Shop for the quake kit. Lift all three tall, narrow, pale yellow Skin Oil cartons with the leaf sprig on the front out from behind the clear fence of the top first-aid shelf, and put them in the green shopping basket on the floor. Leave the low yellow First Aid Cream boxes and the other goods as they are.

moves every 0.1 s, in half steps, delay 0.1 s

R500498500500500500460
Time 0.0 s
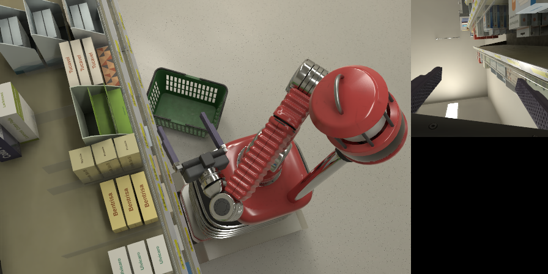C570 R504800371455507589412478457128

R500488498489502504460
R501476492470508511460
R502462486451514516500
R501452482440518520460
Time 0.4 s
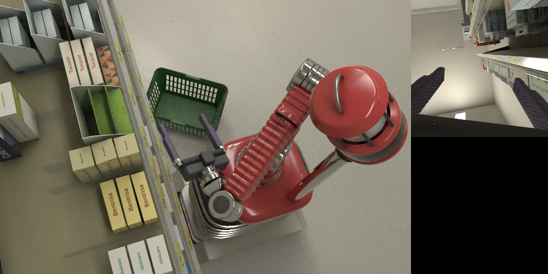C570 R504798370457514589412471462119

R500448480433522521460
R494448477434526519461
R488446474434526519500
R485446471434528519500
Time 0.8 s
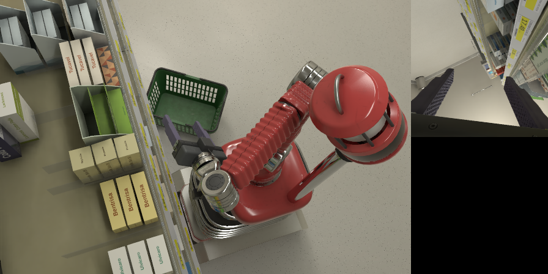C570 R503787365468554578415447501084

R483444469434528519500
R476442465435528521500
R472440465435530521500
R466438464435530521500
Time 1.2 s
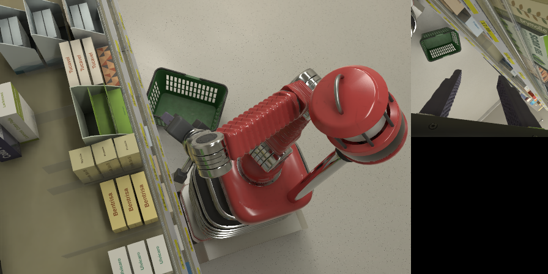C570 R500777359472579554426446540062

R460436463435530523500
R458436462437530523500
R456436460438530520500
R456438460438530518500
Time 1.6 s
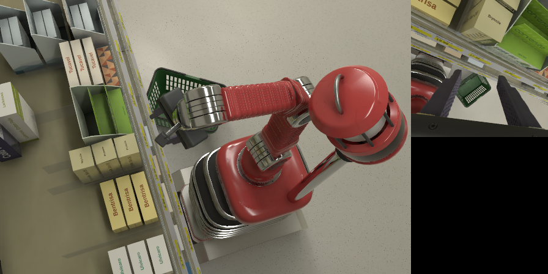C570 R491763350466593515449468580062

R461446465445528515500
R470458472456522510500
R481474482472514507500
R491490492487506504500
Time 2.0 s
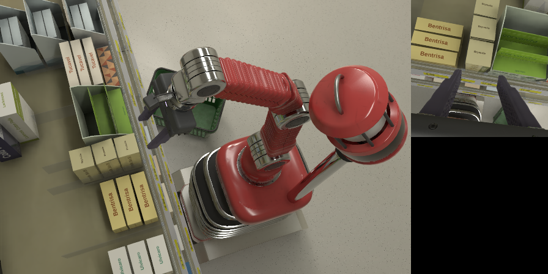C570 R483753343458590488467498595062

hold
hold
R498500500
R492512497
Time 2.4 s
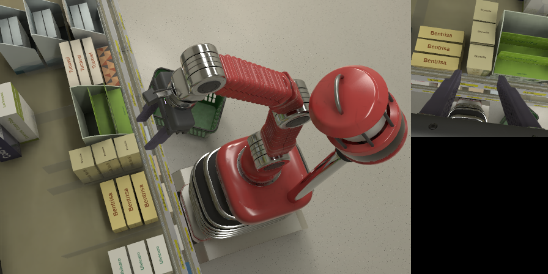C570 R483752343457589486469500595062

R483524493
R479532492
R477532492
R481530493
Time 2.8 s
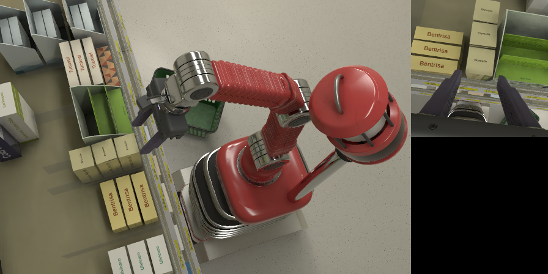C570 R480757342457589486469500595062

R483528493
R487526496
R489524496
hold
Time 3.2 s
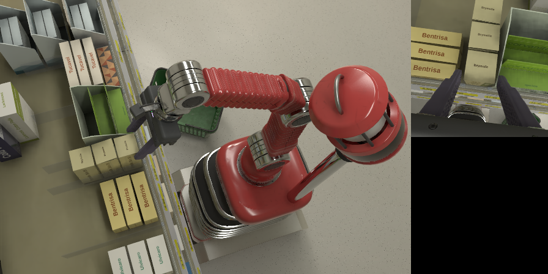C570 R476764340457589486469500595062

R498502500
hold
R500498500500500500497
hold
hold
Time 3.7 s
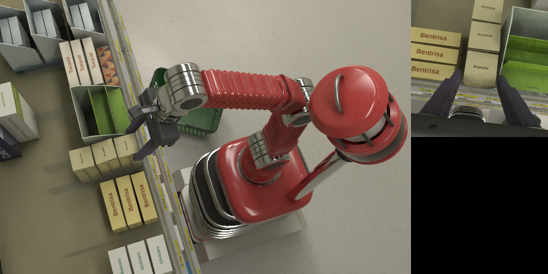C570 R475766340457589486469500595062

hold
R500498500500500500497
hold
R500498500500500500497
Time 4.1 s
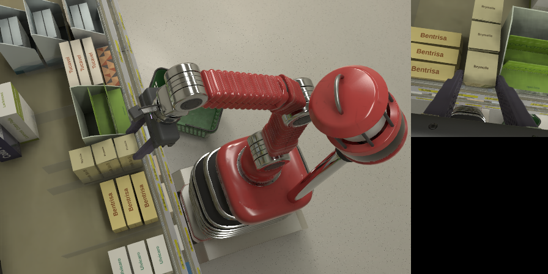C570 R475766340457589486469500595056

hold
R500498500500500500497
hold
R500498500500500500497
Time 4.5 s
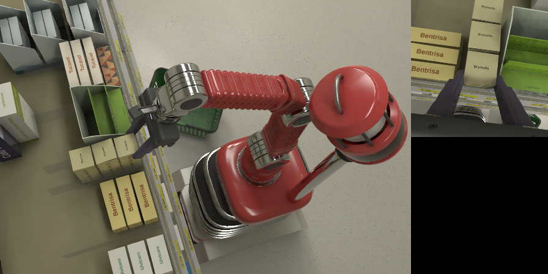C570 R475766340457589486469500595052

hold
hold
hold
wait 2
R500496500
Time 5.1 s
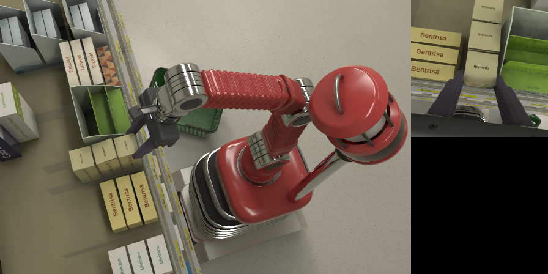C570 R475766340457589486469500595051

hold
hold
hold
R502472500
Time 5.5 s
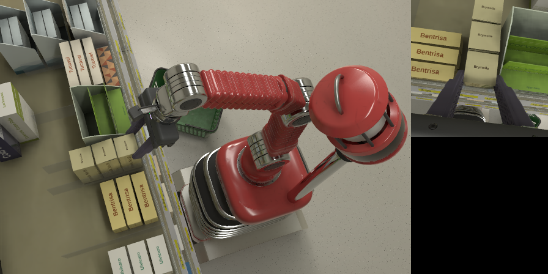C570 R475766340457589486469500595051

R502446500
R502432500500500502500
R506426501499500506500
R516418503496500513500
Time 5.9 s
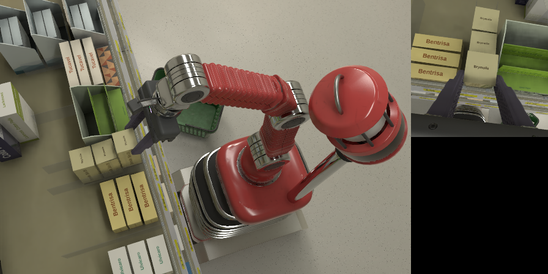C570 R475755340456589486469500595051

R527416507495500517500
R550430517495500515500
R569452522496500510500
R579470526
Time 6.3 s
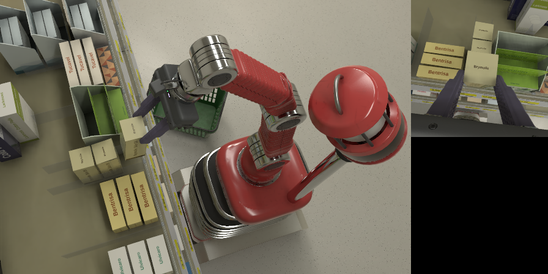C570 R483740342448583483469500595051

R567488522
R542496513
hold
hold
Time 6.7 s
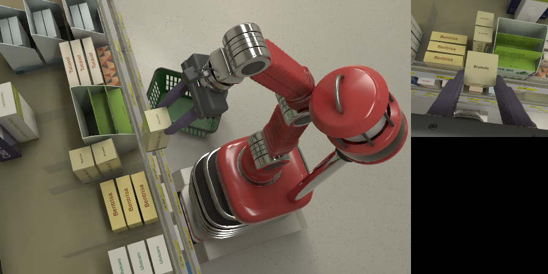C570 R495738346447583483469500595051

hold
R493502539500512498500
R486508581500526498500
R482518615500536498500
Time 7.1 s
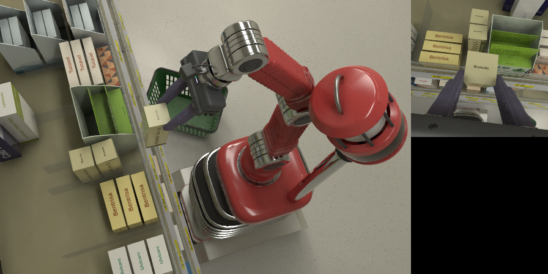C570 R493738352447583486474500597051

R481528631501542496500
R480540637501546496500
R482550635503544496500
R487558630503542496500
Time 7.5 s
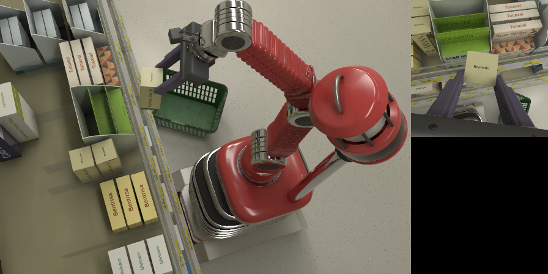C570 R490744375447585499500501600051

R488566626501540496500
R491574620501536496500
R494582617501534496500
R497588609501530496500
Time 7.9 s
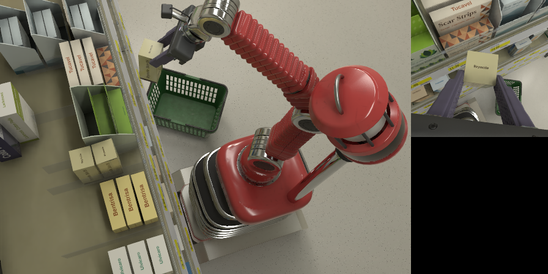C570 R487759401451586513528501596051

R498594603500528498500
R499600597500526498500
R502604594501522496500
R505608588499520496500
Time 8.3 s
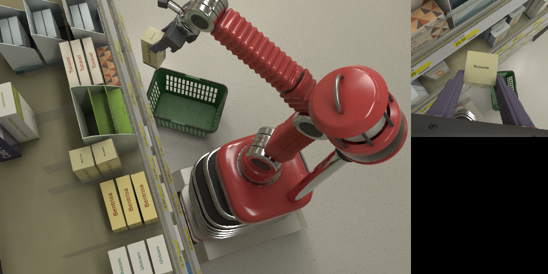C570 R486782426458588523548500588051

R506612582499520496500
R507614576500518498500
R508616572500516498500
R510618569500516498500
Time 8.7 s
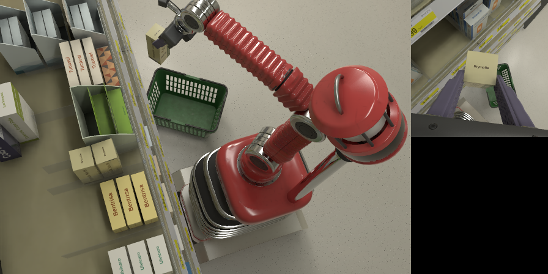C570 R487806443463589527559500581051

R511622565500514498500
R512624561500514498500
R512624557500512500500
R515626553500512500500
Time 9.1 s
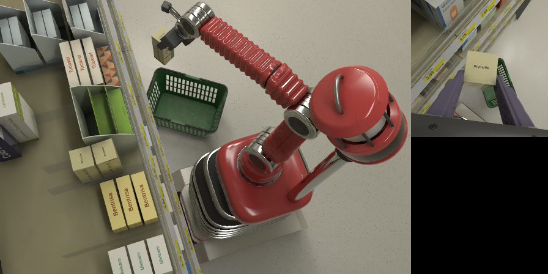C570 R489829455467590530566500575051

R515626551500512500500
R516628547500510498500
R516628546500510498500
R517628542500510500500
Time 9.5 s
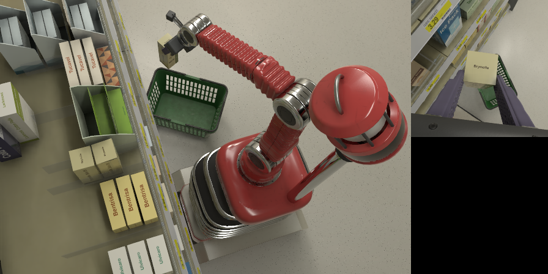C570 R493859467470590532573500569051

R519628540500510500500
R520630538500508498500
R520632536500508498500
R519630532498508500500
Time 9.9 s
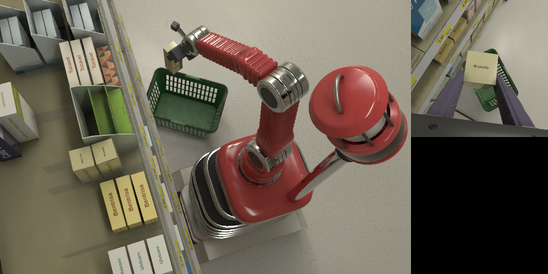C570 R497887476473590533577500564051

R521630530498508500500
R521632528500508500500
R521632528500508500500
R520632526500506500500
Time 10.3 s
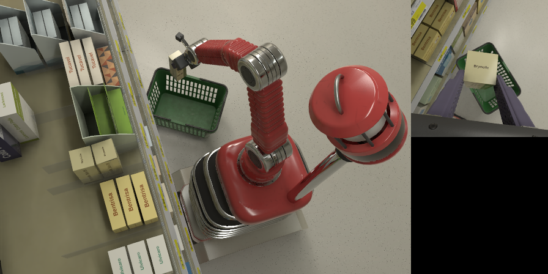C570 R501916482475591534581500559051

R522632524500506498500
R523632522500506500500
R523632520500506500500
R523634518498506500500
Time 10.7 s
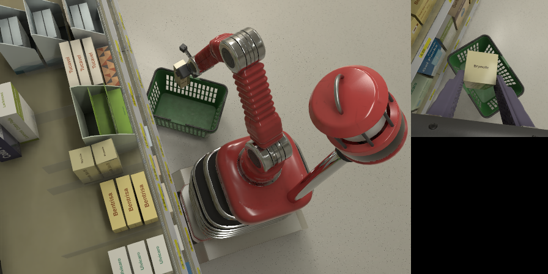C570 R506944487477591535583500556051

R521634518498506500500
R520634516500506500500
R520634514500506498500
R518634511500504498500
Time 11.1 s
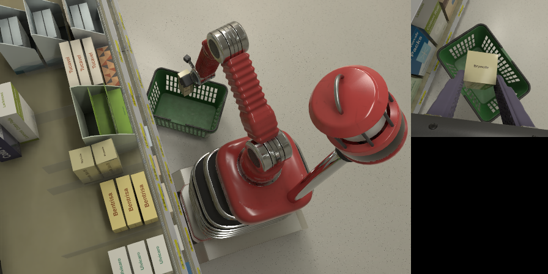C570 R510970490479591534585500552051

R516634511500504500500
R517632509500504500500
R513628506500504500500
R508610503
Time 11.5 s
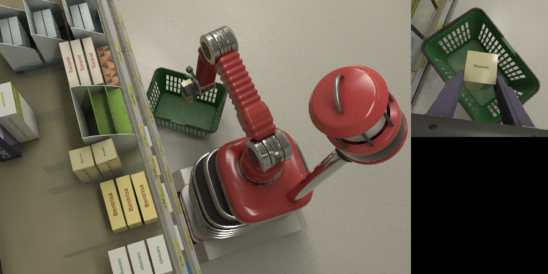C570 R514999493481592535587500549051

R504586501
R502546500500500500500
hold
hold
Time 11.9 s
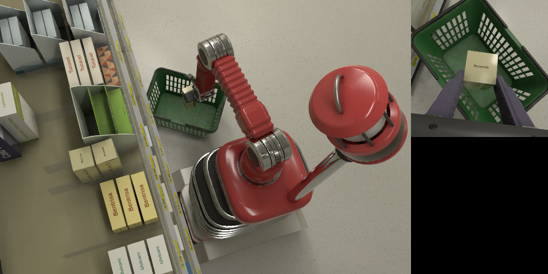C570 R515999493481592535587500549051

hold
R497528495498500500500
R496560489496500497500
R497584485494498497500
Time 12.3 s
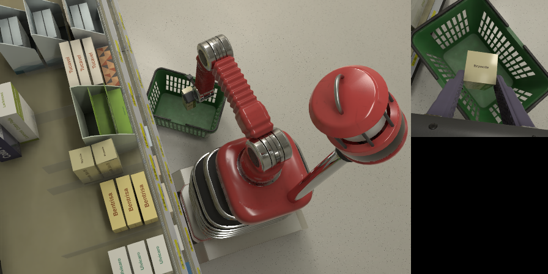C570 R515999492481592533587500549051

R497592485496498497500
R498600487496498497500
R498600489
R499598496
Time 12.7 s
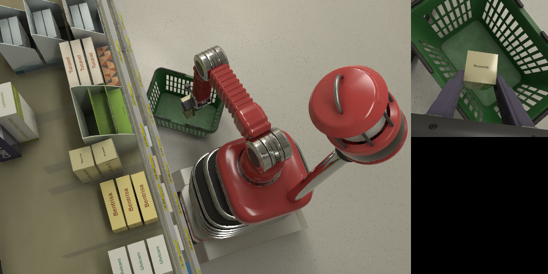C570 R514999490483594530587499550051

R500598498
R500598500
R500598500
R500590500500500500500
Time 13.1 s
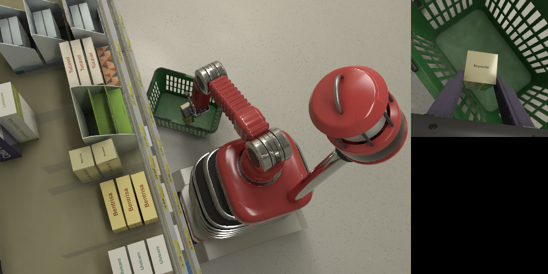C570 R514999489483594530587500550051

R500580500
R500560502
R500542500
R500528502
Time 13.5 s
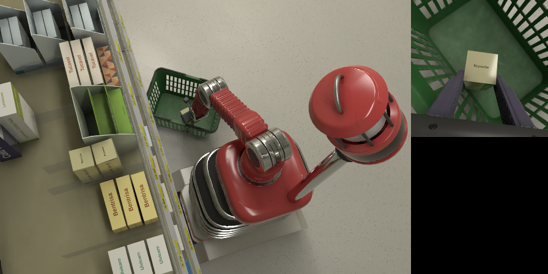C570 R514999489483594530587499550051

R500522500500500500507
R500512500
hold
hold
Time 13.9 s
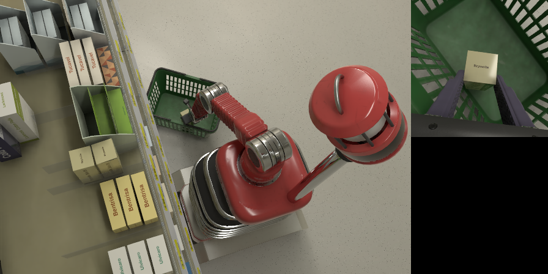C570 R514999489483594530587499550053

hold
hold
hold
hold
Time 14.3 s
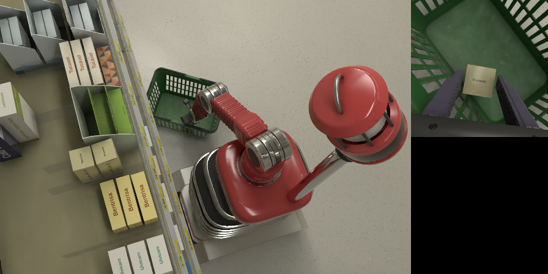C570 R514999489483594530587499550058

R500494500
R500470500
R500438500
R500406502
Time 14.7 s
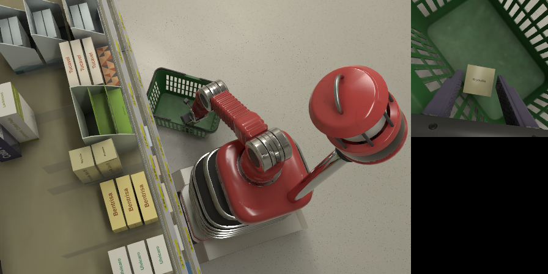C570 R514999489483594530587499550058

R500386500
R500374500
R500372498
R498372498500500500500
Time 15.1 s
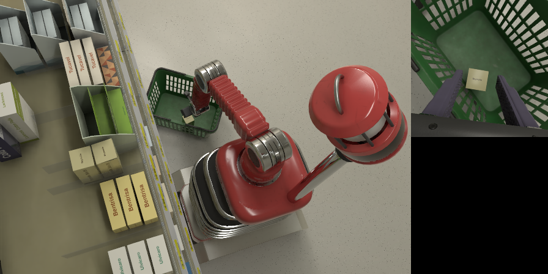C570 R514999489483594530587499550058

R496372499500498502500
R492372499
R490374498502498500500
R488386498
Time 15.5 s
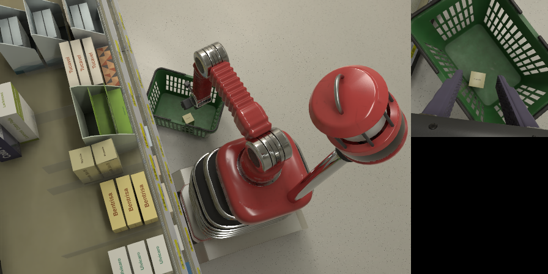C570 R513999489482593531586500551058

R490404496500498500500
R494442497
R498478500
hold
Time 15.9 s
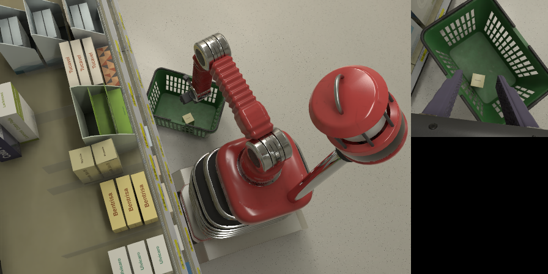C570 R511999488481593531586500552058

hold
R500498500
hold
R498476500500500500504
R494440497502498500500
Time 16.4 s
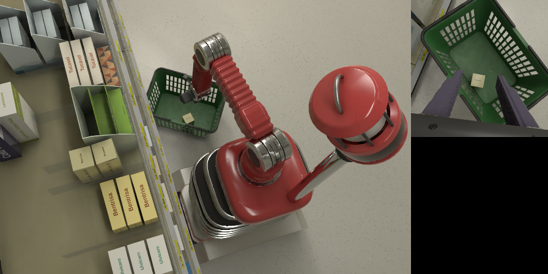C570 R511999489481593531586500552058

R489402494
R485378493502496502500
R483366491
R484364489500496500500
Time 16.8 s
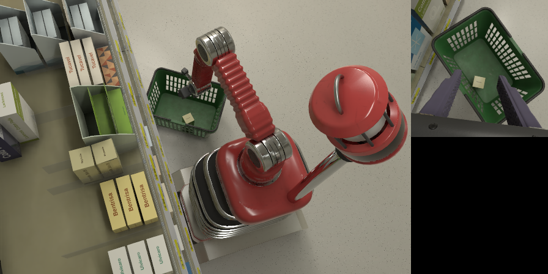C570 R509992488480593532584500554062

R482362487502494500500
R482362487502494500500
R480364484500494500500
R481364482500494500500
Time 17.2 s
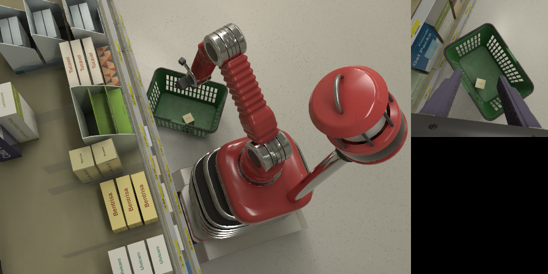C570 R505963485478592533583499557062

R481364480502494502500
R479364480502494502500
R477364478500494502500
R478366474500494500500
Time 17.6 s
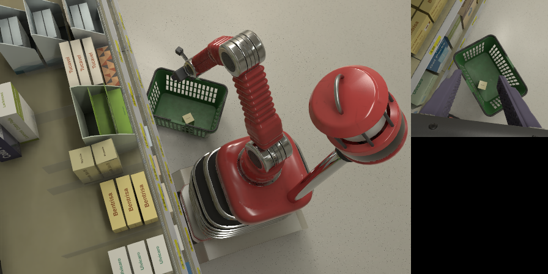C570 R501935481476591533580500560062

R477366472502494500500
R477366472502492500500
R477366470500492502500
R477368468500492502500
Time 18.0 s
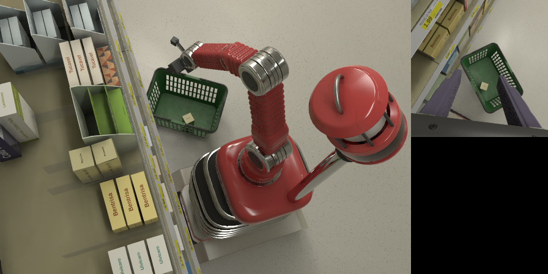C570 R496906475474591533577499564062

R478368464500490502500
R478368462502490500500
R477370457502490502500
R477372455500490502500
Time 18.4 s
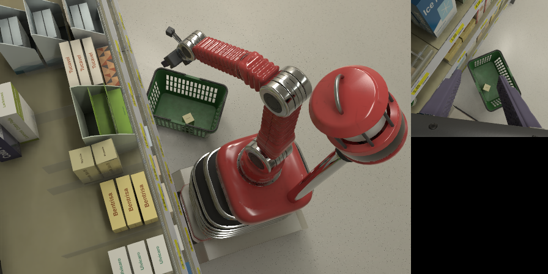C570 R492882468471590532573499568062

R478372453500488502500
R476372449500488500500
R479374446500488502500
R479376444500486502500
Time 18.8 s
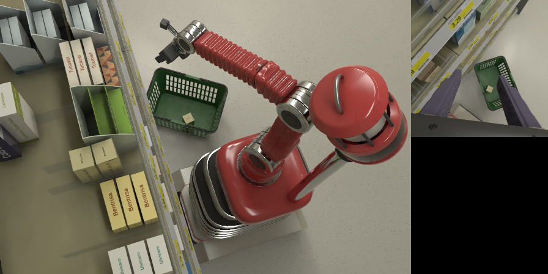C570 R488854458468590530567499574062

R480376440500484502500
R479378435500484500500
R482380430500484500500
R483384426500484500500
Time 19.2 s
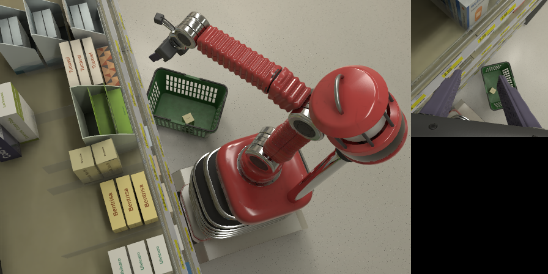C570 R483825443463589527558499581062

R485386422498482500500
R486388418498480500500
R487392414500478502500
R488396408500476502500
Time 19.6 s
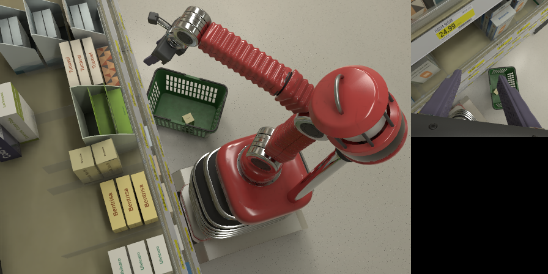C570 R481801426460589522547499588062

R488400405498476500500
R491404399498474500500
R494408395498472500500
R497412390498470500500
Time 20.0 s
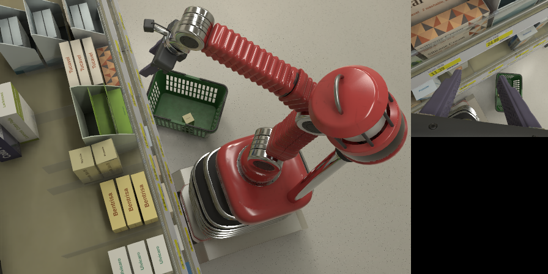C570 R479780405457589515531499595062

R496420386498468500500
R499424380498466500500
R501430376498464500500
R502436372498464500500
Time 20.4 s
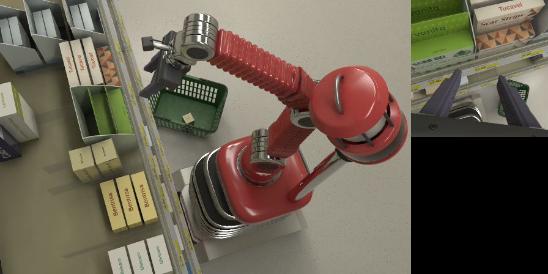C570 R480763380455589505508499600062

R503444368498464500500
R497452365498462502500
R487466368498464500500
R467482372498468500500
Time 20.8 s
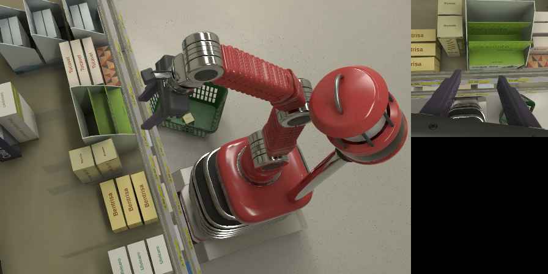C570 R481752353455589493482499598062

R451498396498476500500
R447510434
R457512468498496500500
R478506488
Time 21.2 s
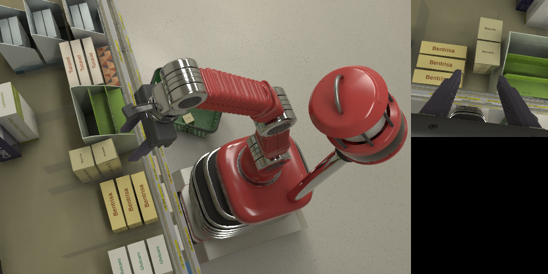C570 R474752336457589487469499595062

hold
hold
R485504495
R467510490
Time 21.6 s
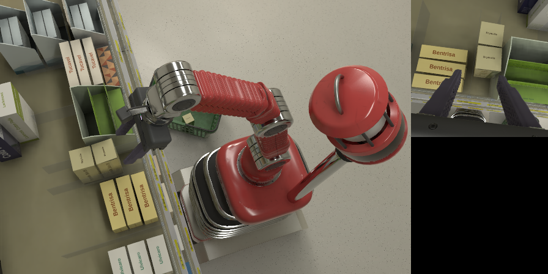C570 R471753334457589486469500595062

R455516488
R457514488
R461514493
R465510500
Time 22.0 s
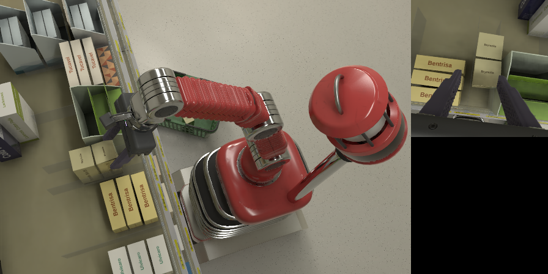C570 R462757331457589486469500595062

R474504508
R482502511
R492502509
R497508506
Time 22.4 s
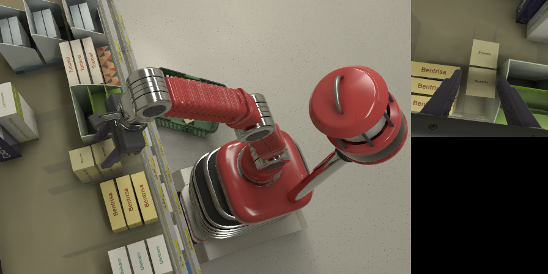C570 R457758332457589486469500595062

R497516504500500500500
R495524503
R496526501
R500524500
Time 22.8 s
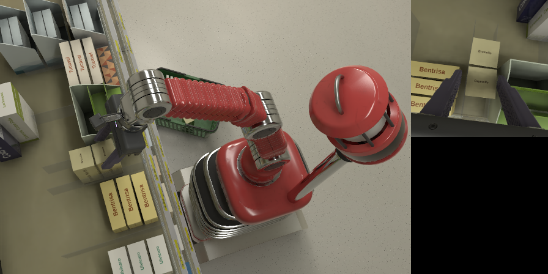C570 R457761332457589486468500595062

R500522498
R502518498
hold
R502502500
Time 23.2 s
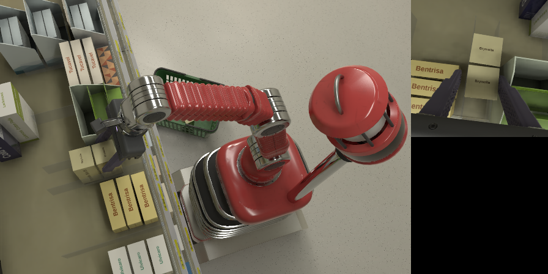C570 R457765332457589486469500595062

R500498500
R500498500500500500497
hold
hold
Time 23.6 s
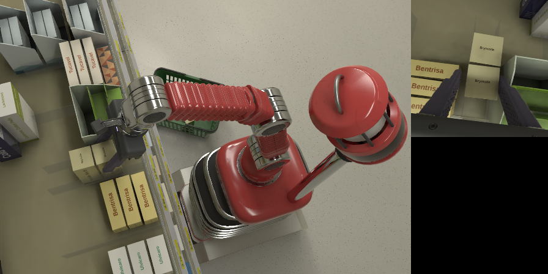C570 R457765332457589486469500595062

R500498500498500500497
hold
R502496500500500500497
hold
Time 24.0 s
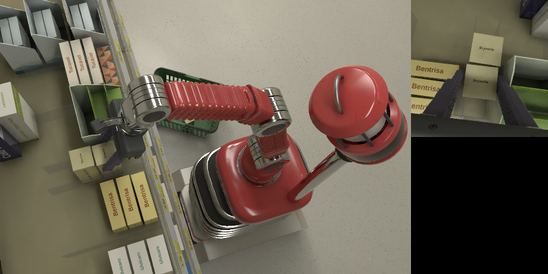C570 R457765332457589486469500595054

R500498500500500500497
hold
R500498500500500500497
hold
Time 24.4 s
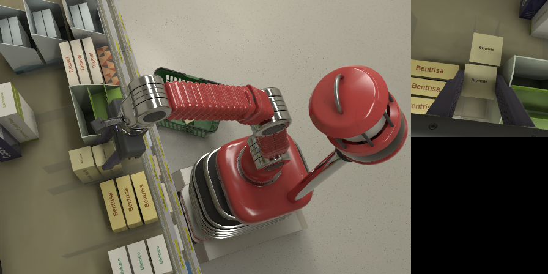C570 R457765332457589486469500595052

hold
hold
hold
R512478502
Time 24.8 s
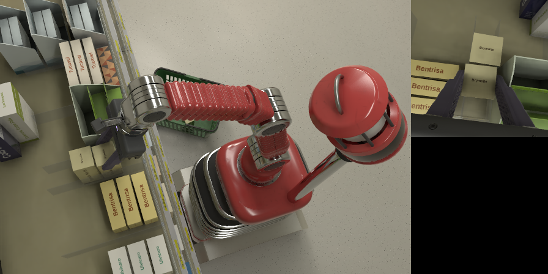C570 R457765332457589486469500595052

R521456506500500502500
R529436509499500508500
R533426510496500511500
R539418511493500517500
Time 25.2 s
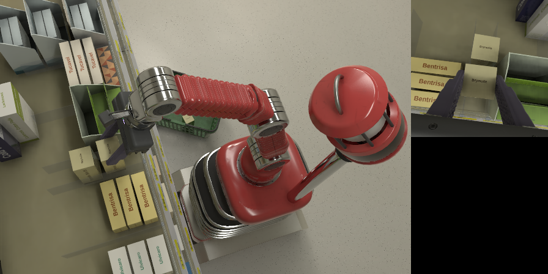C570 R462756334454588485469500595052

R542418513492500521500
R560426519495500519500
R573444523496500511500
R590466530500500502500
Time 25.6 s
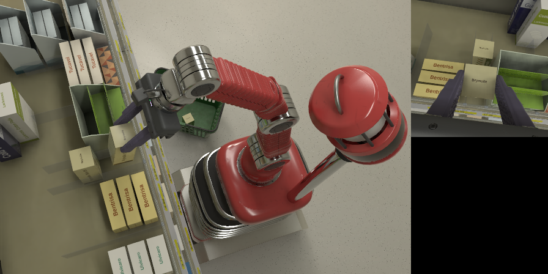C570 R470742336444581482469500595052

R598486533503500494500
R592496530503500492500
R575498523501500492500
R544498514
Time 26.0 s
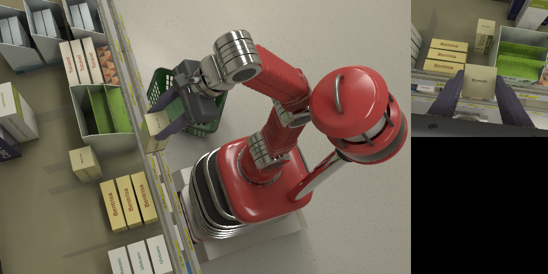C570 R489738343445582482469500595052

hold
hold
hold
R491502539500512498500
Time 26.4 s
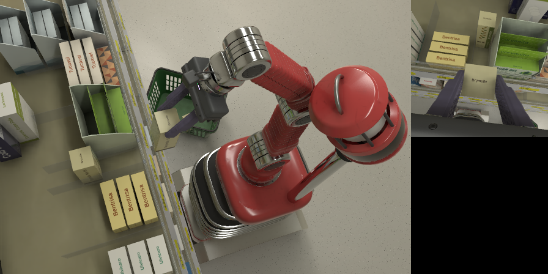C570 R495738344447583482469500595052

R480508580502526498500
R474520613503536496500
R471532629501542496500
R472544635501544496500
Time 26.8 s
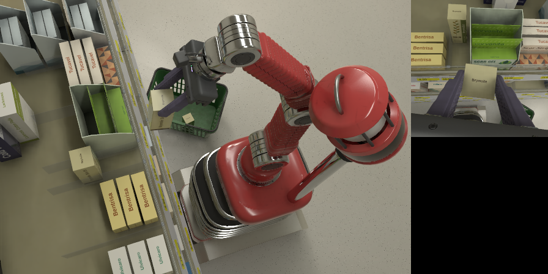C570 R491741362446584493487500599052

R479554634501542496500
R483564631501540496500
R486570625503538496500
R487578620503534496500
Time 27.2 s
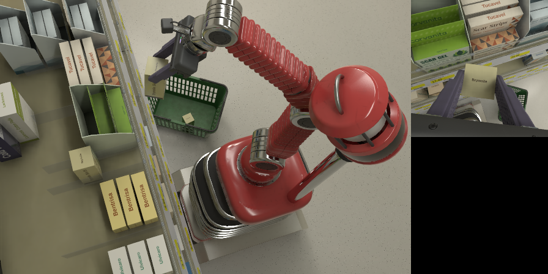C570 R486754390449586508517501599051

R492584616501532496500
R497590611501530496500
R500596606501528496500
R501602600501526496500
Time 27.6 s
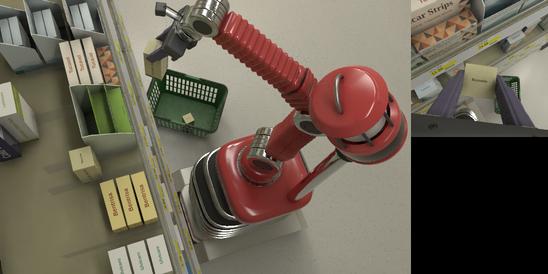C570 R484773413455587518538500593052

R504604594501524496500
R508606591499522496500
R511610587498520498500
R512614581500520498500
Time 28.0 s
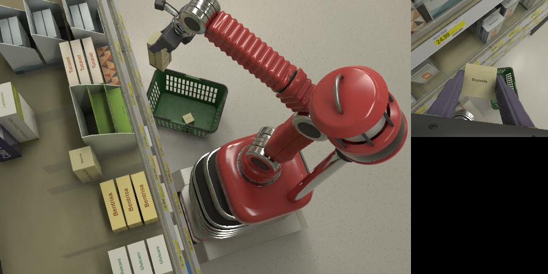C570 R485795433460589524553501585052

R515616578501518496500
R516618574501518496500
R518620570500516498500
R521620565500516500500
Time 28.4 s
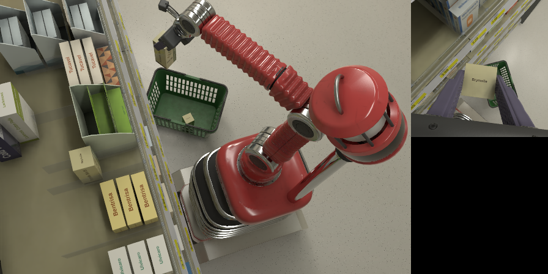C570 R488821449465589528563500578051

R522622563500514500500
R522624559500514498500
R525626555500514498500
R528626552500514498500
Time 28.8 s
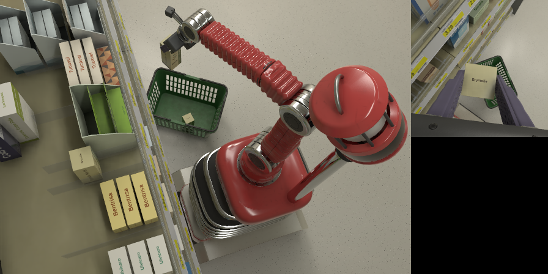C570 R492847462469590531571500571051

R530628548500512498500
R531628546500512498500
R531628542500512500500
R532628538500512500500
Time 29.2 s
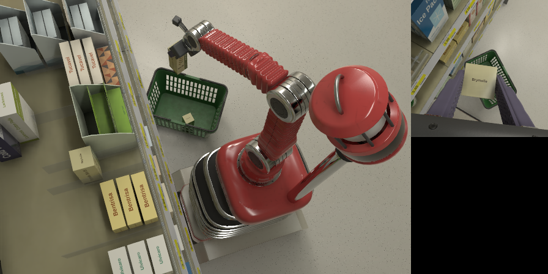C570 R499874473472590533577500564051

R534630536500510498500
R535630533498510498500
R535630531498510500500
R538632527500510500500
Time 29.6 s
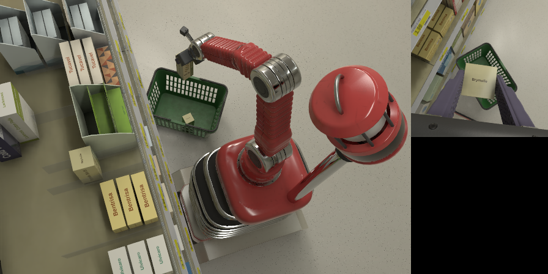C570 R505899479475591534581500559051

R538632525500510498500
R539632521500510498500
R539630519500510500500
R542630517500510500500
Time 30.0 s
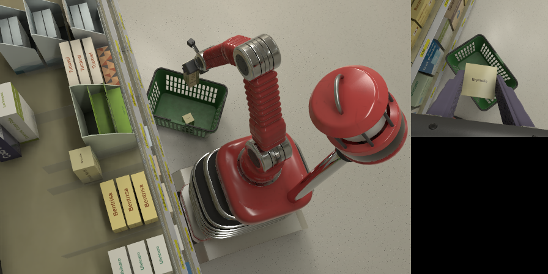C570 R512927485478591535585500552051

R540632515498508500500
R541632511498508498500
R541632509500510498500
R539632507500510500500
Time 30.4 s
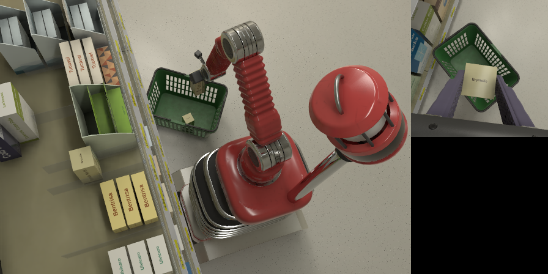C570 R522959488481591536589500546051

R538634505500508500500
R536634502498508500500
R532634502498506498500
R529634499500506498500
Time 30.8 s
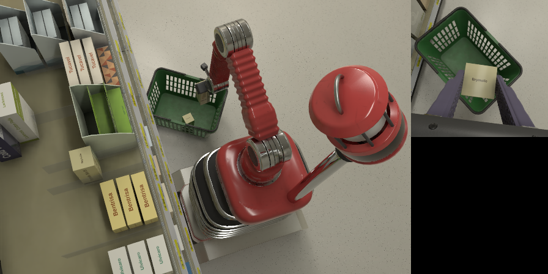C570 R529984489483592537591500541051

R525630498500504500500
R517612497498504500500
R509586497
R502546498
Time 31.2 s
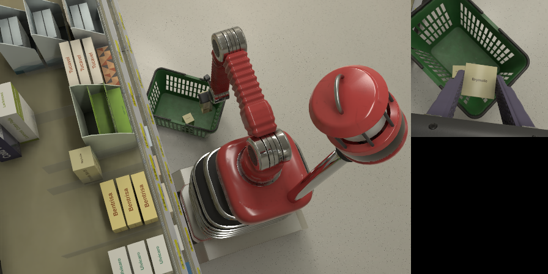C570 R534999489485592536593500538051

hold
hold
hold
R500530500498508500500
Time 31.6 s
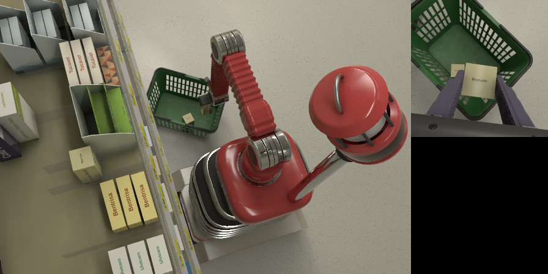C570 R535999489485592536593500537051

R500564500494516497500
R500588500490518496500
R500594502490520498500
R502600500492518499500
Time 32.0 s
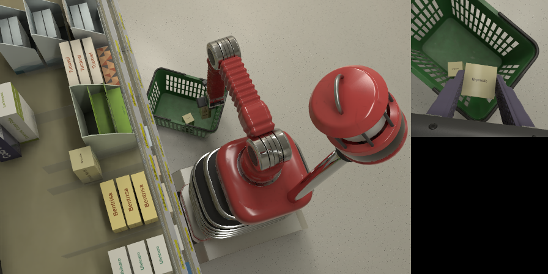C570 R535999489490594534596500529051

R500602498494512499500
R500602498
R500600500500502500500
R500600500
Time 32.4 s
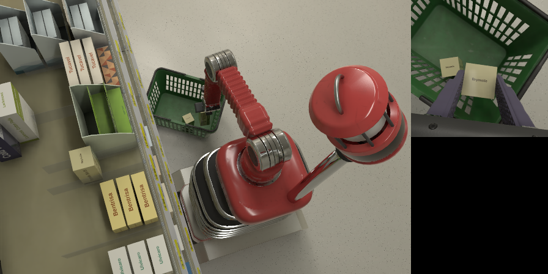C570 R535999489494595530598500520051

R500598500
R500594500
R500584502
R500562500
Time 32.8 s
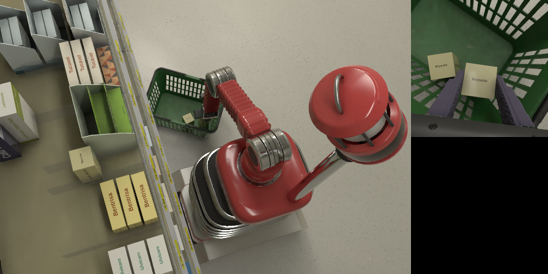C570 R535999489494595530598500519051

R500542500
R500528500
R500524500500500500507
R500512502
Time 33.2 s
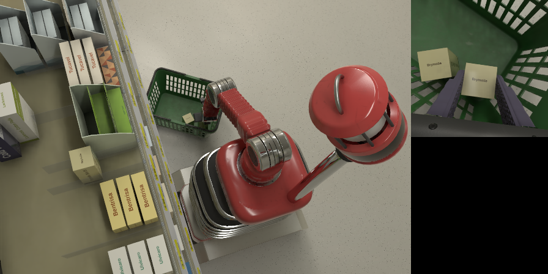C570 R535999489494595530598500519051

R500502500
hold
hold
R500498500
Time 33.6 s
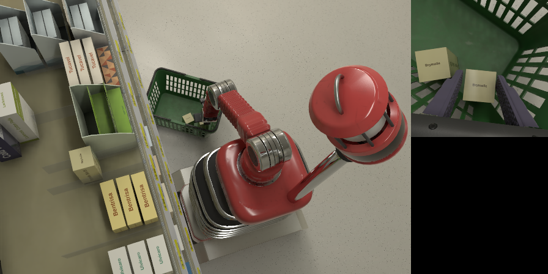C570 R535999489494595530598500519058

hold
hold
hold
R500492500
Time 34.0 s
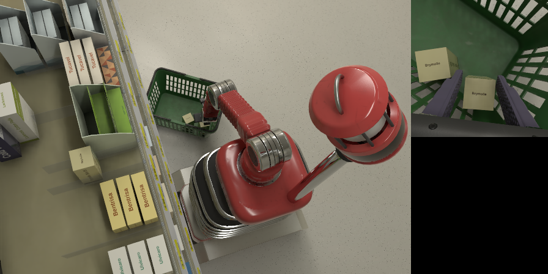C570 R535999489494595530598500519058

R500468500
R500436500
R500402500
R500380500
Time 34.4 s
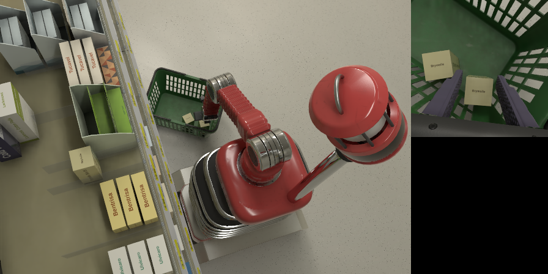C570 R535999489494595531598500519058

R500368500
R498366498500498500500
R492368499500494500500
R484370497500490500500
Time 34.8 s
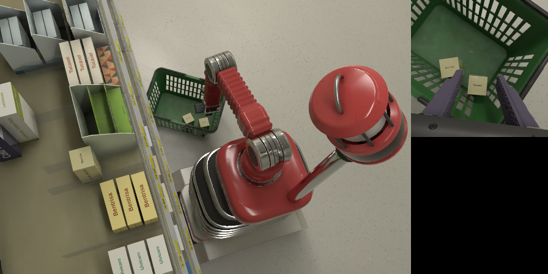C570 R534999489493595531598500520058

R476370498502484500500
R470370495502480500500
R467370494502478500500
R465374494502478500500
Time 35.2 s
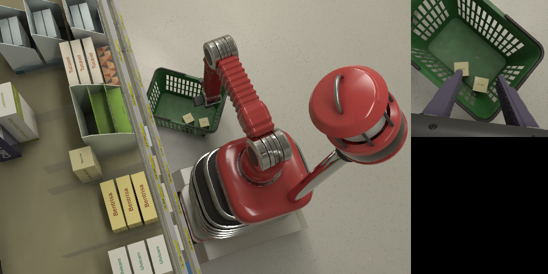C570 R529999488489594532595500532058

R465384492502480500500
R471402493500482500500
R482440497
R494478499
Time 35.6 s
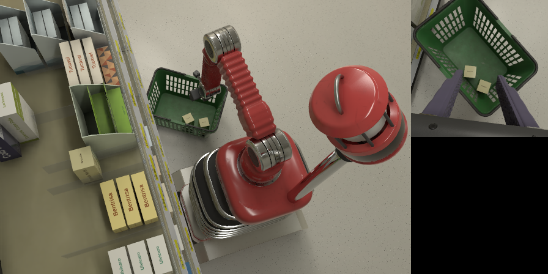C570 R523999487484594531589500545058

hold
hold
hold
R488460498502496500504
R477420494502492500500
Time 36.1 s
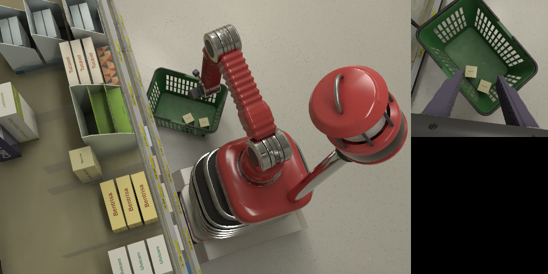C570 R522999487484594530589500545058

R467388490502490500500
R464376486502492500500
R462368483502492502500
R462368483502490502500
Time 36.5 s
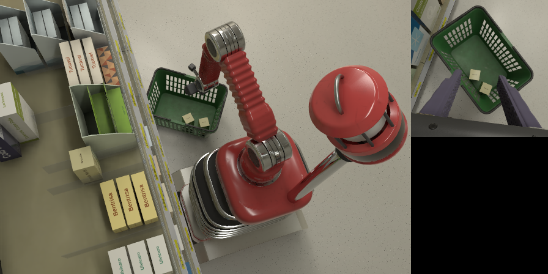C570 R516979485482593531586500550062

R465368482502490500500
R465368480502492500500
R463368477502490502500
R464368475502490502500
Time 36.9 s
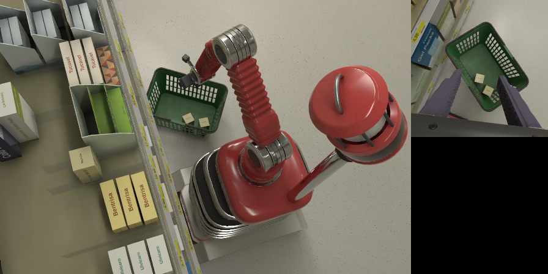C570 R508951481479592532583499556062

R466368474500490500500
R466368474500492500500
R466368472502490502500
R467368470502490502500
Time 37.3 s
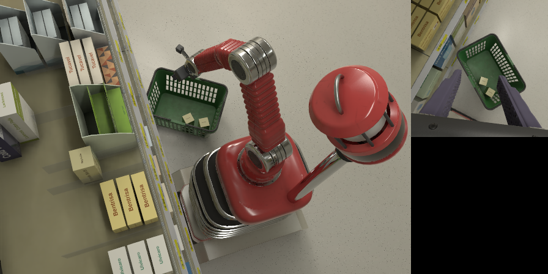C570 R502927476476592531579500561062

R469368466502490502500
R469368466502490502500
R472370465500490502500
R472370463500490502500
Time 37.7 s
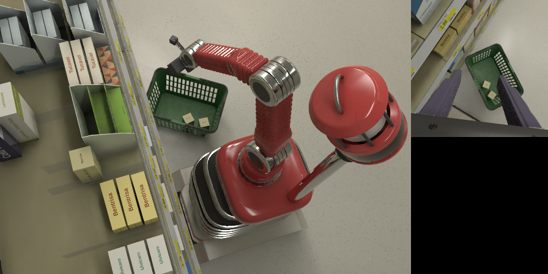C570 R496899470473591531575500566062

R475370459502490502500
R475370457502488502500
R475372457502488502500
R477372455500488502500
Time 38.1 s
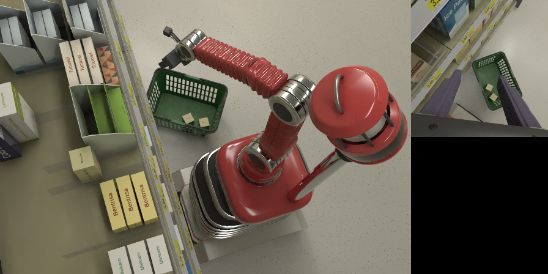C570 R490871461469590531570500572062

R478372451500488502500
R479372448502488502500
R481374444502488502500
R482376442500486502500
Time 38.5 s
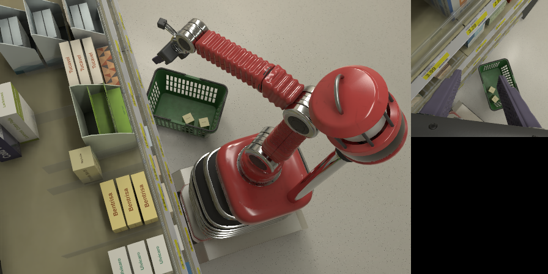C570 R485841449465589529563500578062

R482378440500484502500
R483378436500484500500
R485378432500484502500
R486382429500482502500
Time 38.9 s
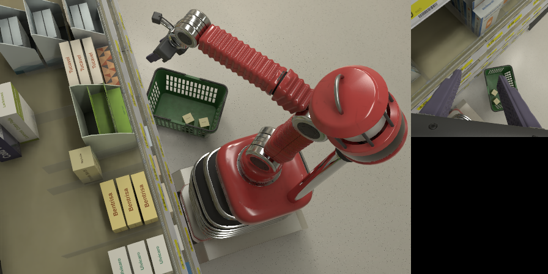C570 R482814436461589525554499584062

R489384425502480502500
R487388421502480502500
R489390415500480502500
R487394410500478502500
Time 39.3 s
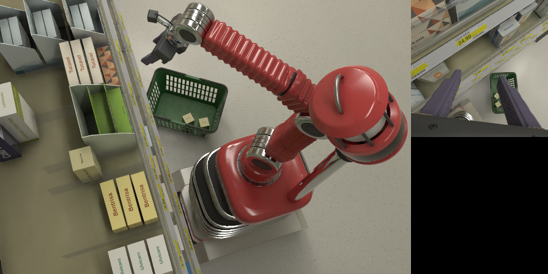C570 R480793422457588522544499590062

R490398405500474502500
R489404399500472502500
R488410392498470502500
R489416388497470504500
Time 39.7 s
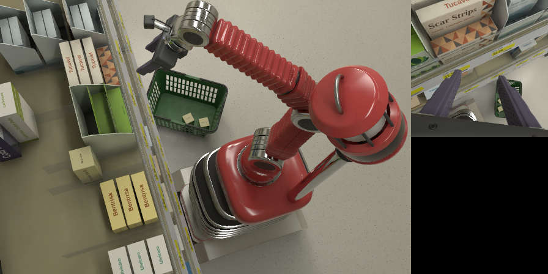C570 R478768400453587514526499597062

R488426382499468504500
R487434376502466502500
R482448369502466500500
R477460364502466502500
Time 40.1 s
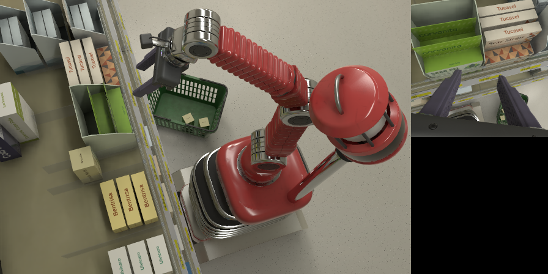C570 R476752375449586503503498600062

R469478363504468503500
R461494365504472503500
R446514377501476504500
R437524394499480504500
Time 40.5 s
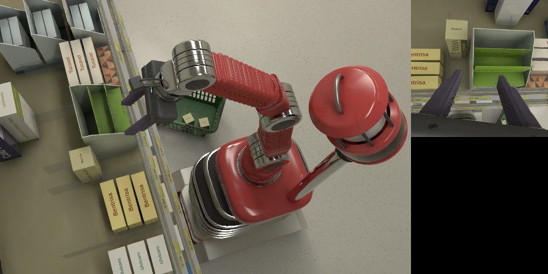C570 R471747347449586495481495598062

R440526427500488502500
R447524456
R469512482
hold
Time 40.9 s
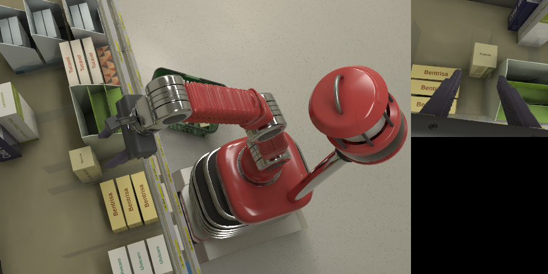C570 R460752330448585491473494596062

hold
hold
hold
R487506496502500500500
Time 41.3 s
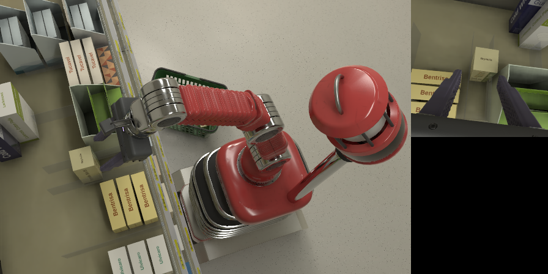C570 R458753330448585490472494596062

R473512491504502501500
R461518489506504503500
R463518490508504503500
R465516494
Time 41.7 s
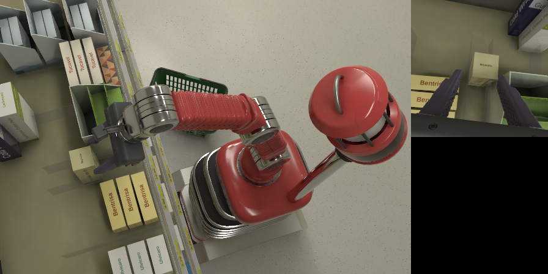C570 R453755328447584493474491596062

R469510501504502503500
R478506508
R488502510
R494502509
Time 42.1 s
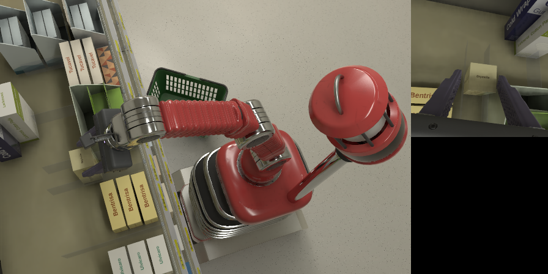C570 R447759328446584497475488596062

R497506504
R499516504
R500524502
R500524500
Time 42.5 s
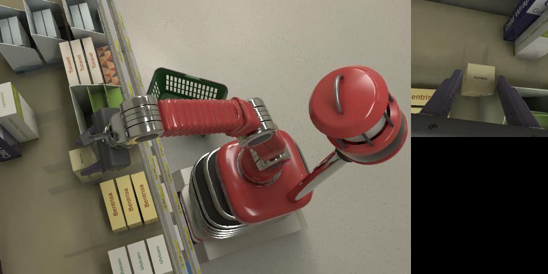C570 R446759329445584496475488596062

R500524498498500498500
R503518496490494496500
R507510497483490495500
R504504499487492496500
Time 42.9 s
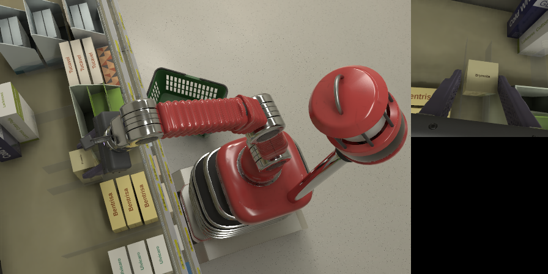C570 R446765328446584494474490596062

hold
hold
R500498502498500500497
hold
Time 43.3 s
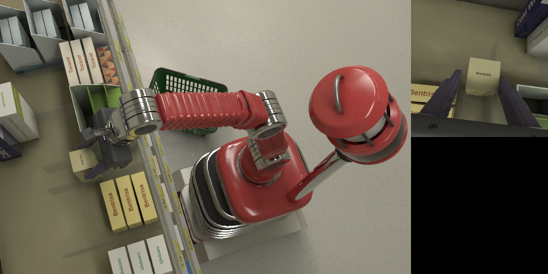C570 R447766328448585487470496595062

hold
R500498500500500500497
hold
R500498500500500500497
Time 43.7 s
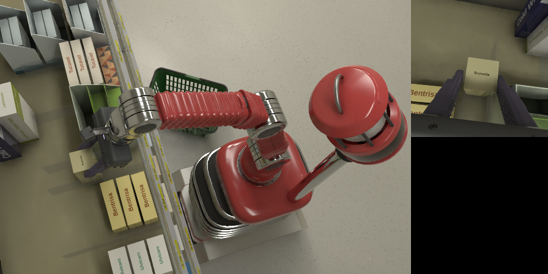C570 R447766328449585487470497595057

hold
R502498498500500500497
hold
R502498498500500500497
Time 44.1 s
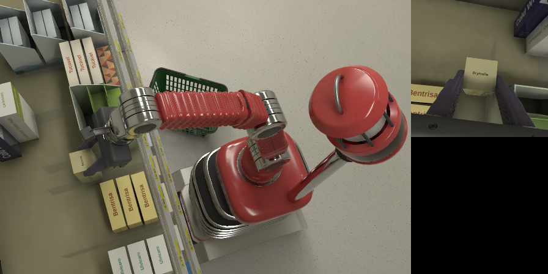C570 R446766328448585487471496596052

hold
hold
hold
hold
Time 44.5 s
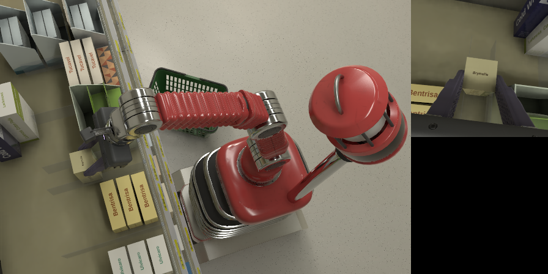C570 R447766328448585487471496596051

R512478500496498499500
R522458502494496499500
R535442506494496501500
R545438510
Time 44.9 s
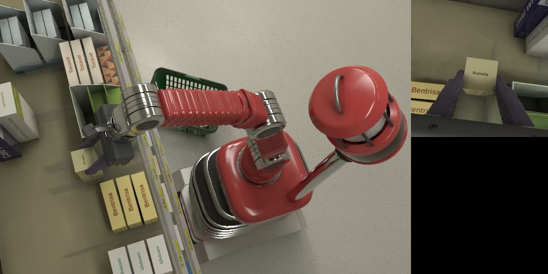C570 R449762329448584485469498595052

R556432516495500505500
R558434518495500507500
R566434520494500509500
R568440520497500508500
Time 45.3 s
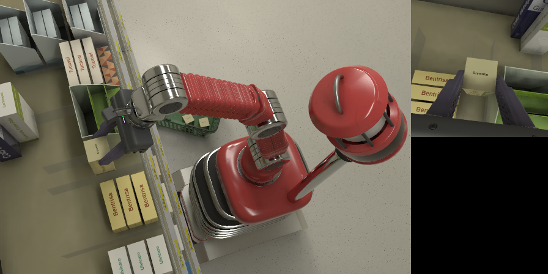C570 R459749332446582483469499595052

R579452526
R586468529
R598482533501500496500
R600492534501500494500
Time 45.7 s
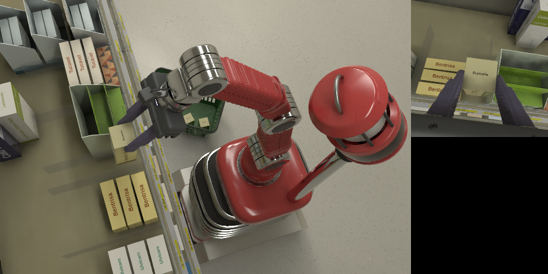C570 R475739337443580482469499595052

R588496530501500494500
R571498523501500494500
R540498513
hold
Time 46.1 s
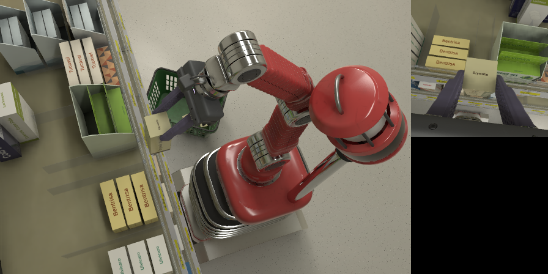C570 R494739343446582482469500595051

hold
hold
R489502539500512498500
R478510581500526498500
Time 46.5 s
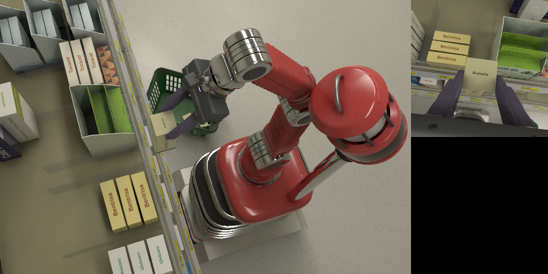C570 R495739344447583482469500595051

R470520615502536498500
R471530631503542496500
R472542637501544496500
R474552636501542496500
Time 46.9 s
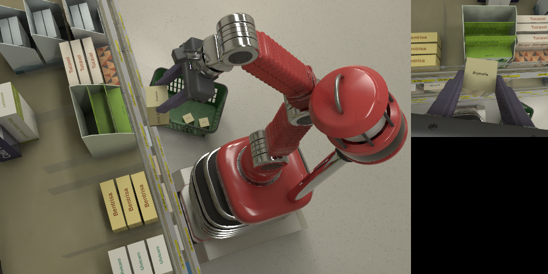C570 R490743365446584495491500600052

R481562631501540496500
R482572627501538496500
R489580622501534496500
R491586618501532496500
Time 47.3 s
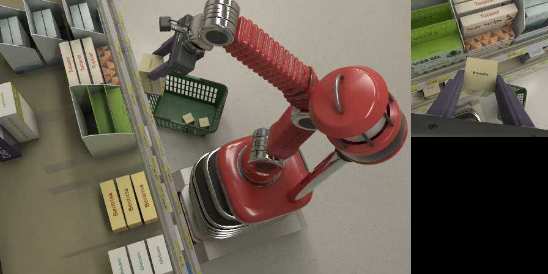C570 R485754389449586508517501599052

R497592611501530496500
R499596608501528496500
R502602602501526496500
R505606598501526496500
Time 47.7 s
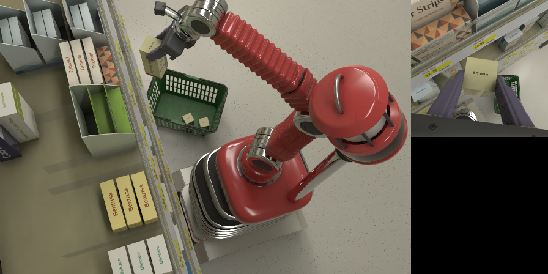C570 R484776416455587519540501592052

R508608593501524496500
R511612587499522496500
R514614584498520498500
R516616580500518498500
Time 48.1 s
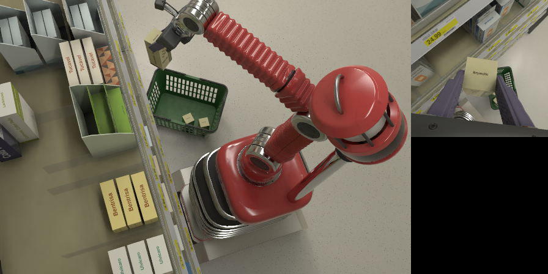C570 R485796434460588525553500585052

R519618576500518498500
R519620574500518498500
R522622571500516498500
R525622567500516498500
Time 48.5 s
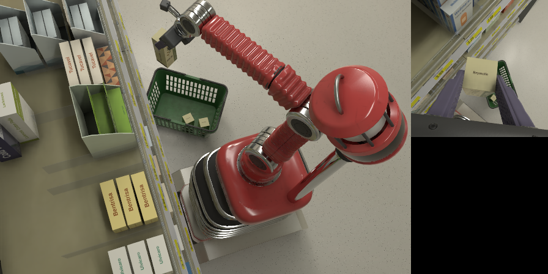C570 R488821451465589529564500577052

R527624564500516498500
R528624560500514498500
R528626558498514500500
R531628556498514500500
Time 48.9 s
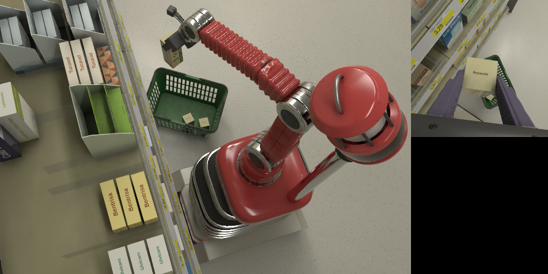C570 R493847465469590532572500569052

R533628553500514498500
R534628549500514498500
R536628547500512498500
R537628545500512500500
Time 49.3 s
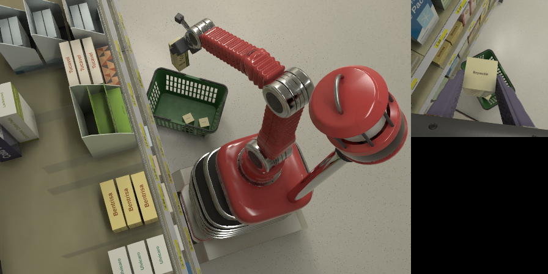C570 R500875477473590534579500562052

R537628543500512500500
R539630541500512498500
R540630537500512498500
R540630536498512500500
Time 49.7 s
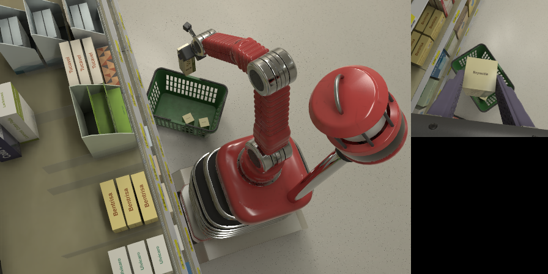C570 R509906487477590536584500554052

R541630534498512500500
R543630534500512500500
R543630530500510500500
R546632528500510500500
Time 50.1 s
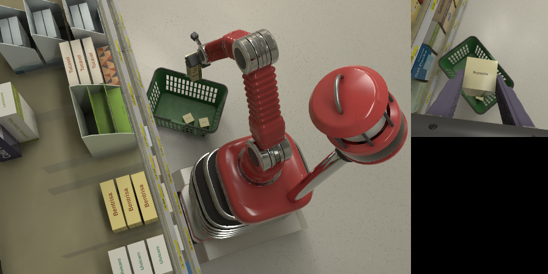C570 R517934495481591537589500546052

R546632526500510500500
R545632524500510498500
R543632522498510498500
R539634519498510500500
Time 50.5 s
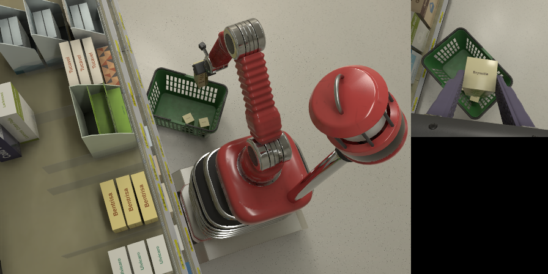C570 R526962500484591538592500540052

R538634515500510500500
R536634512500508500500
R531636509500506500500
R525632508500506500500
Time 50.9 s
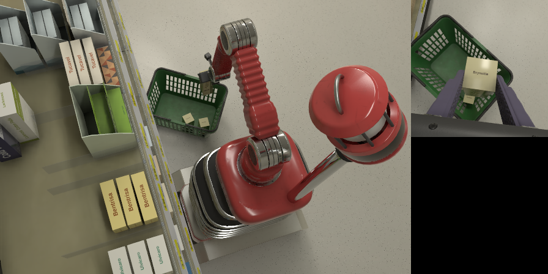C570 R534991504486592538594500533052

R518614503
R510588502500502498500
R504548501
R500514500500500500500
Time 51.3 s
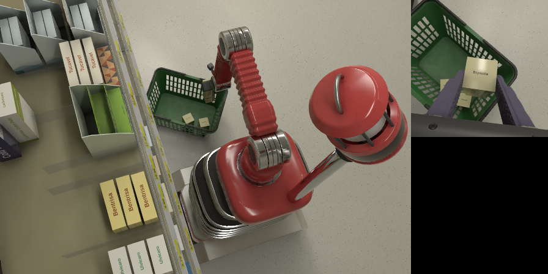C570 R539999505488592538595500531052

hold
hold
R500526498
R499558496
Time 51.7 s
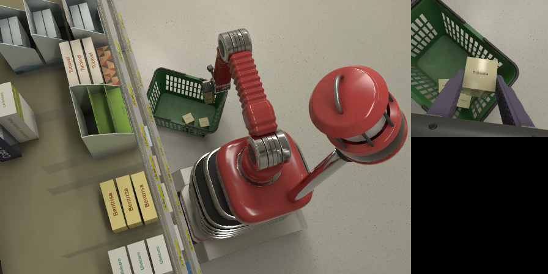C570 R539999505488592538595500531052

R499584494
R499592496
R501596494
R501596496
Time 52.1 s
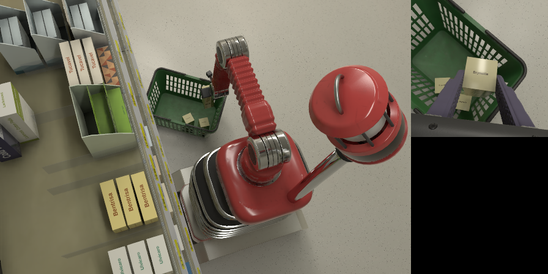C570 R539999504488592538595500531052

R500596498
R500598498
R500598500
R500596500
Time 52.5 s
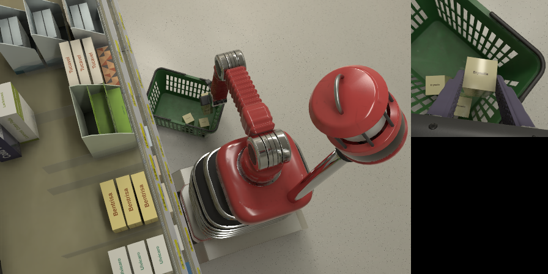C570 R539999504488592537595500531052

R500588500
R500576500
R500556502
R500538500
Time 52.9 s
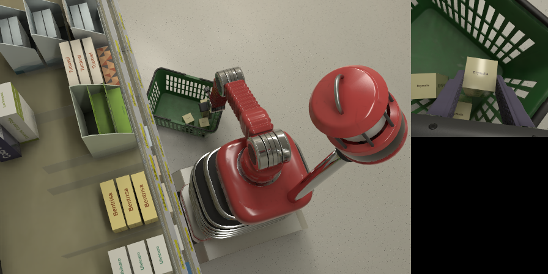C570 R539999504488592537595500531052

R500528500
R500524500500500500506
R500512500
hold
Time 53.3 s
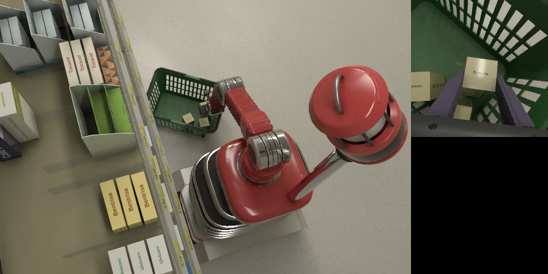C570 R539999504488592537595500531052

hold
R500498500
hold
hold
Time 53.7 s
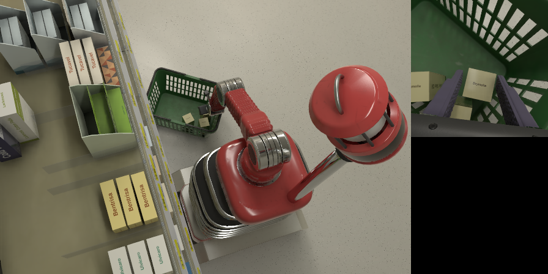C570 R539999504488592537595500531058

hold
R500472500
R500444500
R500422502
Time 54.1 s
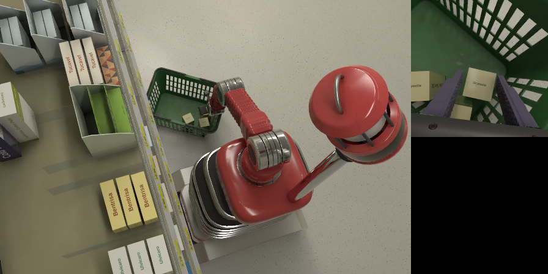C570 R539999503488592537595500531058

R501412496498500500540
R501404494496500499540
R502400490492500497540
R504398487490500496540
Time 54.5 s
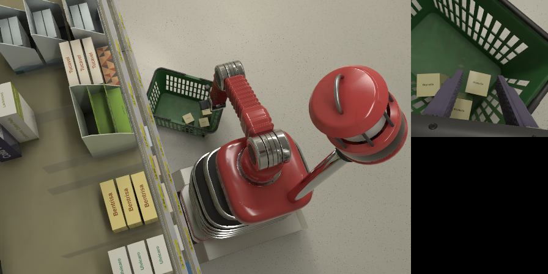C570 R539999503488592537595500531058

R505396485490498496540
R505396483490498496540
R505398485490500498540
R504414487490500498534
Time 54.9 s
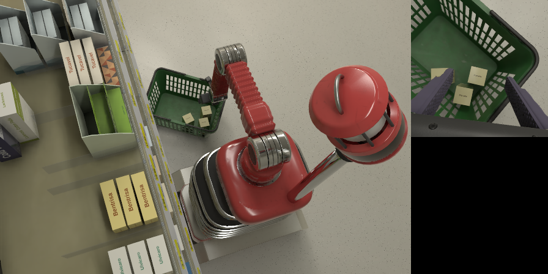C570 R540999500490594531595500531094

R504434489492500497500
R501464494
R500486498
hold
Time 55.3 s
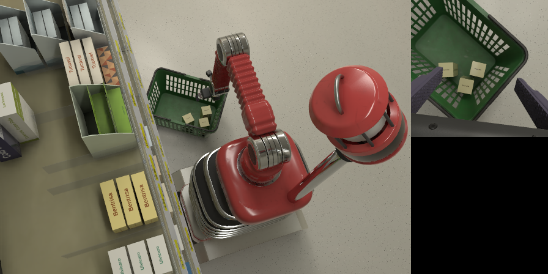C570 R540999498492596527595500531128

hold
hold
hold
hold
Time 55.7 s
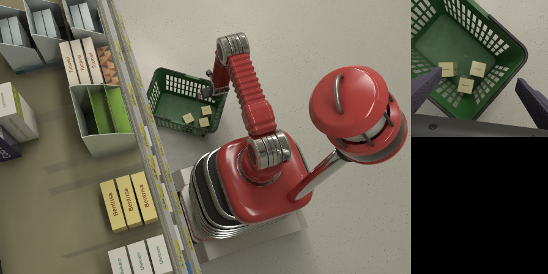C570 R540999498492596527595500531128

hold
hold
hold
hold
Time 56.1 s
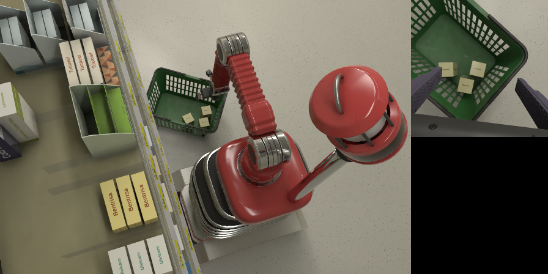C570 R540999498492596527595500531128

done
